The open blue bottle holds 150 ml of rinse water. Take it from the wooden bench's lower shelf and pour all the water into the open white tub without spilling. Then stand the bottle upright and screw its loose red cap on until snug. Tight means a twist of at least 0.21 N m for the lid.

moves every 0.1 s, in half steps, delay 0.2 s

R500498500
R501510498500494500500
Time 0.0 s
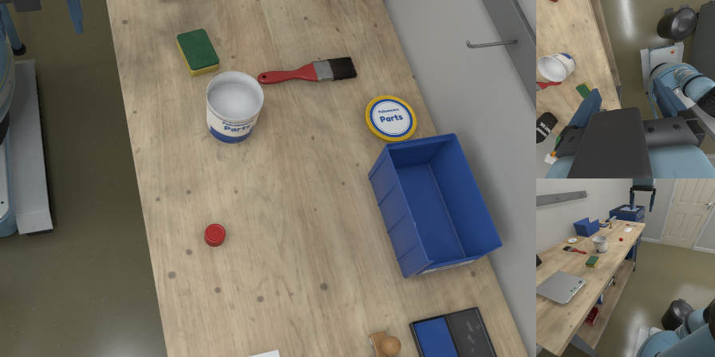C564 R444672385500600500403500475094e341608426

R501532496500488500500
R500558490500478500500
R501578486500470500500
R503592481501464498500
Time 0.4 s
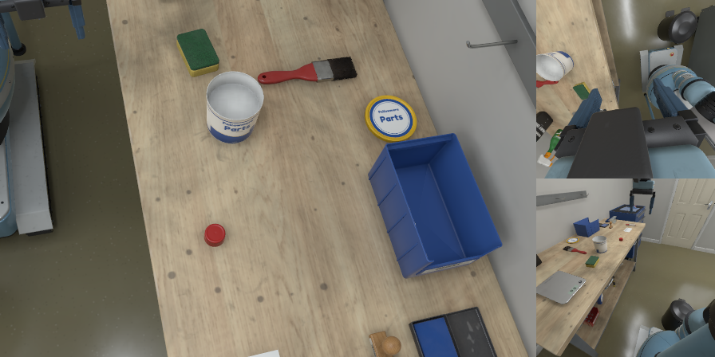C564 R444677384500600500405500469094e341608425

R502598478500462497500
R502600476498462496500
R504602477497460495500
R500604474497460495500
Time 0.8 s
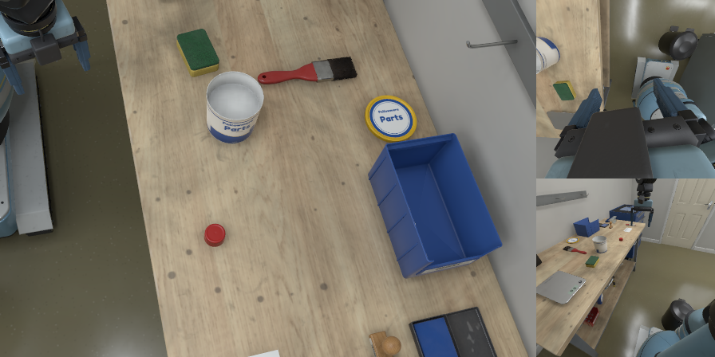C564 R445696380501600500416501446094e345609423

R500602474495460493500
R500602474495462491500
R500600474495462491500
R499600473495462491500
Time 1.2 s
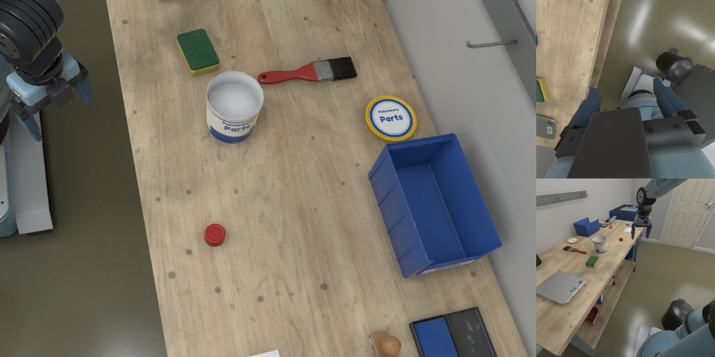C564 R445716375504600499432502426094e351611418

R502598473495462491500
R500596472495462488500
R500598472493462486500
R499600473493464486500
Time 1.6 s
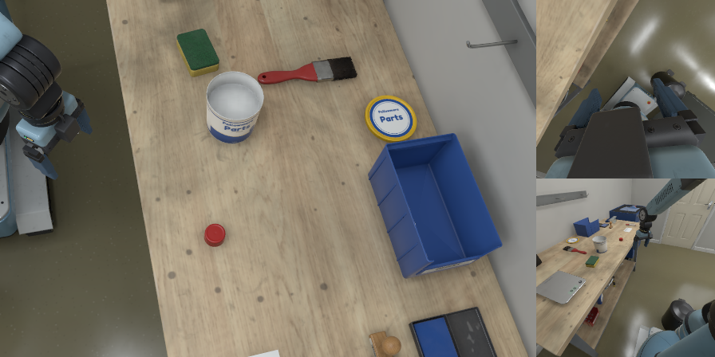C564 R446740369512599498458503409094e357615411

R501602477494464485500
R504606480494466482500
R507608485494468479500
R512610492494470476500
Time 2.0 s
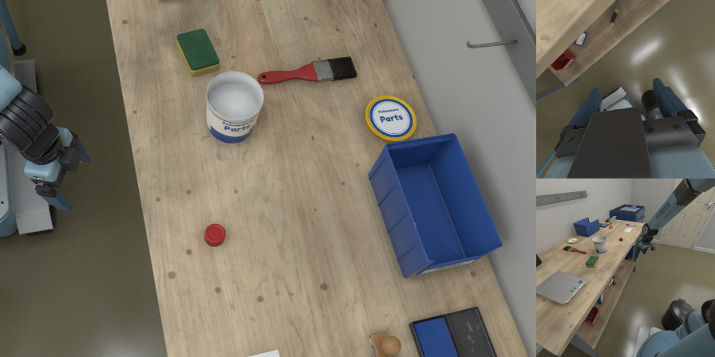C564 R446762363523597498484502401094e364621398

R514610496493474474500
R518610507495480472500
R523608514497484469500
R526606522498488467500
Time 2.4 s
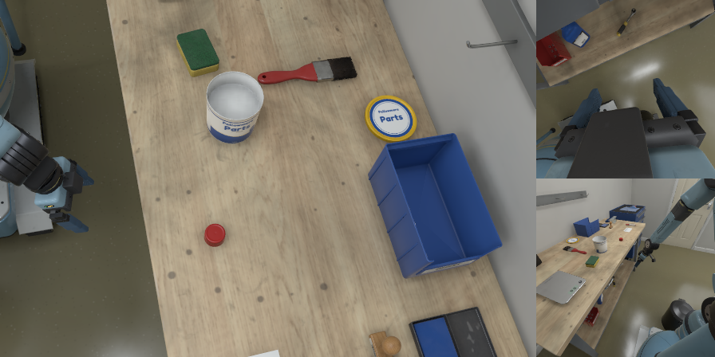C564 R448785362539592500505498400094e368634376

R528604526499492463500
R533600538501496462500
R534596541503502461500
R539592550503506461500
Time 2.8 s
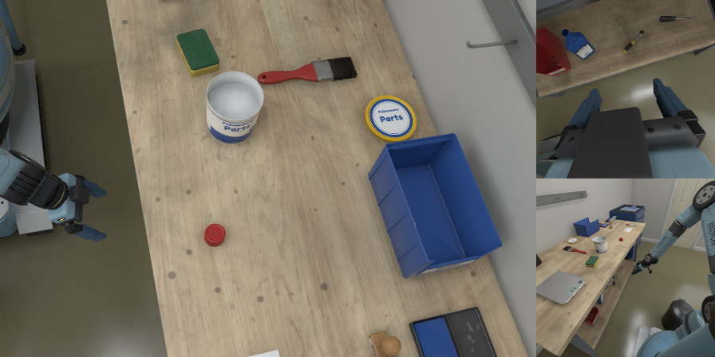C564 R454808366559581503512494401094e372657351

R539588553505508460500
R543584561505510463500
R546578564505512465500
R549572572504514467500
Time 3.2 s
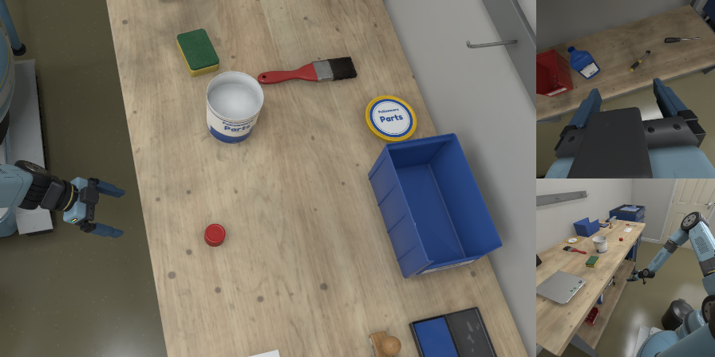C564 R462827376579562502507494400094e377691334

R548568574503516471500
R550564581502518476500
R553558583502518478500
R554554586501518480500
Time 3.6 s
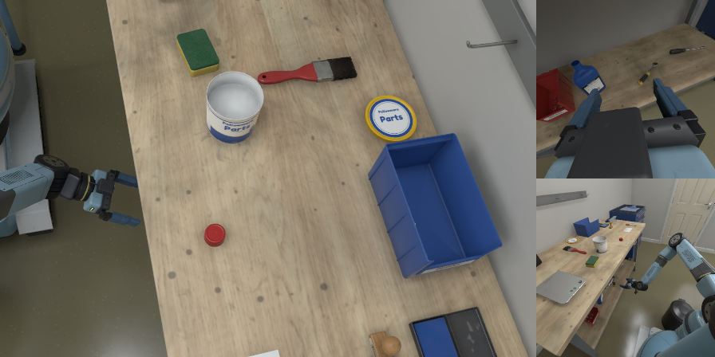C564 R472842390590544494495496400094e386725332

R554548586501520483500
R555544590500520487500
R557540591500520490500
R557536594499520492500
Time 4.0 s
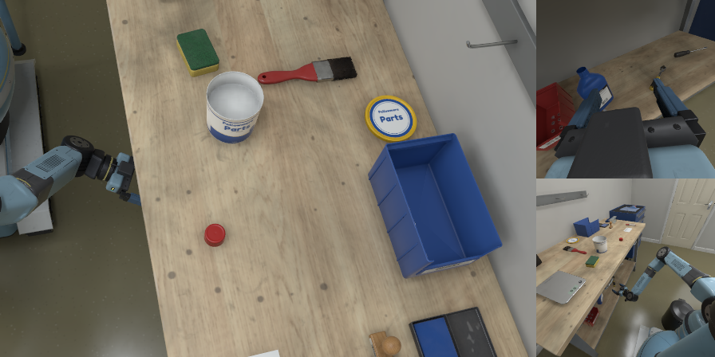C564 R481852405593533484483498401094e399751344

R557534594501522493500
R554530589501522496500
R550524583501518496500
R541516570501514498500
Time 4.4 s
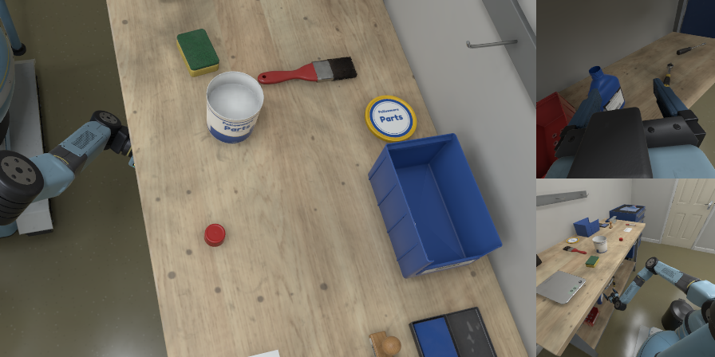C564 R494861426591527468467499406094e410769364

R531512554500512500500
R519506534500508500500
hold
hold
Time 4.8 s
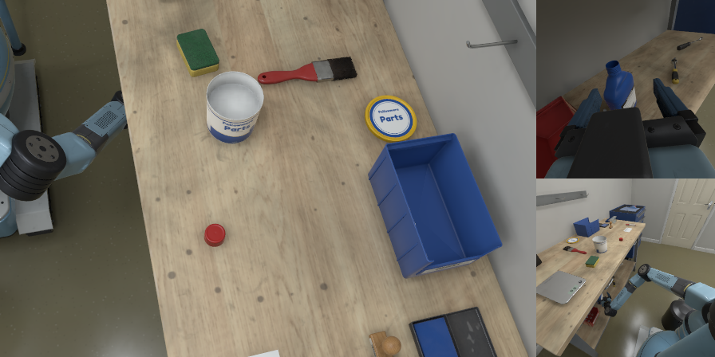C564 R502865438587526458457499410094e417779381

hold
R504498501500500500470
R524500499
R545502499
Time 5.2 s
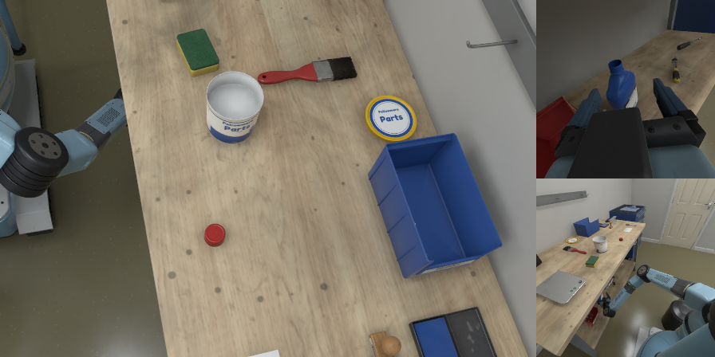C564 R503865439587526458457500410094e418780384

R563502493
R573502487500498500500
R572500482
R565500478
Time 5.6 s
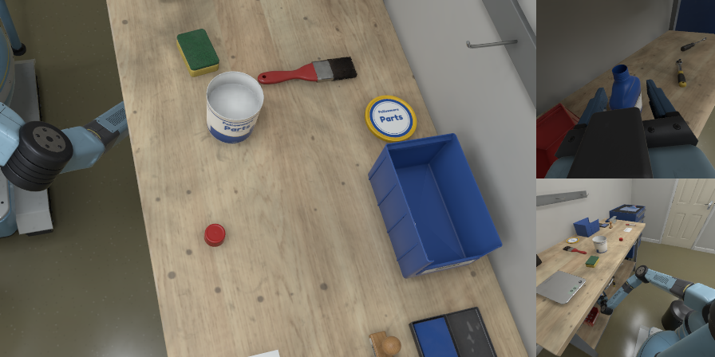C564 R513866438587526458456500410067e420780387

R549500478
R537498484
R520498491
hold
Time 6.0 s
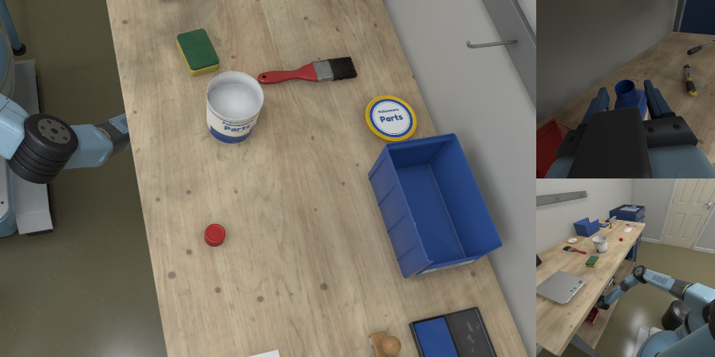C564 R524866434587526458457500410064e422779391

hold
R498496499500500500460
R500496500500500500460
R500498500500500500460
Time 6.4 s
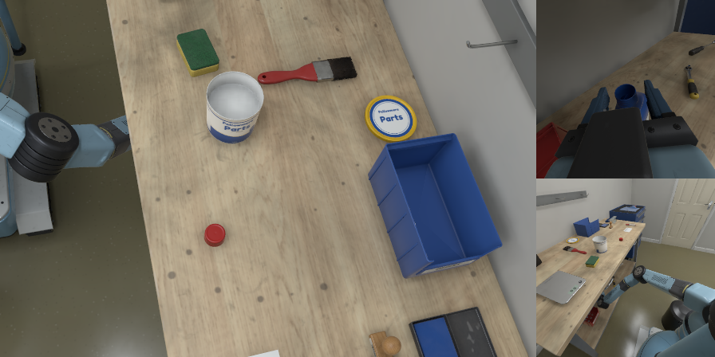C564 R527866433587526459457500410064e423779392

R499498502500500500468
hold
hold
hold
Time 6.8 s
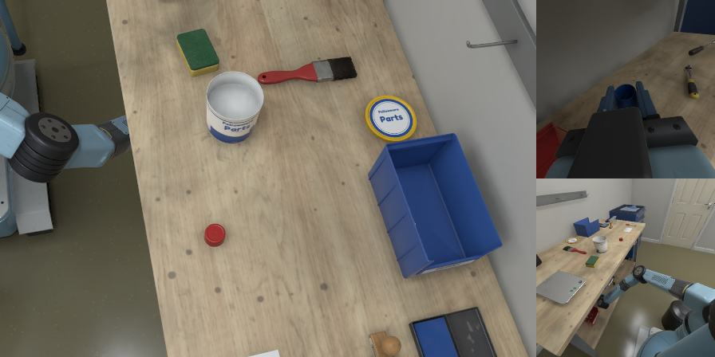C564 R527866433587526458457500410036e423778392

hold
hold
hold
R500494500
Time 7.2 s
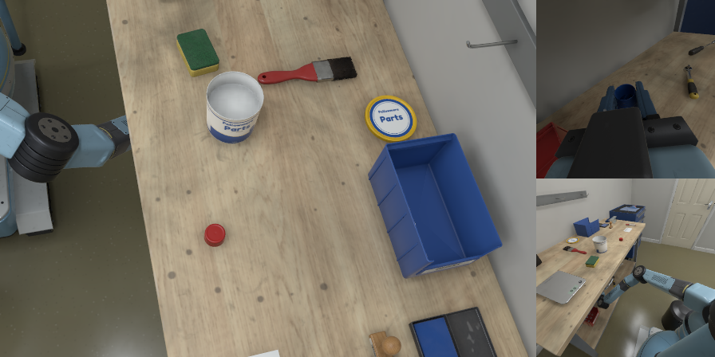C564 R527866433587526458457500410036e423778392

hold
hold
hold
R499496502501498498500
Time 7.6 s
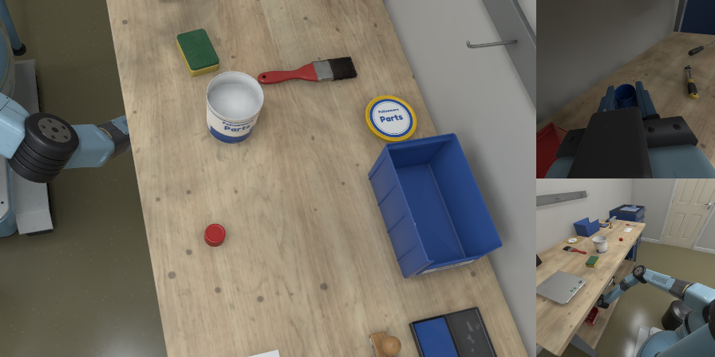C564 R527866433587526458457500410036e423778392

R500496503501488498500
R502498504500478500500
R502498504500470500500
R499498504500466500500
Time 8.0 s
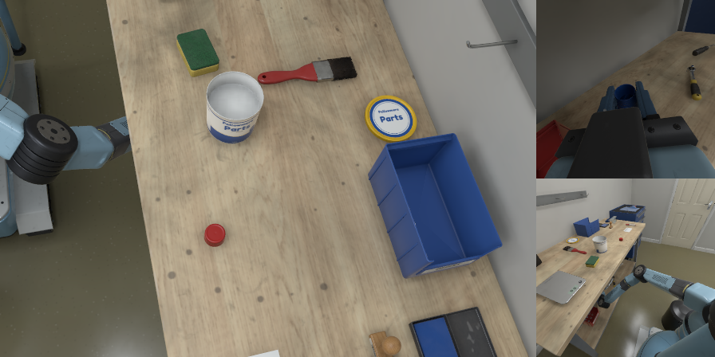C564 R527866433589526463462501408036e422778391

R500498503500462500500
R501498506500462500500
R501498506500462500500
R499498507500462500500
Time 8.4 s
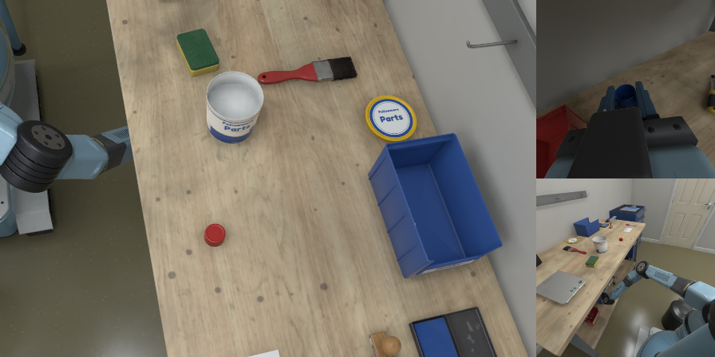C564 R527866434595526483482501402035e421772383

R498498506500462500500
R499498504500462500500
R499498504498462499500
R498498506500464500500
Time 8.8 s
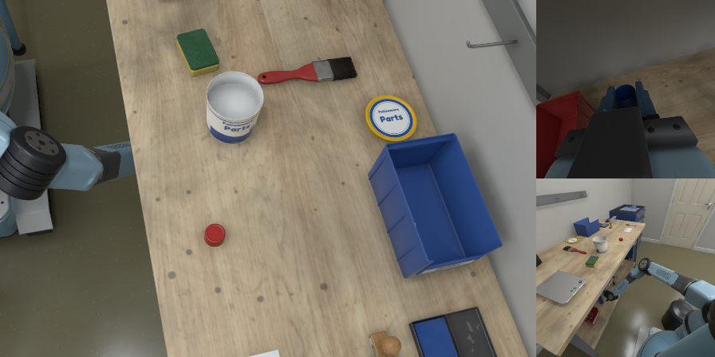C564 R527866435596525512512501401035e420767377

R497498503500470500500
R497500503499476502500
hold
hold
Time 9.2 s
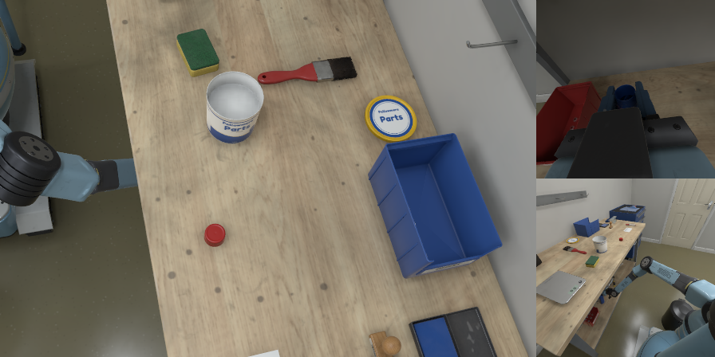C564 R527866436591525534535501406035e418765373

R500498500
hold
hold
hold
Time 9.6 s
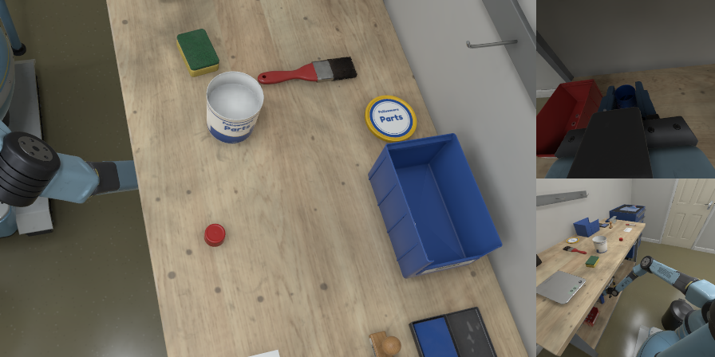C564 R526866436589526537538500408035e418765372

hold
hold
hold
hold
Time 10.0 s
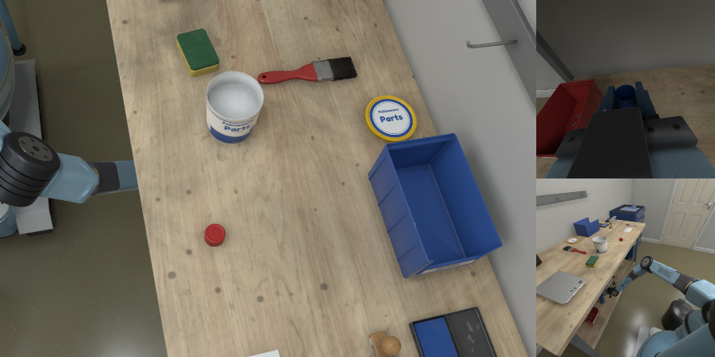C564 R526866436589526537538500408035e418764372

hold
R500498500500500500525
hold
hold
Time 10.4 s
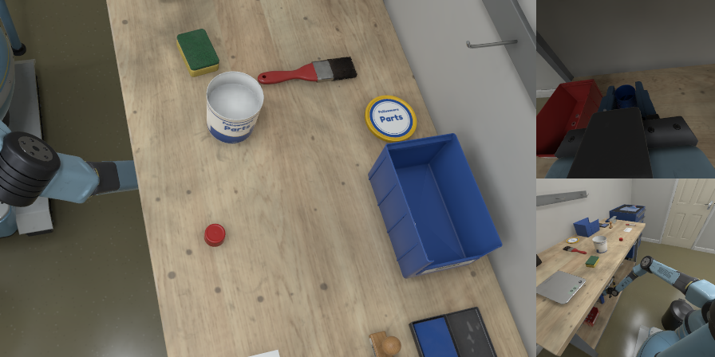C564 R526866436589526537538500408035e418764372

hold
hold
hold
hold
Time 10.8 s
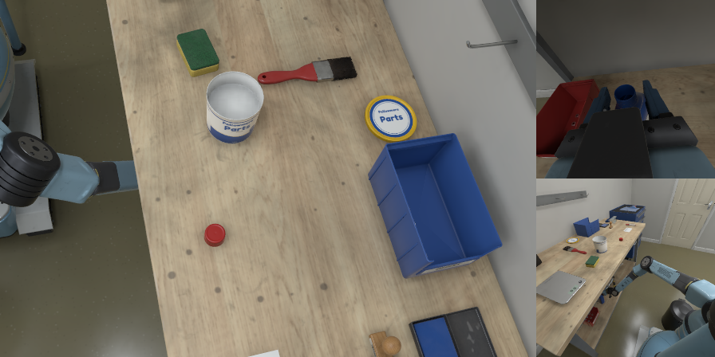C564 R526866436589526537538500408060e418765372

hold
R493496499500500500534
R472498490
R448500478498500499500
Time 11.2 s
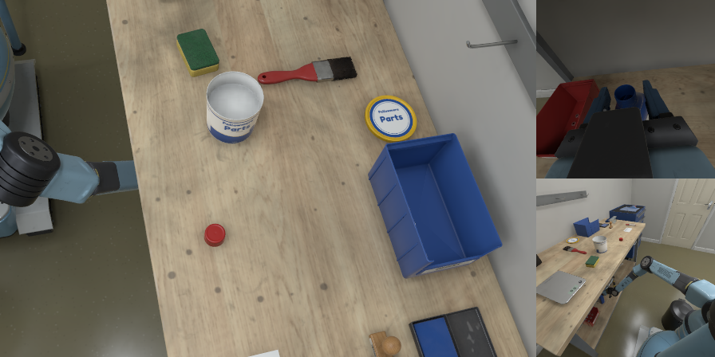C564 R526866436589526537538501408060e418765372

R428502471
R415508474499506504500
R415518484498516509500
R421528495497526513500
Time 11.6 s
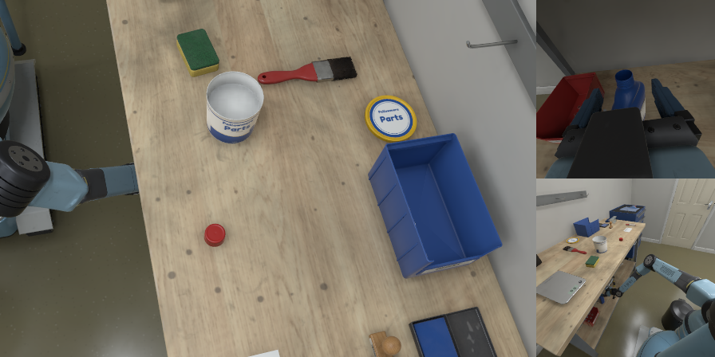C564 R515867432589526536538500407093e415763366

R437538505496530515500
R453544510496532517500
R466548516496534517500
R473550520499532517500
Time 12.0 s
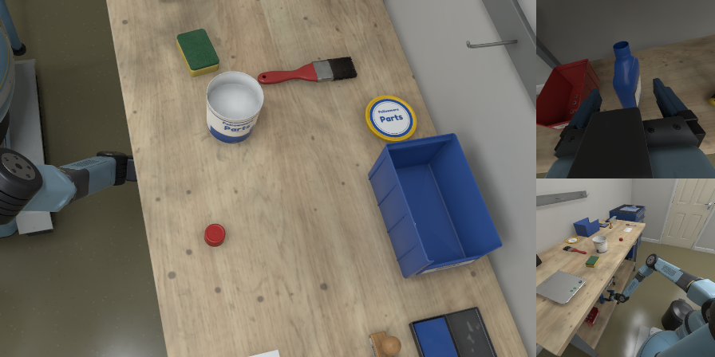C564 R501872430592534522523501403094e412763362

R482550519499530514500
R492544516499526514500
R496534515498520512500
R500524510499512507500
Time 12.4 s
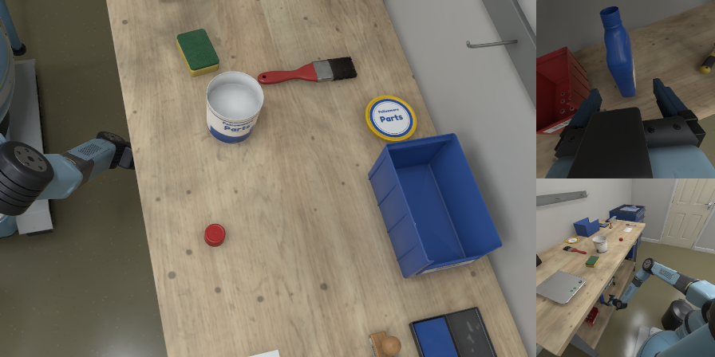C564 R495884434589546499498501400094e414770369

R499512504500506503500
hold
hold
hold
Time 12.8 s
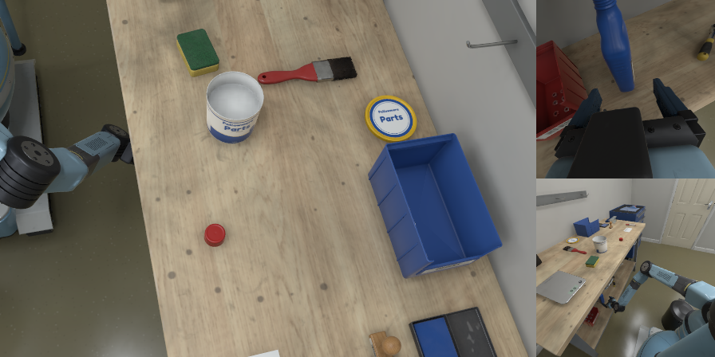C564 R495888435587549492491500400094e416774375

R517500501
R540502505499500502500
R564504504
R580504501
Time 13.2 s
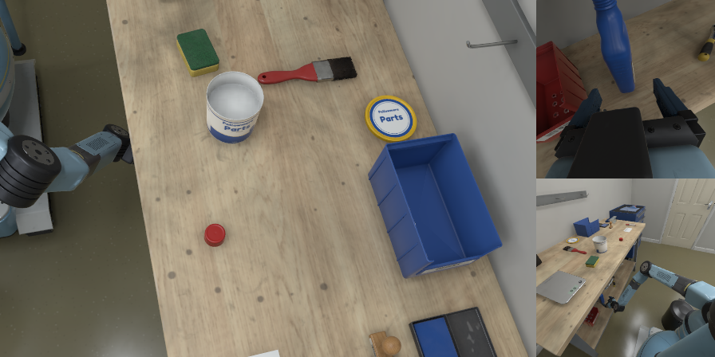C564 R497889436587549492491500400094e416774375

R583504496502500501500
R579502495
R568502494
R552502497
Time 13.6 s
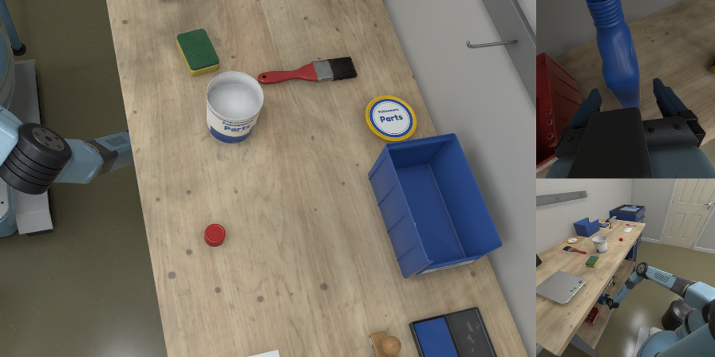C564 R513890436586550492491500400094e420774383

R531500497
hold
R503496500
hold
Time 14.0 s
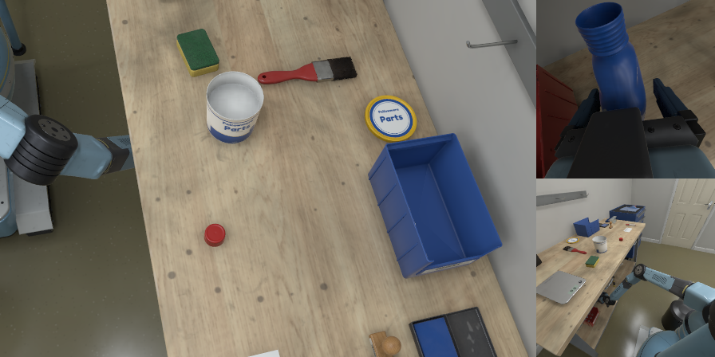C564 R522891435586550492491500400094e423775389

hold
R499498502500500500460
R500498500500500500460
R500498500500500500460
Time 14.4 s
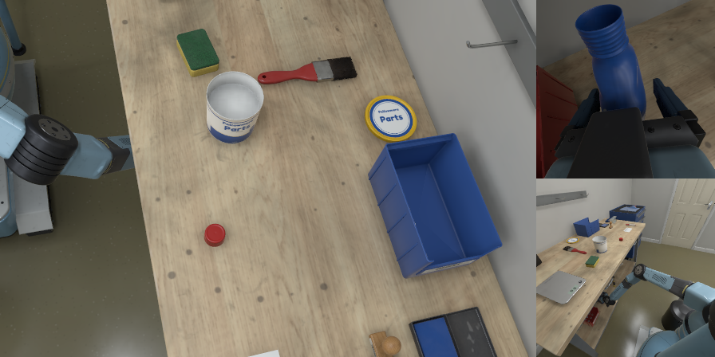C564 R523891435586550492491500400094e423775389

R500498500500500500460
R499498502500500500465
hold
R500496500
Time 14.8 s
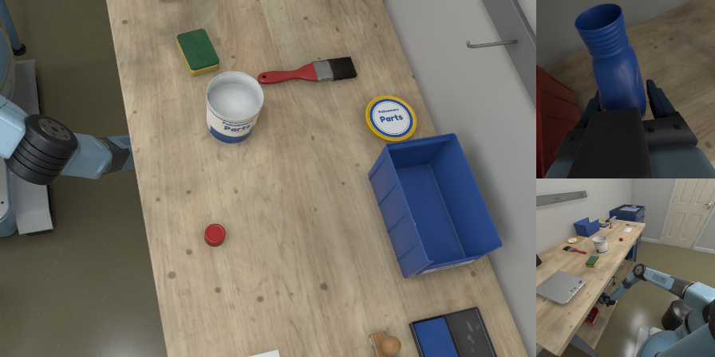C564 R523891435586550492491500400071e423775389

hold
hold
hold
R496492499
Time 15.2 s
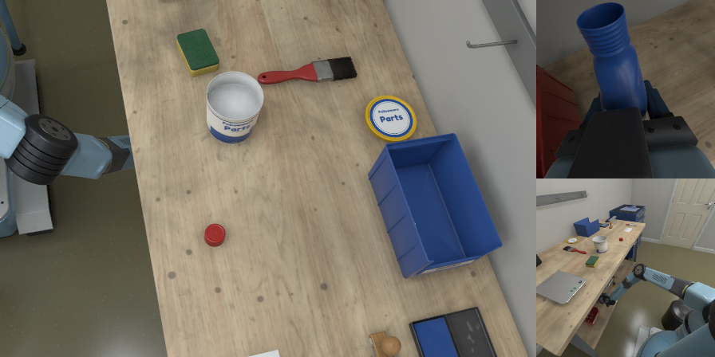C564 R523891435586551492491500400060e423775389

R479478493
R464462483498502499500
R447448469500506500500
R436442452500510500500
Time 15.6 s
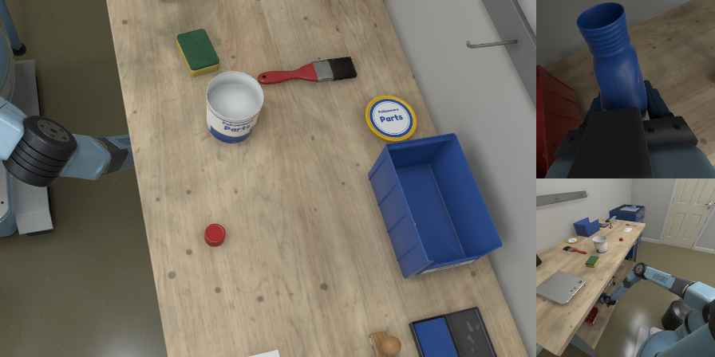C564 R520888434586551492490500400060e423773387

R429442436500512500500
R429446426498516499500
R429446420498518499500
R429444420498520499500
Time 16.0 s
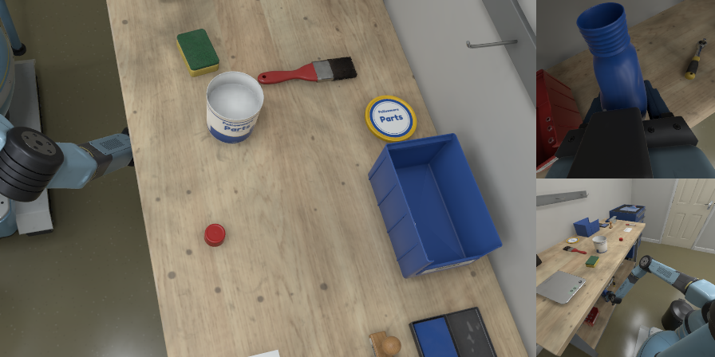C564 R508879425585551487485500401060e420763374

R430440421498518499500
R432438423498518499500
R434434422497518500500
R435430425497518500500
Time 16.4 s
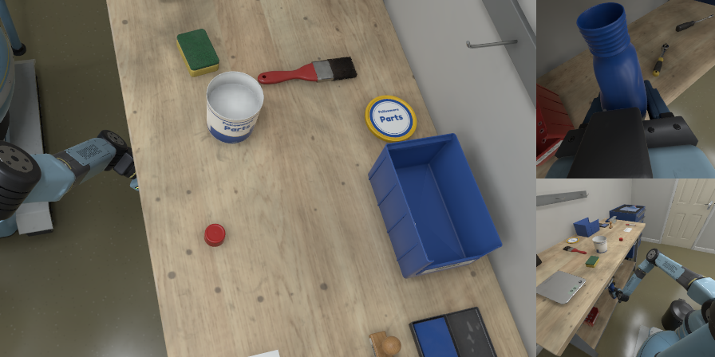C564 R492866407583550474471499404060e413752360

R435426428497518500500
R437422429497518500500
R441418433496518502500
R444414436496516502500
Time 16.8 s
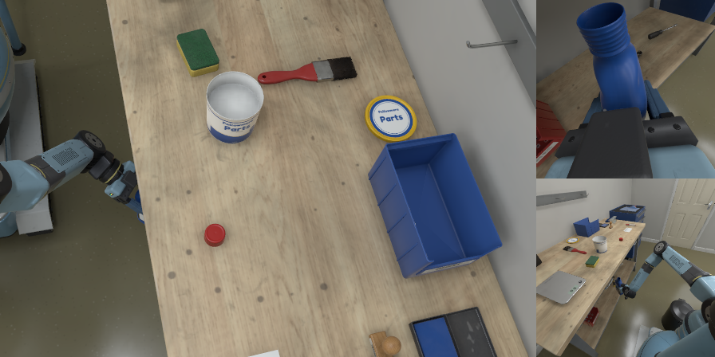C564 R480854394579551465461498408060e405739349

R446410440496516502500
R448406441496516502500
R451402446495516503500
R454398449493514502500
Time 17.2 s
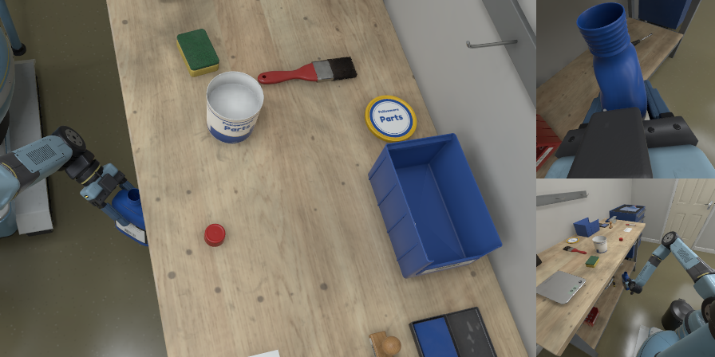C564 R467835379572551454449495414060e397722341

R457396454492512504500
R460394457493512505500
R467390462493512505500
R468386463493512505500
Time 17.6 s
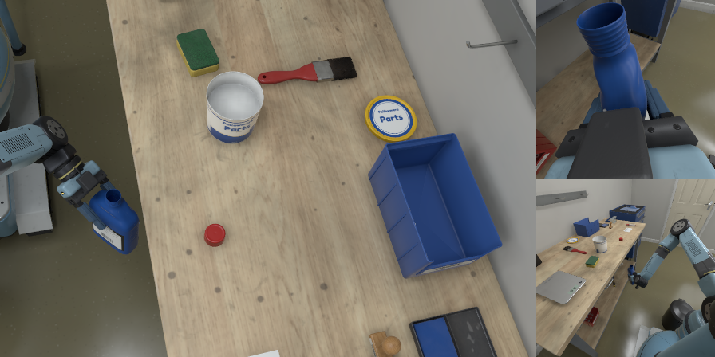C564 R457815369566551445442489420060e389702338

R473384470492510504500
R475382474491510505500
R479384478492510506500
R484380482492508506500
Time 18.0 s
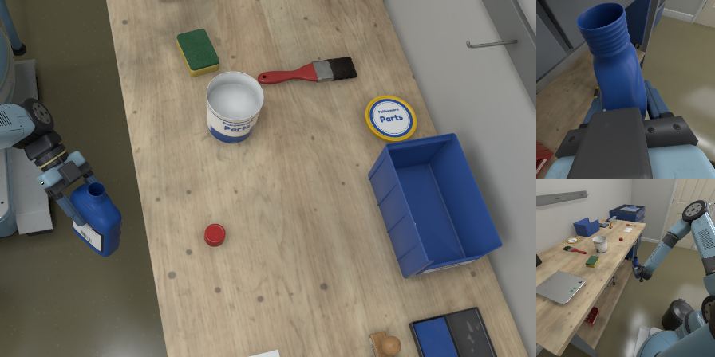C564 R451793362560551438436484425060e379677342

R488380483489506507500
R494378485488506508500
R503380487488504508500
R510380490485502508500
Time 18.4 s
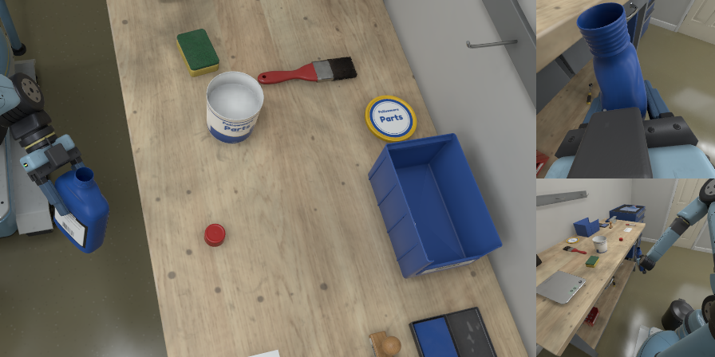C564 R447769357554550432433475430060e369651354

R522382492484500510500
R534384497481496510500
R546390501479492513500
R560396506477490515500
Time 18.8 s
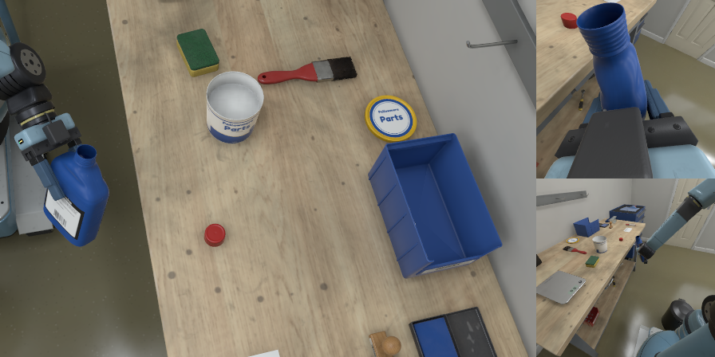C564 R450745355549547427435464433060e359631373

R574406512476488516500
R584416515474484515500
R594430518473480517500
R601440522473478517500
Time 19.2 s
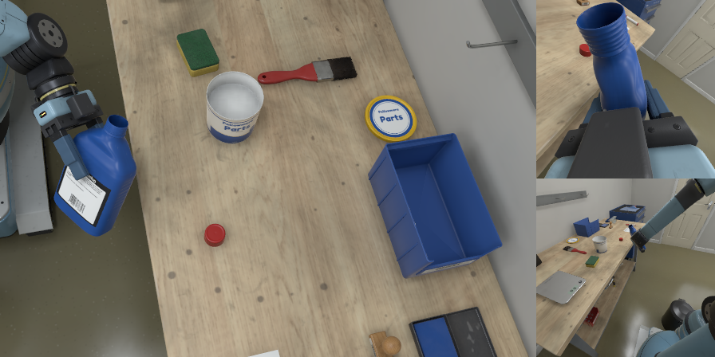C564 R464725357550540424445446436060e357622387

R608454527473478517500
R608464527473478517500
R602474527477478515500
R588480526481480513500
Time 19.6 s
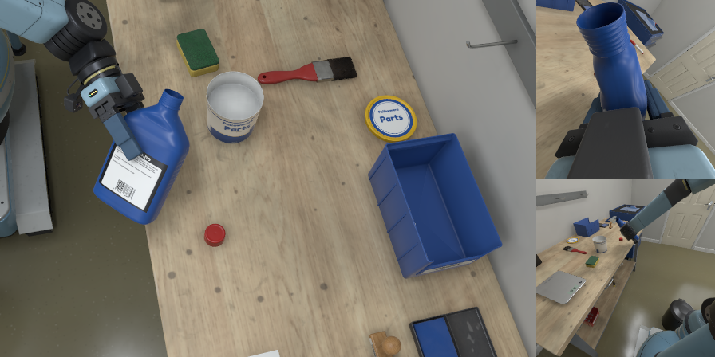C564 R482715360556533424460431440060e365624390

R569488521485484511500
R547494513489488507500
R523494506
R505496504497498500500
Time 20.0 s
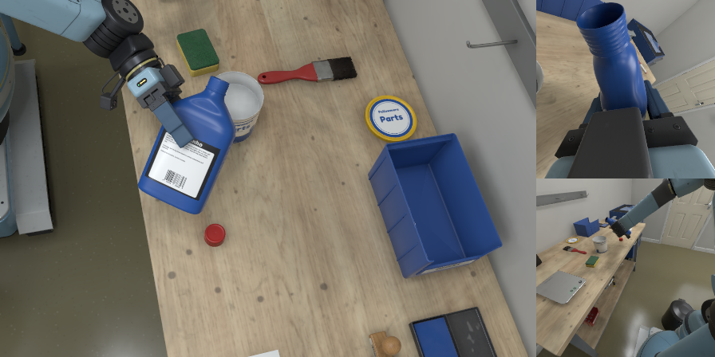C564 R501711365563530428476420446060e375629391

hold
hold
R502504504489500504500
R503512505481500507500
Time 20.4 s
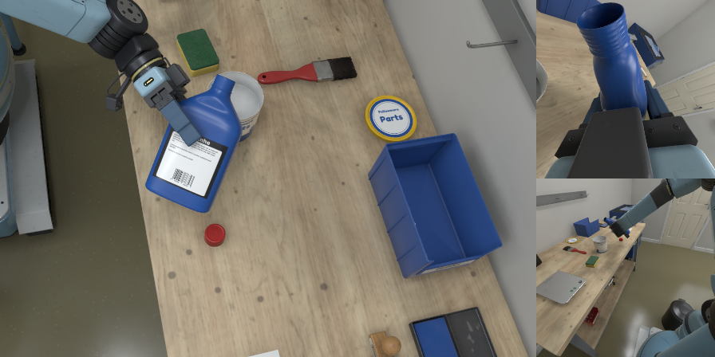C564 R504711366565529429478418447060e376630391

R505520509473500511500
R502520510466500513500
R504524514462500515500e545528509
R505520512463500513500
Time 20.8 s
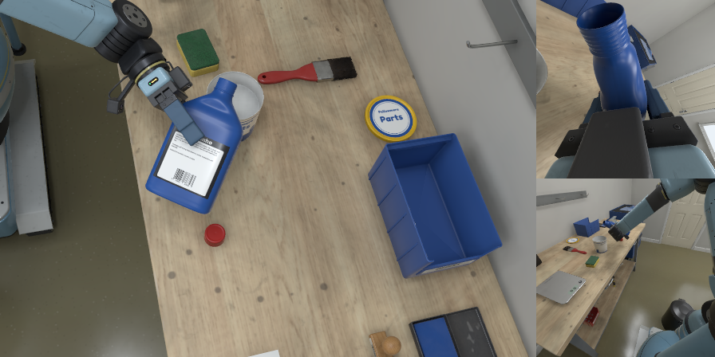C564 R505714367564522426484410459060e380632392

R505512512466500513500
R503502513469500513500
R502496510473500511500
R504496508477500509500
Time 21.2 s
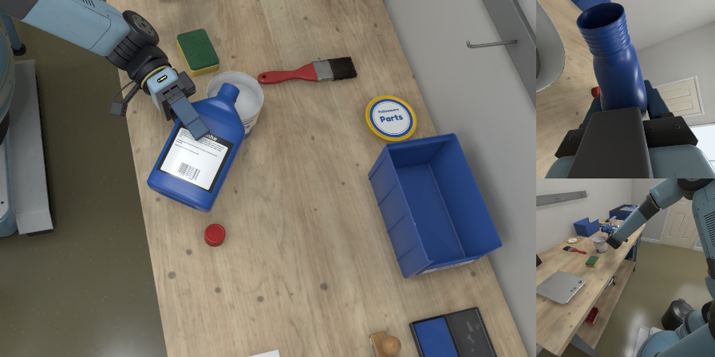C564 R506718369562510422492402481060e389638394

R504494508481500507500
R502492507483500504500
R501488506486500504500
R501490506488500505500
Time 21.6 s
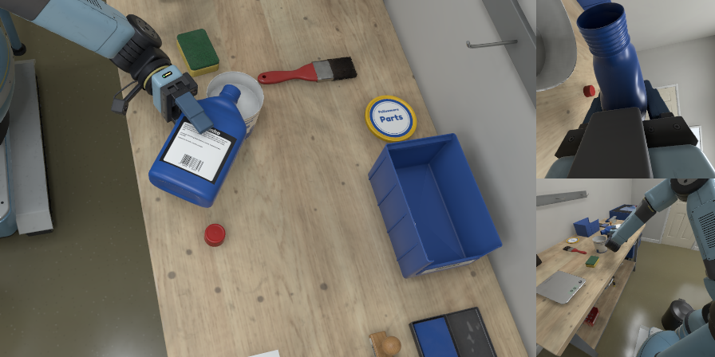C564 R506718371562501421500400499060e393639397

R501488506488500505500
R501490506489500504500
R502490504489500504500
R502490504489500504500
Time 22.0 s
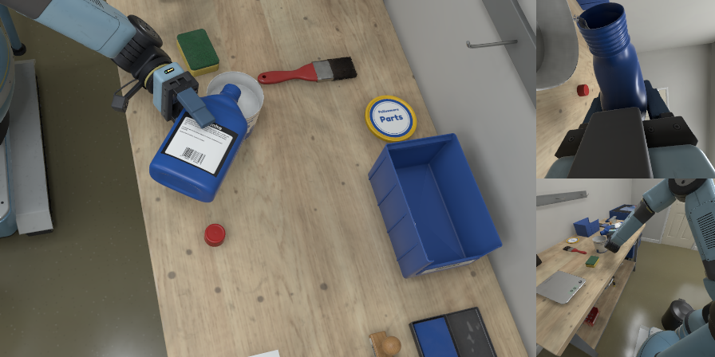C564 R507716372562496422504400508060e394640399

R502492504489500504500
R501492506490500502500
R501490506490500502500
R501488506490500502500
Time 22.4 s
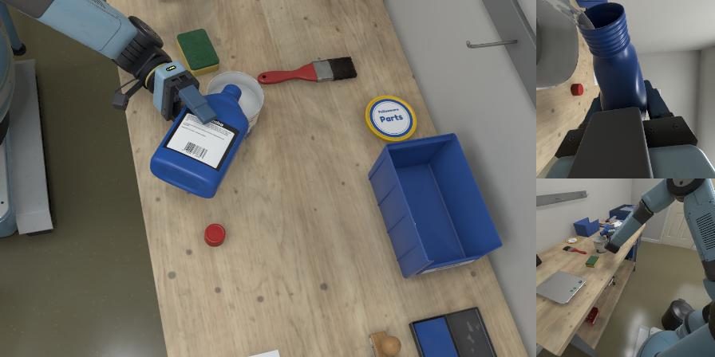C564 R507715373562492422507401516060e395640401

R502490504489500504500
R502490504489500504500
R502488507489500504500
R501486508489500504500
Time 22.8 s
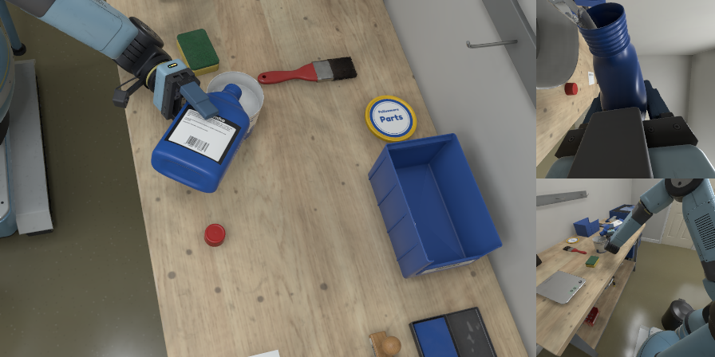C564 R507714373562488423509403523060e396640402

R501484508488500505500e503502503
R502482507485500506500
R504482508485500506500
R504482511482500506500
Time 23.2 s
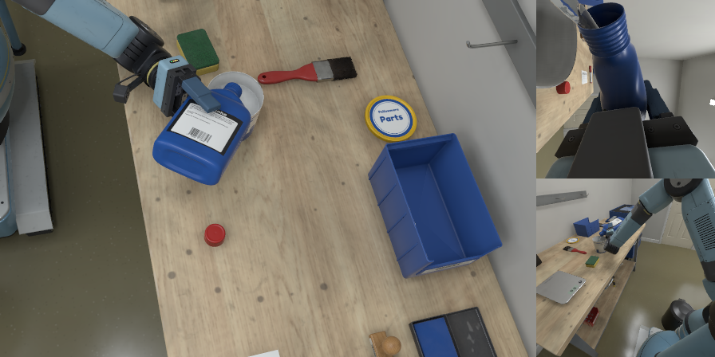C564 R508712375563484424513406531060e396640403

R504480514481500507500
R506480515481500507500
R506480515478500508500
R507480516478500508500
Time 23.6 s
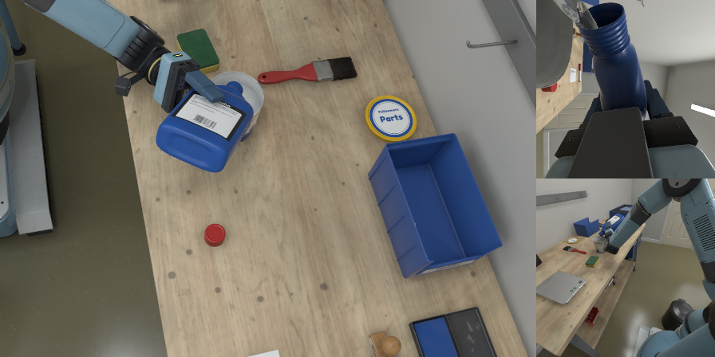C564 R509708377564477426517411543060e397640406

R507480519478500508500
R506478518477500509500
R504482517480500509500
R503484513484500507500
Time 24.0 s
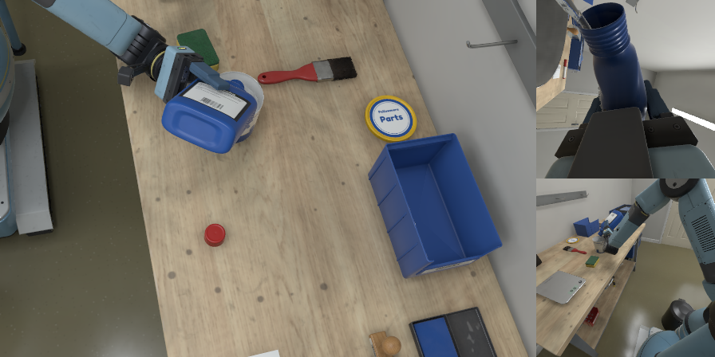C564 R510705380565470431523420556060e398640409

R502490507
hold
R500498503498500499500
hold
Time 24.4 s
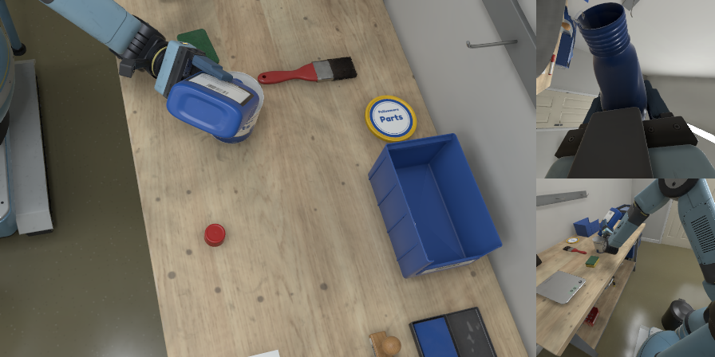C564 R511702382567466434526427563060e398639411

R500498500
hold
hold
hold
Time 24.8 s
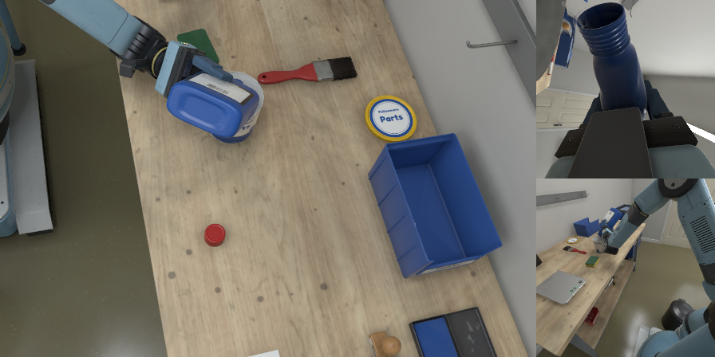C564 R511702382567466434525427564060e399639411

hold
hold
hold
hold
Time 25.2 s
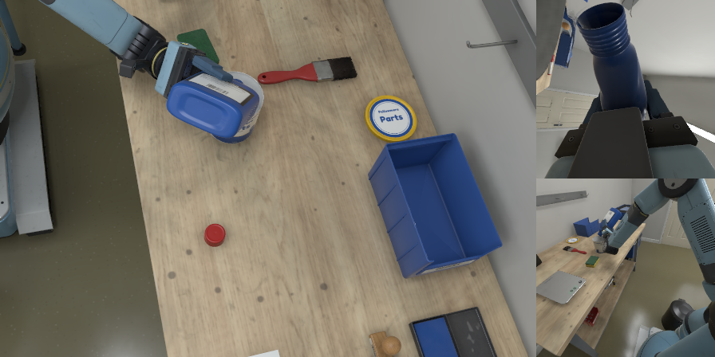C564 R511702382567466434525427564060e399639411

hold
hold
hold
hold
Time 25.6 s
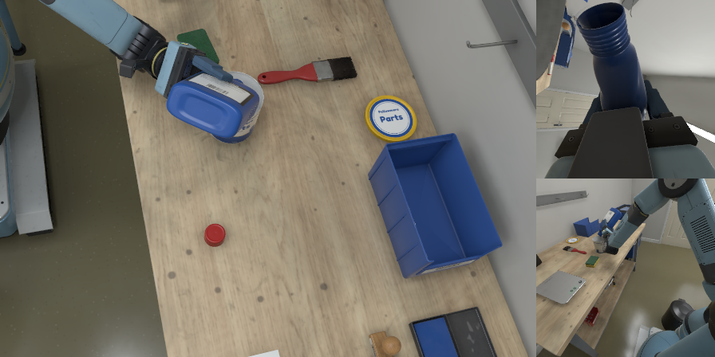C564 R511702382567466434525427564060e399639411

hold
hold
hold
hold
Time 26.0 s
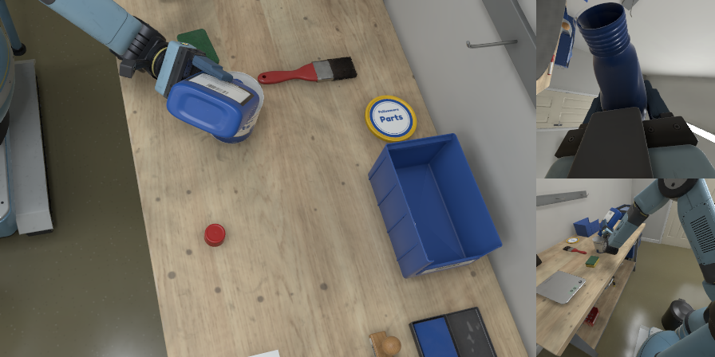C564 R511702382567466434525427564060e399639411

hold
hold
hold
hold
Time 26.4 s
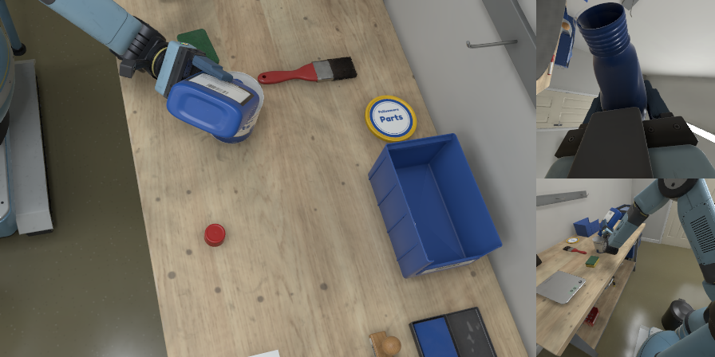C564 R511702382567466434525427564060e399639411

hold
R498502496507500498500
R495508491515500494500
R491516482523500491500
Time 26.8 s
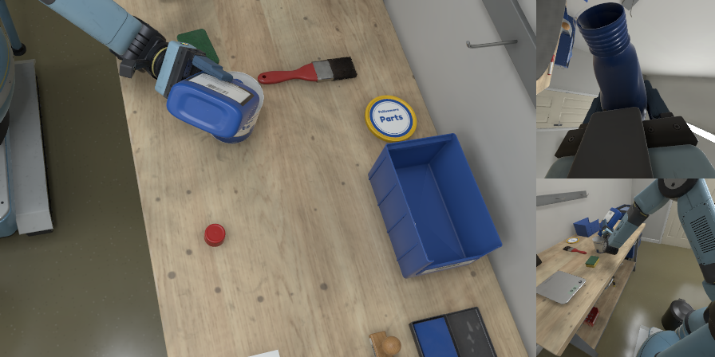C564 R511703382567466434525427563060e399639411

R491520480530502489500
R489524475534502487500e493502471
R489524478537500487500
R489522475537500487500
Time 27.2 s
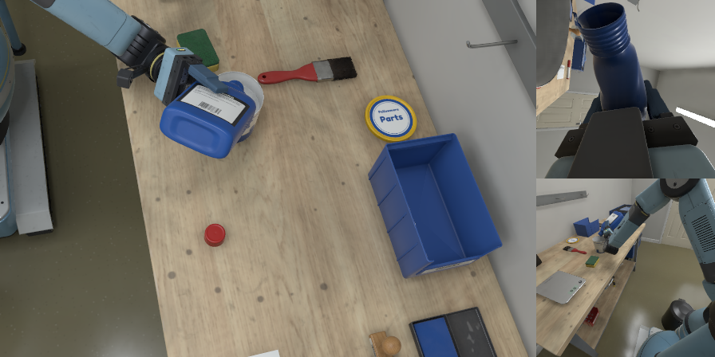C564 R509706379564472429521417551060e398640409

R491518482536500485500
R493518484537500484500
R492516485538500485500
R492514488537500487500
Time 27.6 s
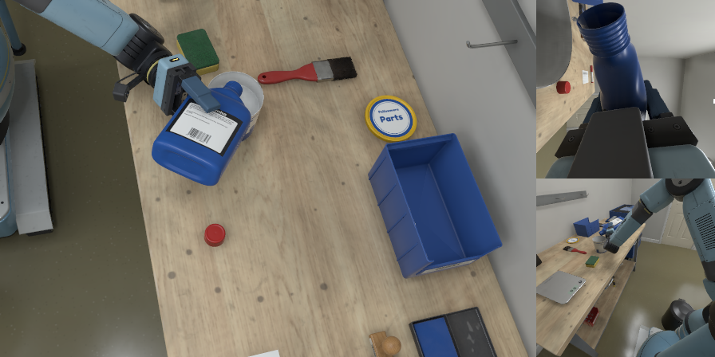C564 R507712374562487423510404524060e396639403

R493512489536500485500
R492510491536502485500
R491504492537502484500e476490475
R490500497537500484500
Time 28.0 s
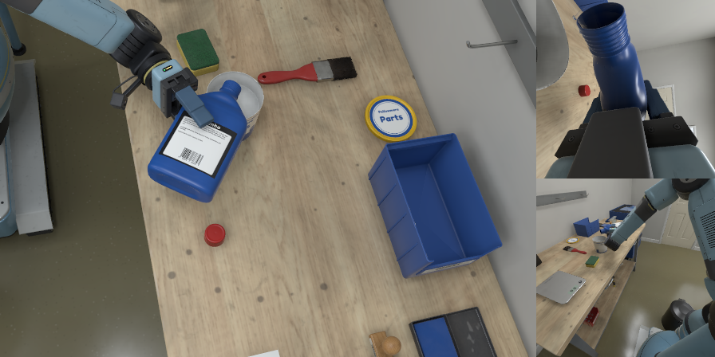C564 R506715371561502421499400498060e392638399

R490498497536500485500
R489496501536500485500
R489496501538502485500
R487494503538502485500
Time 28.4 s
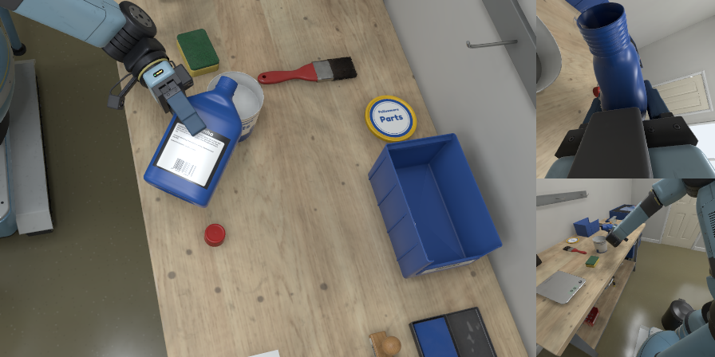C564 R504716370561514422490404475060e386635395

R490494502536502485500
R490496500536502485500
R490496502537500484500e465488479
R490494502537500484500e467490478
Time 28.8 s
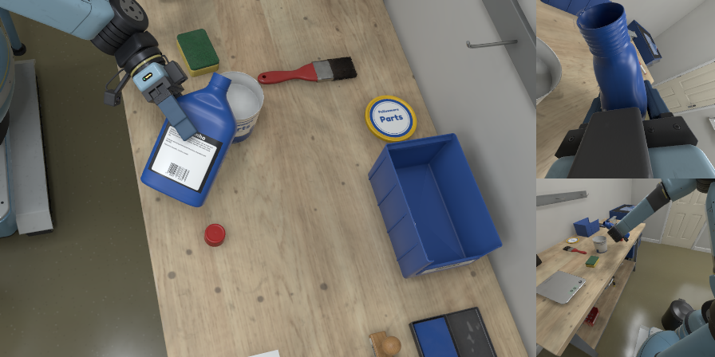C564 R502716370563527427479416451060e380631392

R492496504537502484500
R493496505536502485500
R492496504536500485500
R493496502537500484500
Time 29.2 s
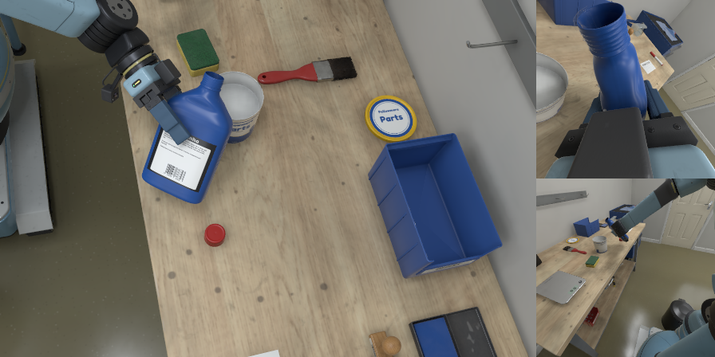C564 R500715371566539436468438429060e373629388

R495496503535502482500
R496496505535502482500
R495496503537502484500e470502470
R495496503537500484500
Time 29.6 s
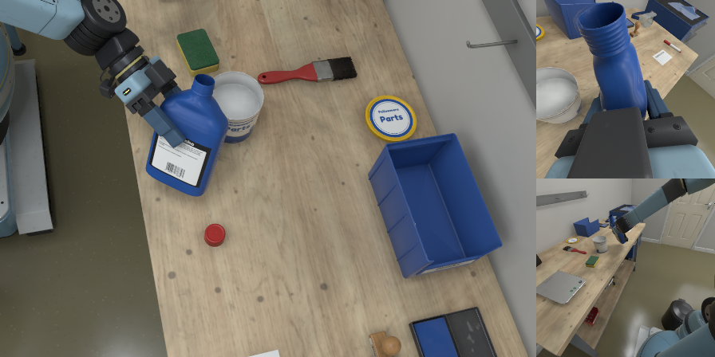C564 R499715372571547447462462416060e366627385

R496500505534500484500
R496518507530500486500
R496540505526502488500
R497548500516502493500
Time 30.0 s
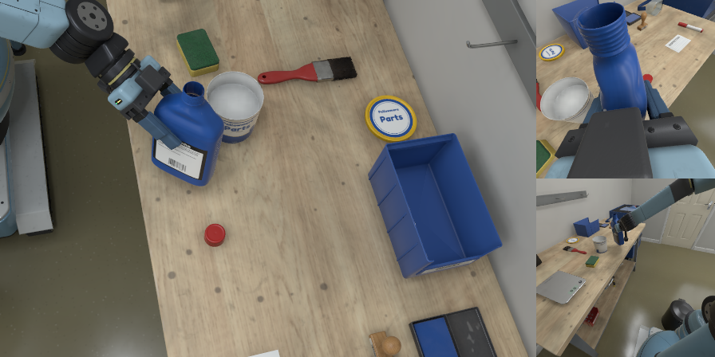C564 R498715372575550457458486410060e361628379

R499542502e513532459
R500526503e510522475
Re505510488
hold
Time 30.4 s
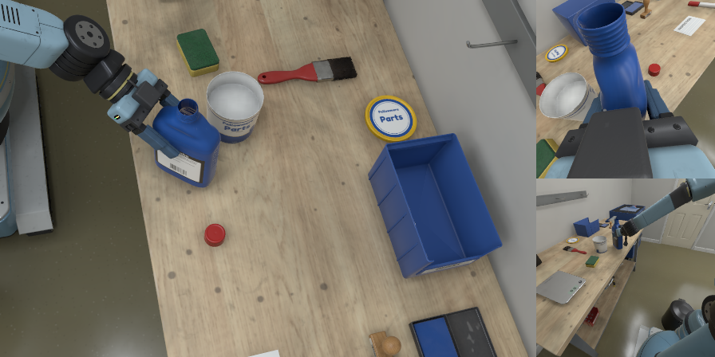C564 R497725373578551463457500410060e362634370

hold
hold
R499500502500498497500
R499504502
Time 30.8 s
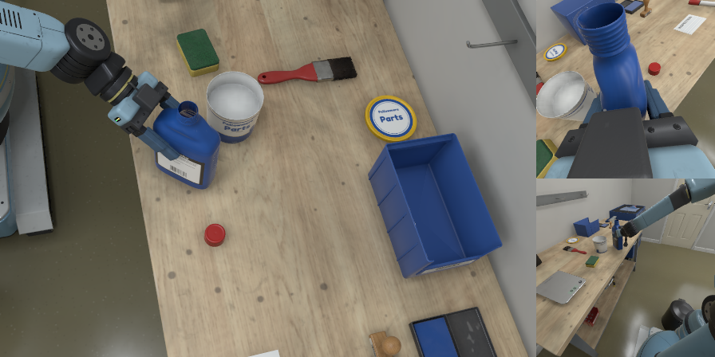C564 R497726373578551463457500410060e362635369

R500506500
R502506501
R500508500
R499508502
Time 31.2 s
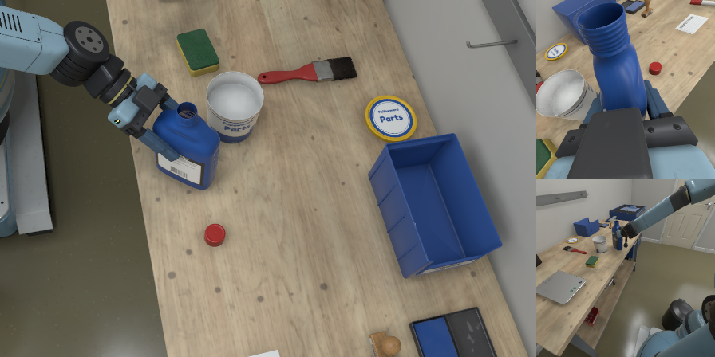C564 R497727373579550463458500409060e363636368

R499496502
hold
hold
hold
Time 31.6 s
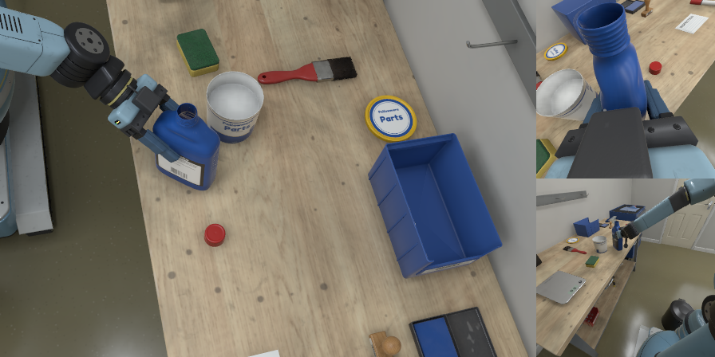C564 R497727373579550463458500409060e363636367

hold
hold
R499498502500500500518
hold
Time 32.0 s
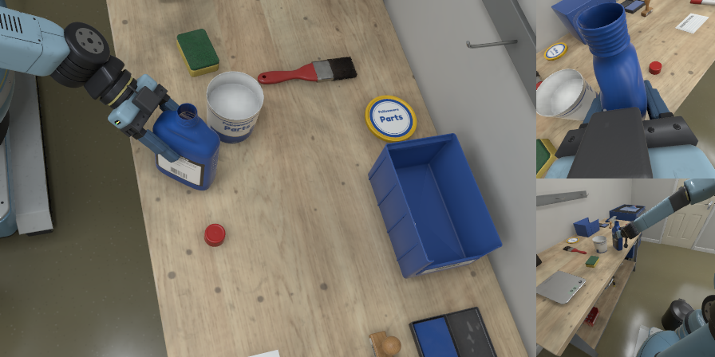C564 R497727373578550463458500409060e363636367

hold
hold
hold
hold
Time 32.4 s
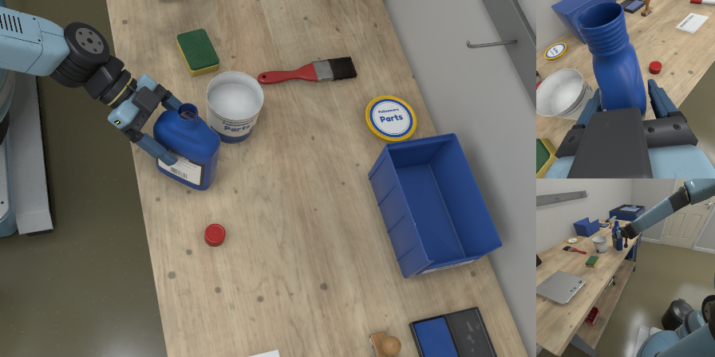C564 R497727373578550463458500409076e363636367

hold
hold
R480492512
R457486521
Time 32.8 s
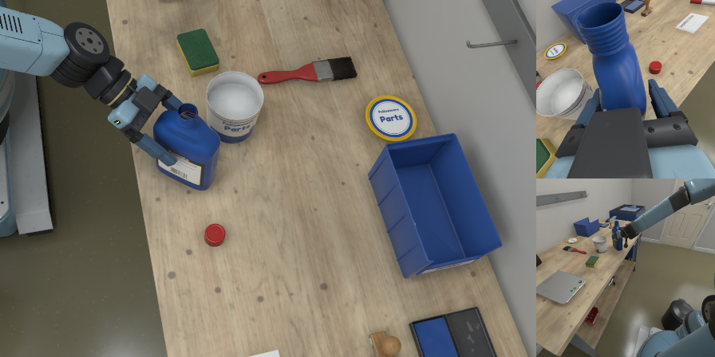C564 R497727373578550463458500409078e363636367

R431476533e448462525
R419476535500498500500
R425480528495488503500
R443490512490476510500
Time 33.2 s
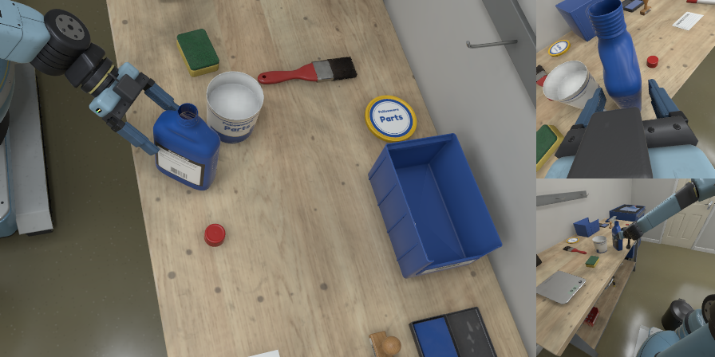C564 R487725377579550463458500409078e357631370

R470498493487468513500
R490504481486466514500
R499508476486464514500
R501508477486464514500
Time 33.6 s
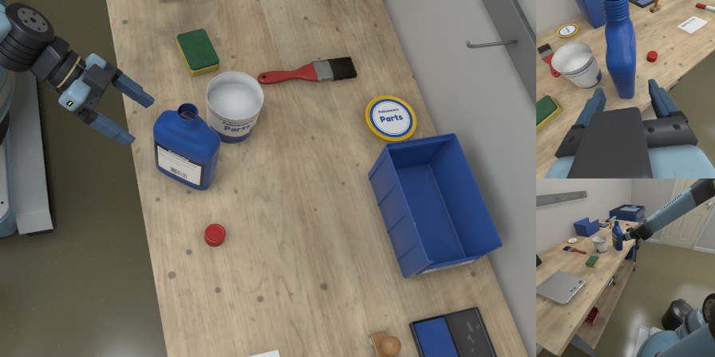C564 R477723379581553474474491404078e345624375

R500510474487464513500
R502508476487464513500
R499508473486464514500
R499506479486464514500
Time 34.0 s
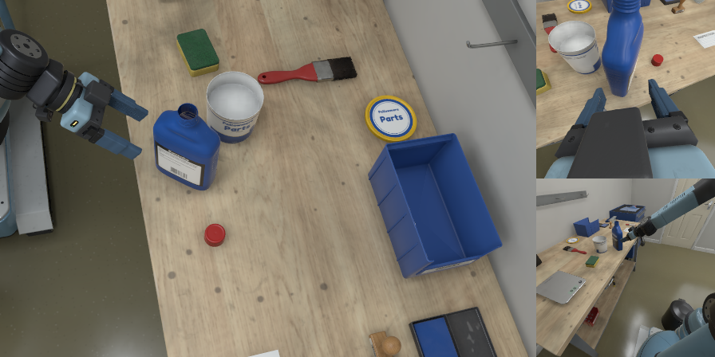C564 R478726373580558489501480402078e342624374

R498508475486464514500
R498508475486466514500
R498508475484466513500
R499508476484464513500
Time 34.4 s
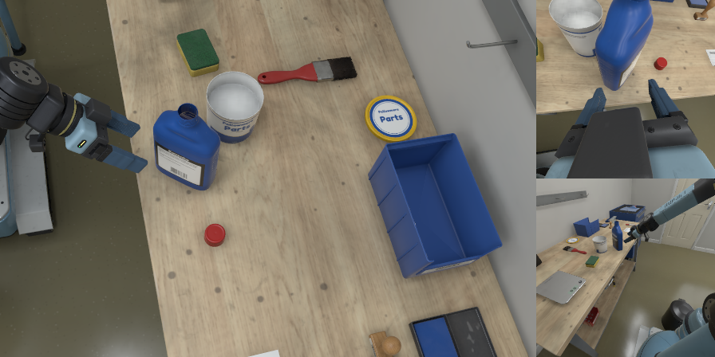C564 R477728369576565501525472407078e342624374

R500510474486464514500e524510496
R505508475487466515500
R509506474486466517500
R516508472484466516500
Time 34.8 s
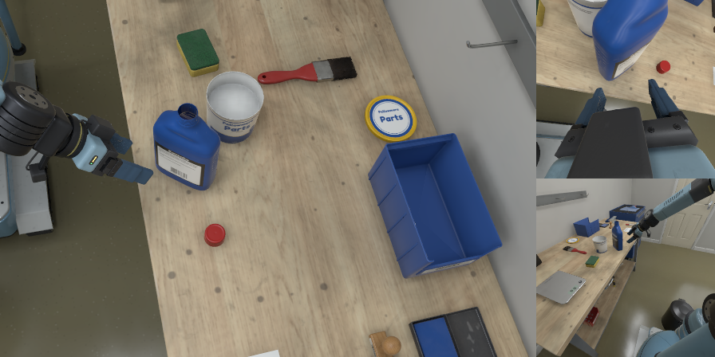C564 R477730363566574513553466422078e346626373

R522508474483468517500
R527510473485470518500
R534506474483470520500
R537508471483470520500
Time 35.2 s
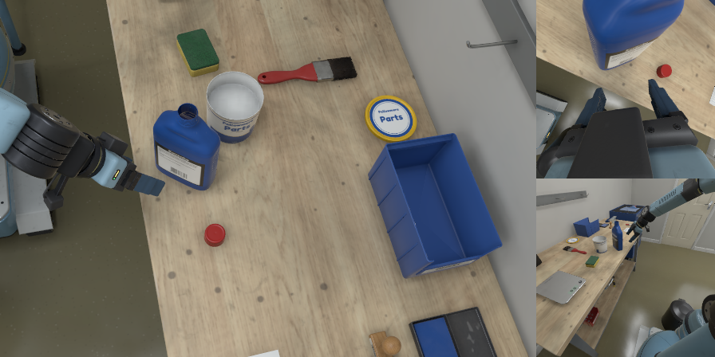C564 R481732357553583519574467442078e354630372

R543506473482470522500
R550508471481472523500
R557508472481472523500
R560506472481472523500
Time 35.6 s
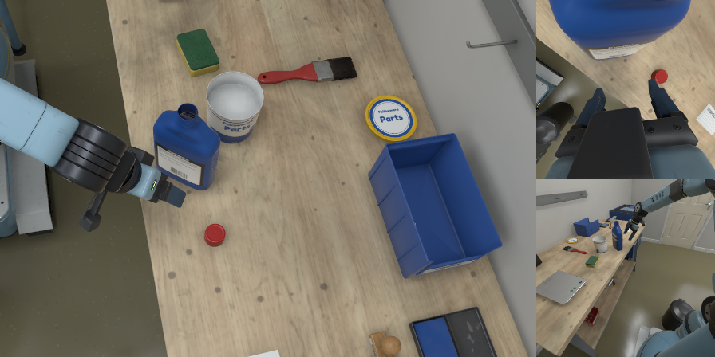C564 R489734351535592518589473463078e368637370

R564506470481474523500
R565506471481474523500
R561506473482476522500
R555504478483478520500
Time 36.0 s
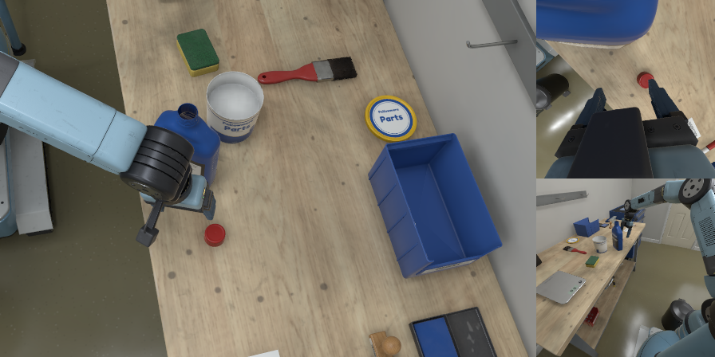C564 R502736344516598511598486485078e387650371

R544502482487484515500
R531500487491488511500
R515498492493494505500
R506498499
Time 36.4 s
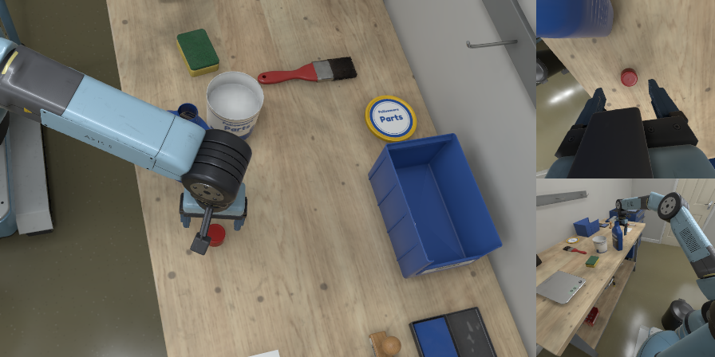C564 R512737340502600502600498500078e405667374

hold
hold
R500518503500500500486
R502542501
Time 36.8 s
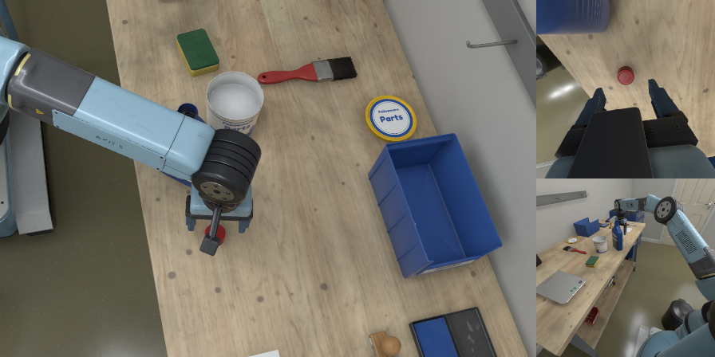C564 R513738339500600500600500502078e409671376

R502558501
R499558502
R500550503
R499538502
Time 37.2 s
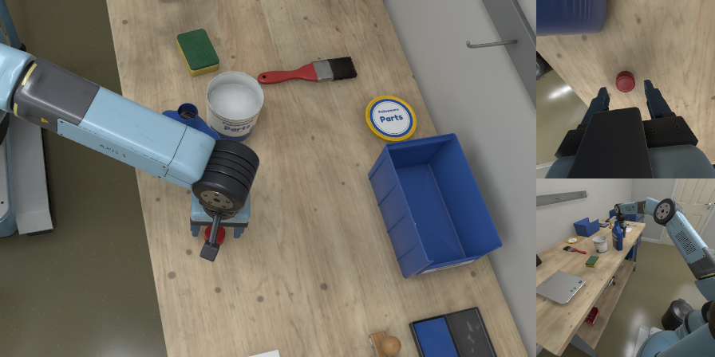C564 R514745339500600500600500502064e409673375

R502518501500500500500
hold
R499498502
hold
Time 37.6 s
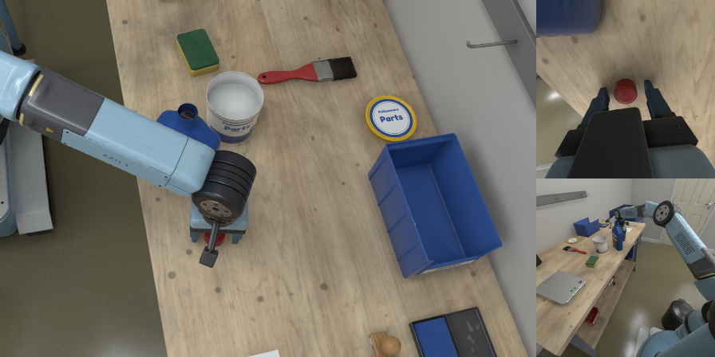C564 R514754339500600500600500502064e410675374

hold
R502496501500500500460
R502496501500500500460
R499498502500500500460
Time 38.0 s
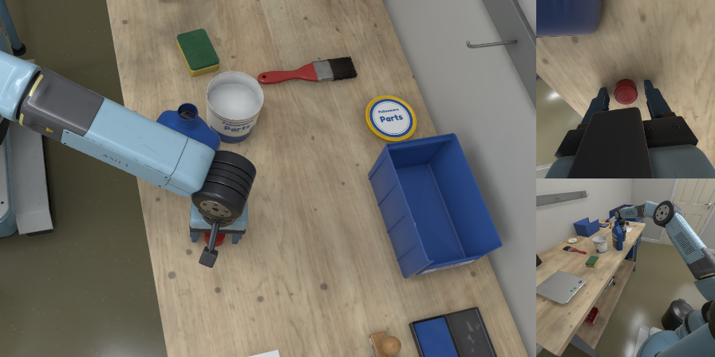C564 R514754339500600500600500502064e410675374

hold
hold
hold
hold
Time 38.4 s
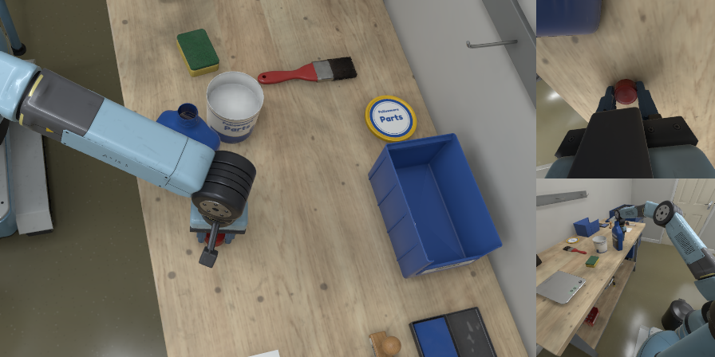C564 R514754339500600500600500502038e410675374

hold
hold
hold
R499474502
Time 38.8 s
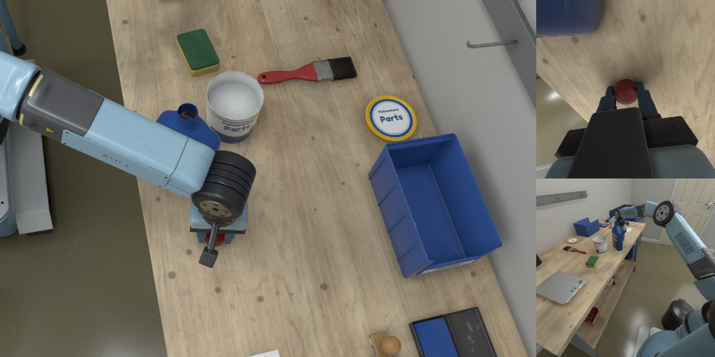C564 R514754339500600500600500502038e410675374

R497448503500498500500
R495418503500492500500
R493404502500484500500
R490392500500476500500
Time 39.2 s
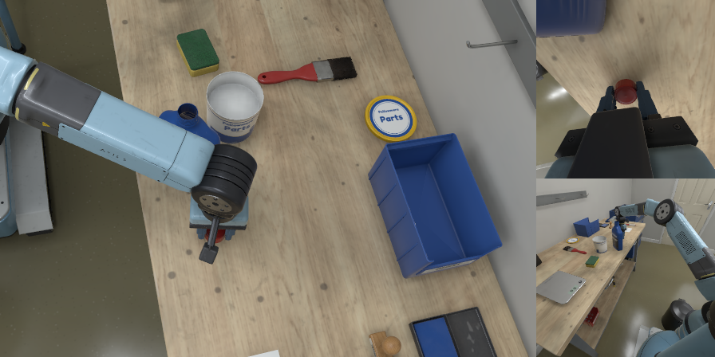C564 R513747339500600500600500503038e409674374

R490386500500470500500
R490384502499466502500
R488386511499464502500
R484390523500462500500
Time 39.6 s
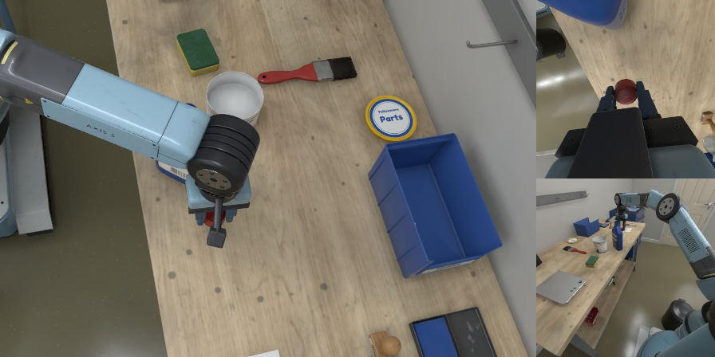C564 R511725339500600500598500521038e407668376

R480398530502462501500
R477410546502462501500
R476424561500460500500
R470438574500460500500
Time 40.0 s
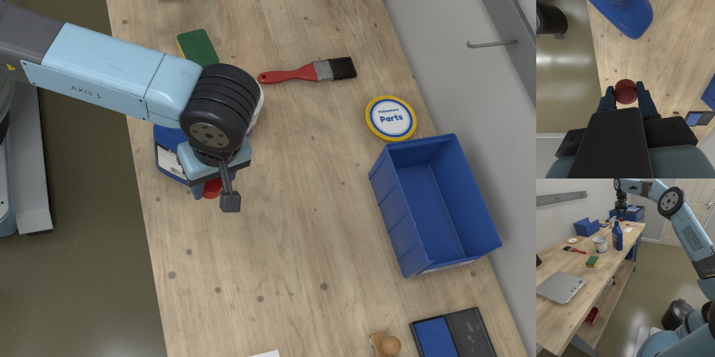C564 R508704344500600500589500546038e405663379

R470454584500462500500
R467472587500466500500
R468484585500470500500
R477494569502476501500
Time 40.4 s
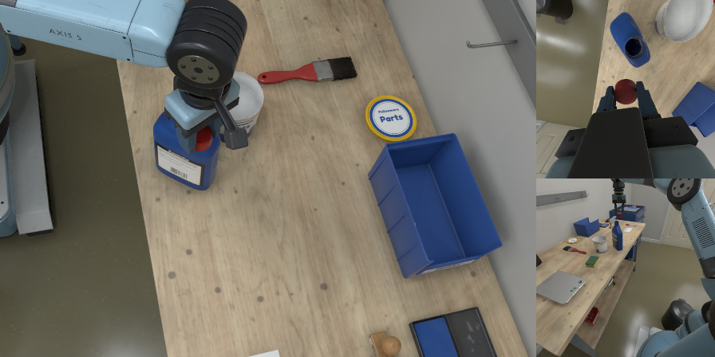C564 R502693359500600500572500569038e397649384

R484496551502484501500
R493500528
R497498510
hold
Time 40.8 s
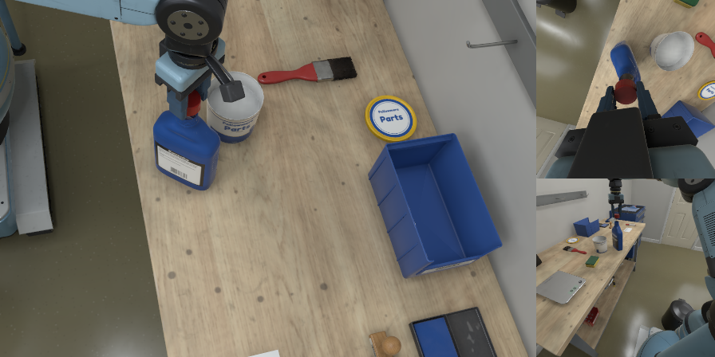C564 R498692372499600500561501579038e389640388

hold
hold
R500500500
R502504501498500499500
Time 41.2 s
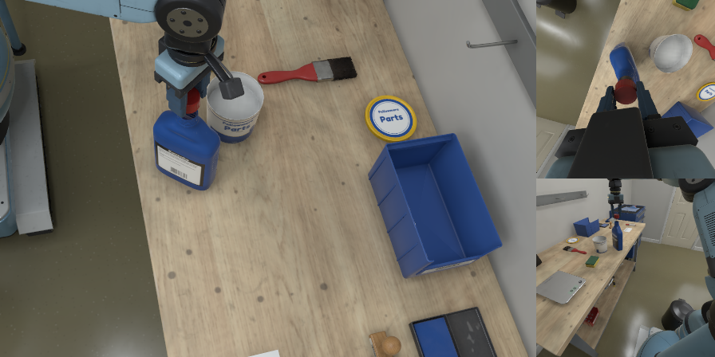C564 R498692373499600500561500579038e388640389

R502506501
R502506501
R500508500
R500508500
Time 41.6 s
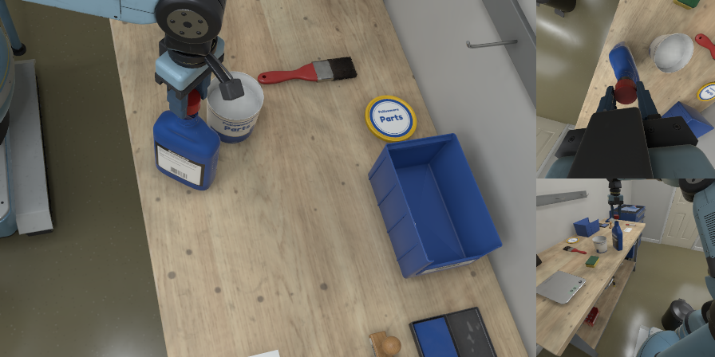C564 R498693373500600499561501579038e388640389

R499508502
R500508503
R500508503
R500508500
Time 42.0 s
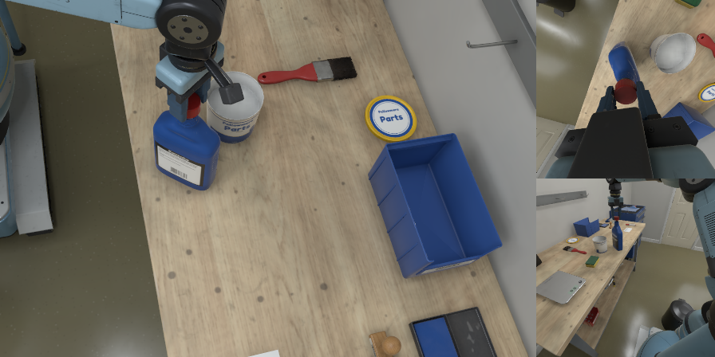C564 R498695372500600500561501579038e388640388

R500508500
R499508502
R499508502
R499508502
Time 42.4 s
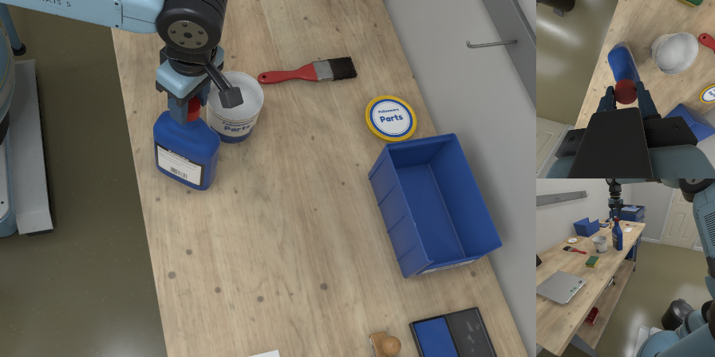C564 R498697372500600500561501579038e388640388

R500508503
R500508503
R500508500
R500508500
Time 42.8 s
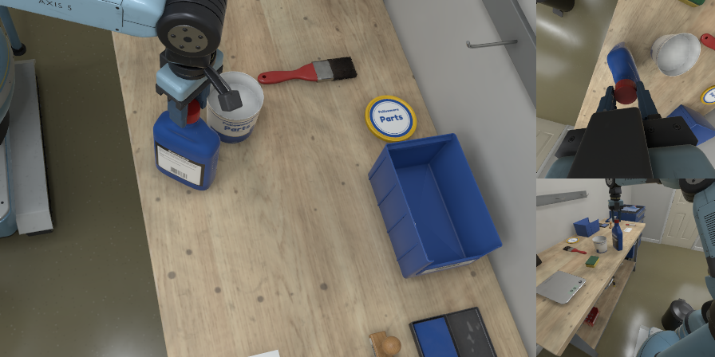C564 R498700373500600500561501579038e388640388

R499508502
R499508502
R499498502
hold
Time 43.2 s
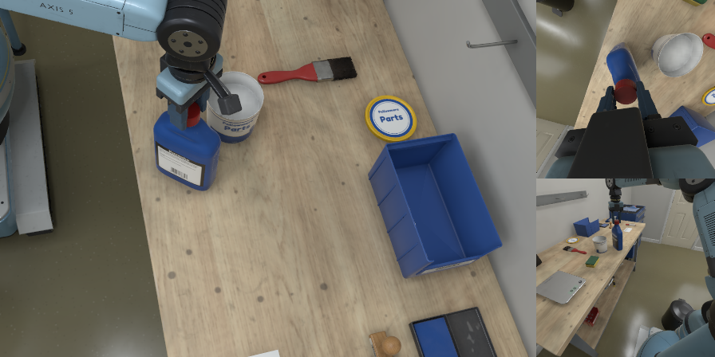C564 R498702373500600500561501579038e388640387

hold
hold
hold
hold
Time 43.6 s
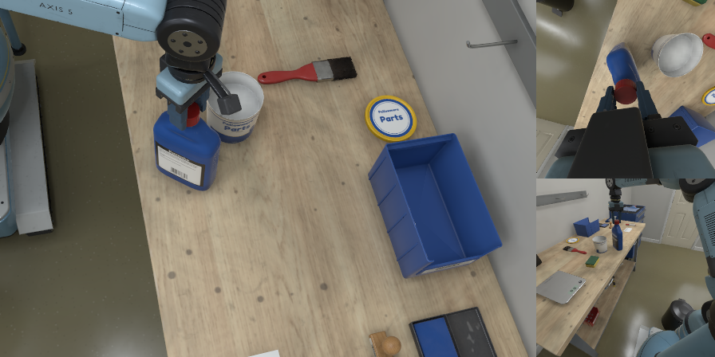C564 R498702373500600500561501579038e388640387

hold
R500500500
R500506500
R499512502500514500500
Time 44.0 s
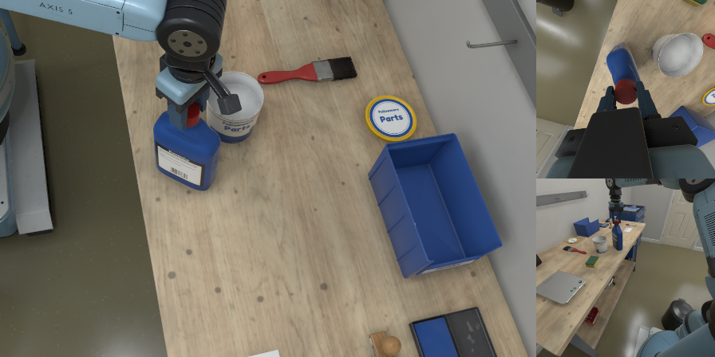C564 R498702373500600500561501579038e388640387

R500518503500538500500
R500524503500560500500
R500526500500572500500
R500528500501578498500
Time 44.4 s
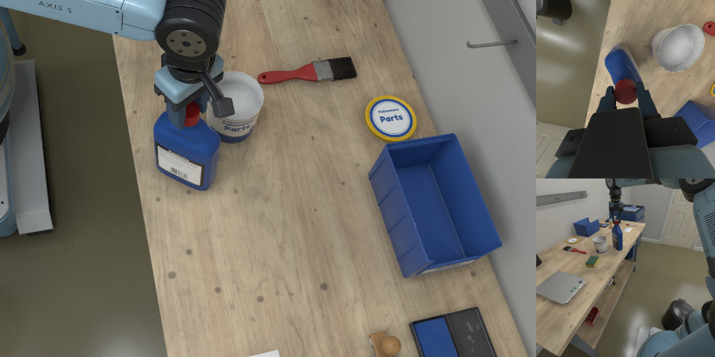C564 R498702373500600500570500572038e388640388

R500530500500580500500
R502530501500580500500
R500530500500580500500
R500530500500580500500
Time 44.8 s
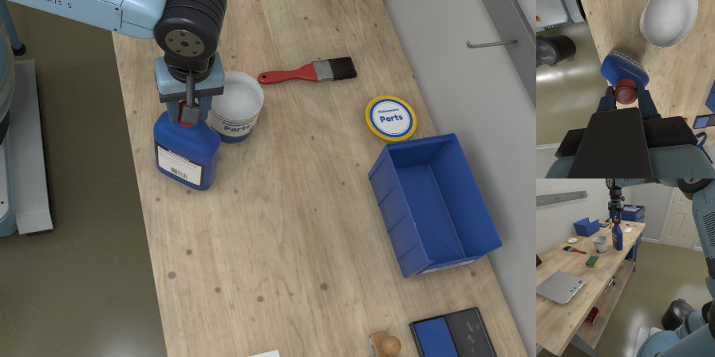C564 R498702373500600500598500519038e389638392

R500530500500580500500
R502532501500580500500
R500532500500580500500
R502530501500578500500
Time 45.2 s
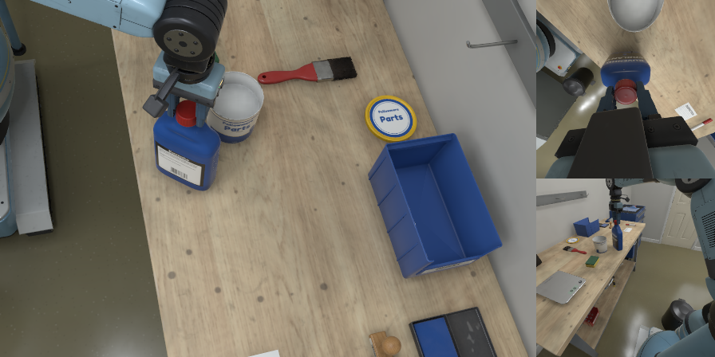C564 R498702373500600500593500464038e390637395

R500530500500580500500
R502532501500580500500
R500532500500580500500
R503532500500580500500
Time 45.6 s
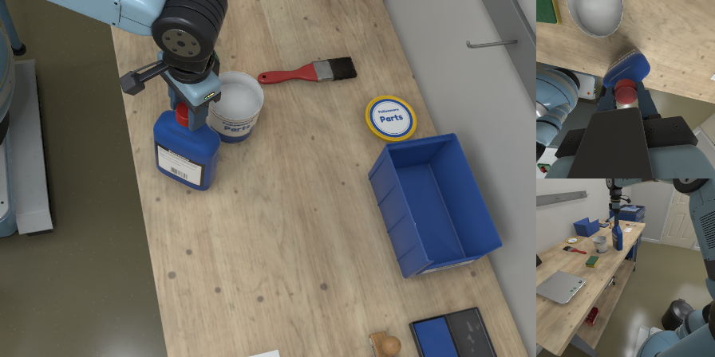C564 R498702373501600500559499419038e390636399

R501532498500580500500
R500532500500580500500
R500532500500580500500
R503532500500580503500
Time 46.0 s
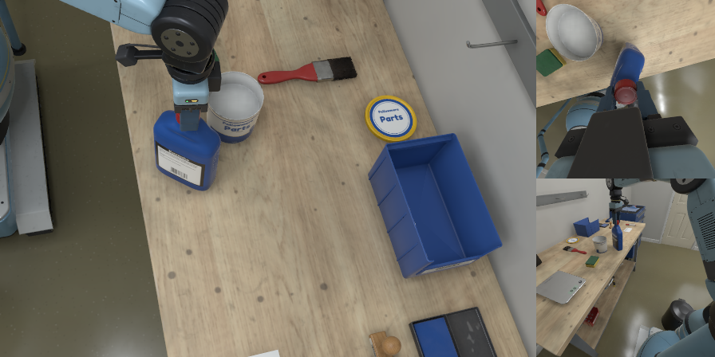C564 R498702373501600500507500400038e391636403

R503532500500580503500
R500532500500580500500
R500532500500580500500
R501530498502580501500
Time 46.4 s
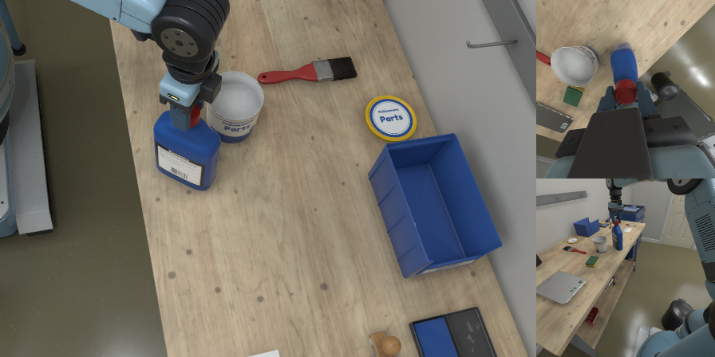C564 R498703373500600500452500412038e393636407

R502532501502580501500
R500532500502580501500
R502532501500580503500
R500530500502580501500
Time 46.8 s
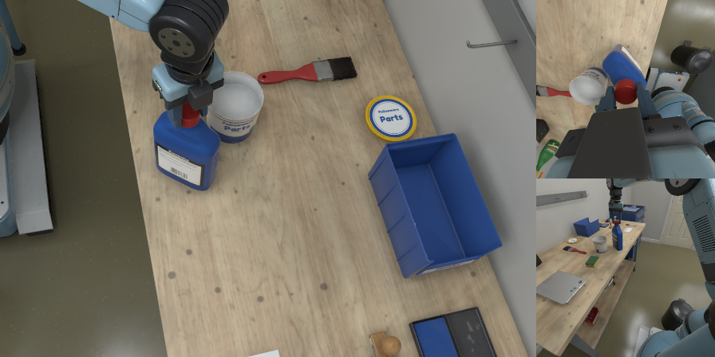C564 R498703373501600500413501451038e394635410

R502530501502580501500
R500532500502580501500
R502532501500580503500
R500532500502580501500
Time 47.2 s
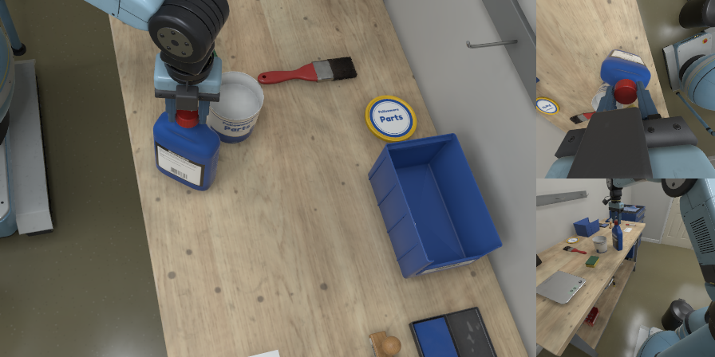C564 R498703373501600500400501506038e395636414

R502532501502580501500
R502532501502580501500
R503500500500490500500
R501500498
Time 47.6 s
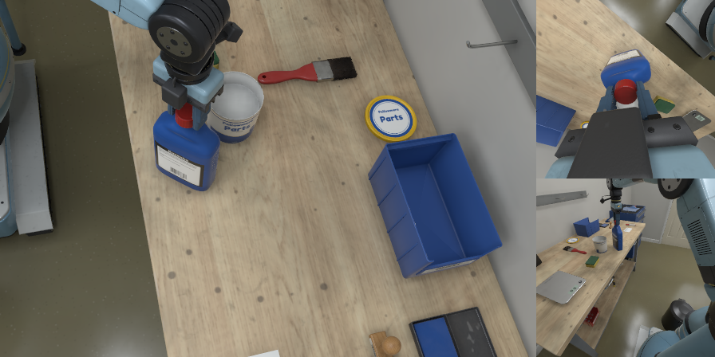C564 R498703372501600499414501552038e396636417

hold
hold
hold
R500498500
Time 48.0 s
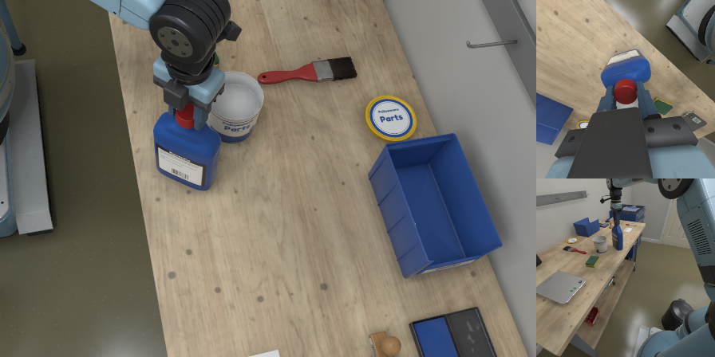C564 R498703372501600499412501548038e396636417

hold
hold
hold
hold
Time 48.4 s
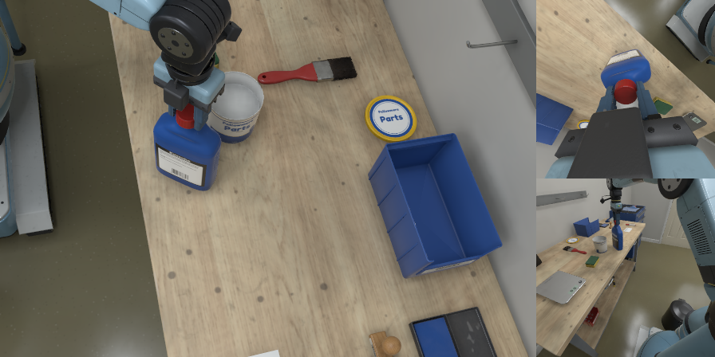C564 R498703372501600500412501548038e396636417

hold
hold
hold
hold
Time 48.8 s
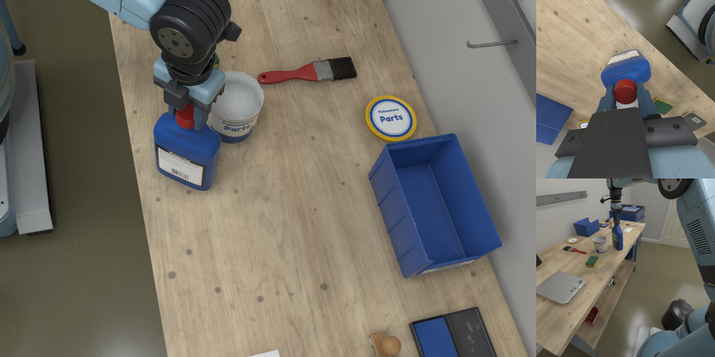C564 R498703372501600500412501548038e396636417

R499498502500500500518
hold
hold
hold
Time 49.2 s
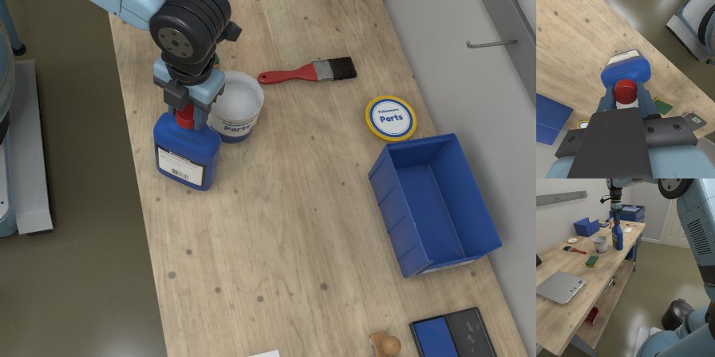C564 R498703372501600500412501548038e396636417

R500496500
hold
hold
hold
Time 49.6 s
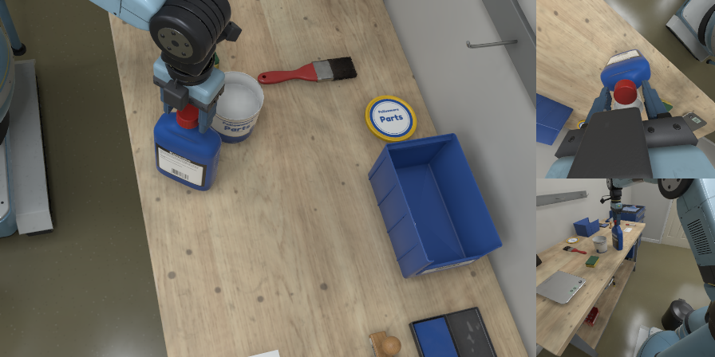C564 R498703372501600500412501548056e396636417

R500466503500500500538
R496434502
R480410499
R462410492
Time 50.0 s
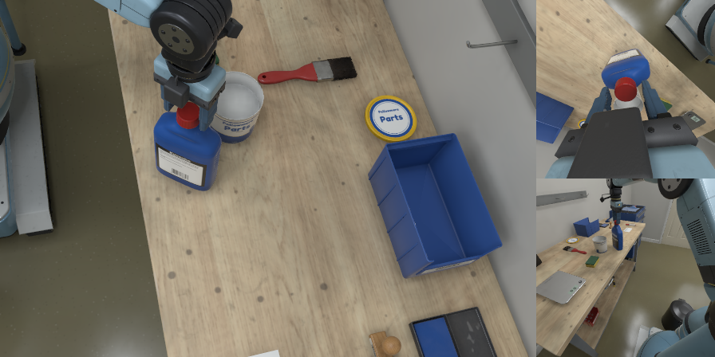C564 R498699372501600500412501548058e396636417

R441422487
R432444485
R438460487
R455474491
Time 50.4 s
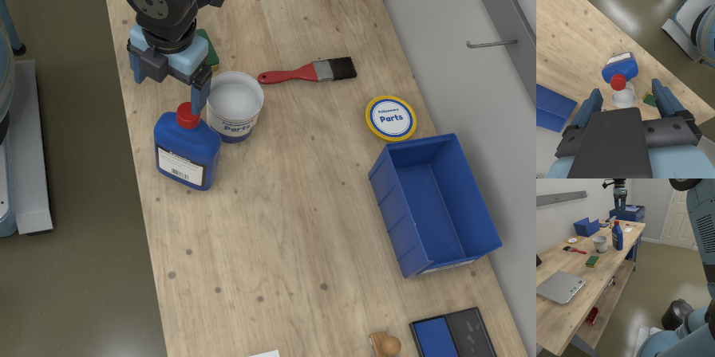C564 R489683370501600500412501548093e390631417

R475486495
hold
hold
hold
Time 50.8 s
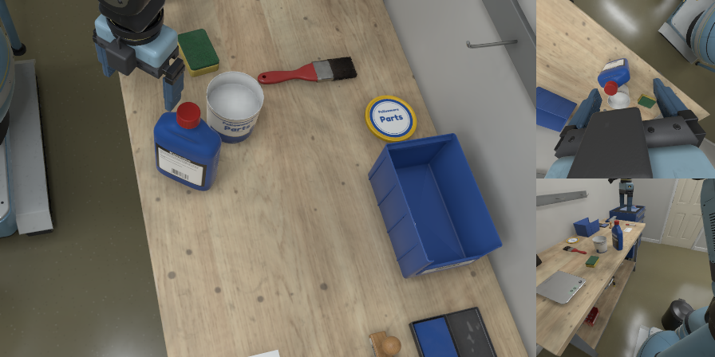C564 R481678368501600500412501548094e381625417

hold
hold
hold
hold
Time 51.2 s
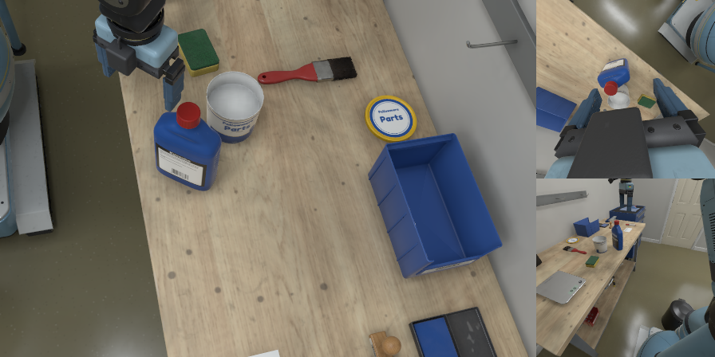C564 R481678368501600500412501548094e381625417

hold
hold
hold
hold
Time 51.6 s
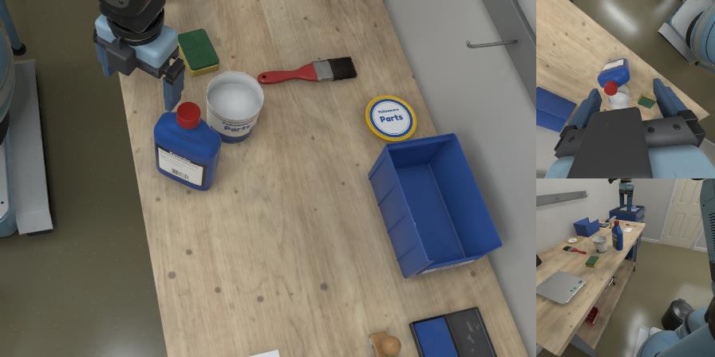C564 R481678368501600500412501548094e381625417

hold
hold
hold
hold
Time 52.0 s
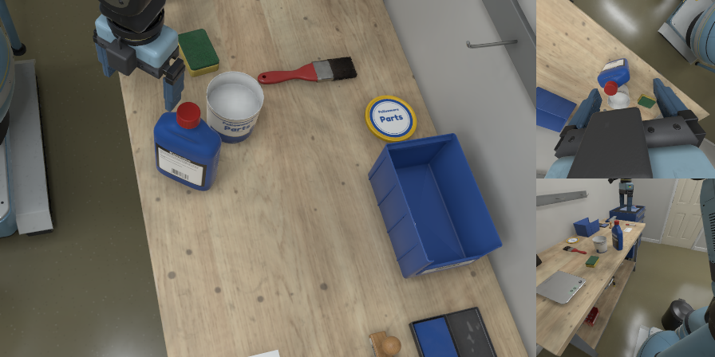C564 R481678369501600500412501548094e381625417

hold
hold
hold
hold
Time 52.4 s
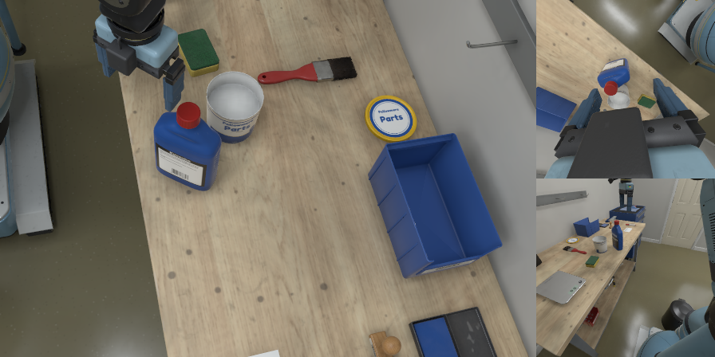C564 R481678369501600500412501548094e381625417

done
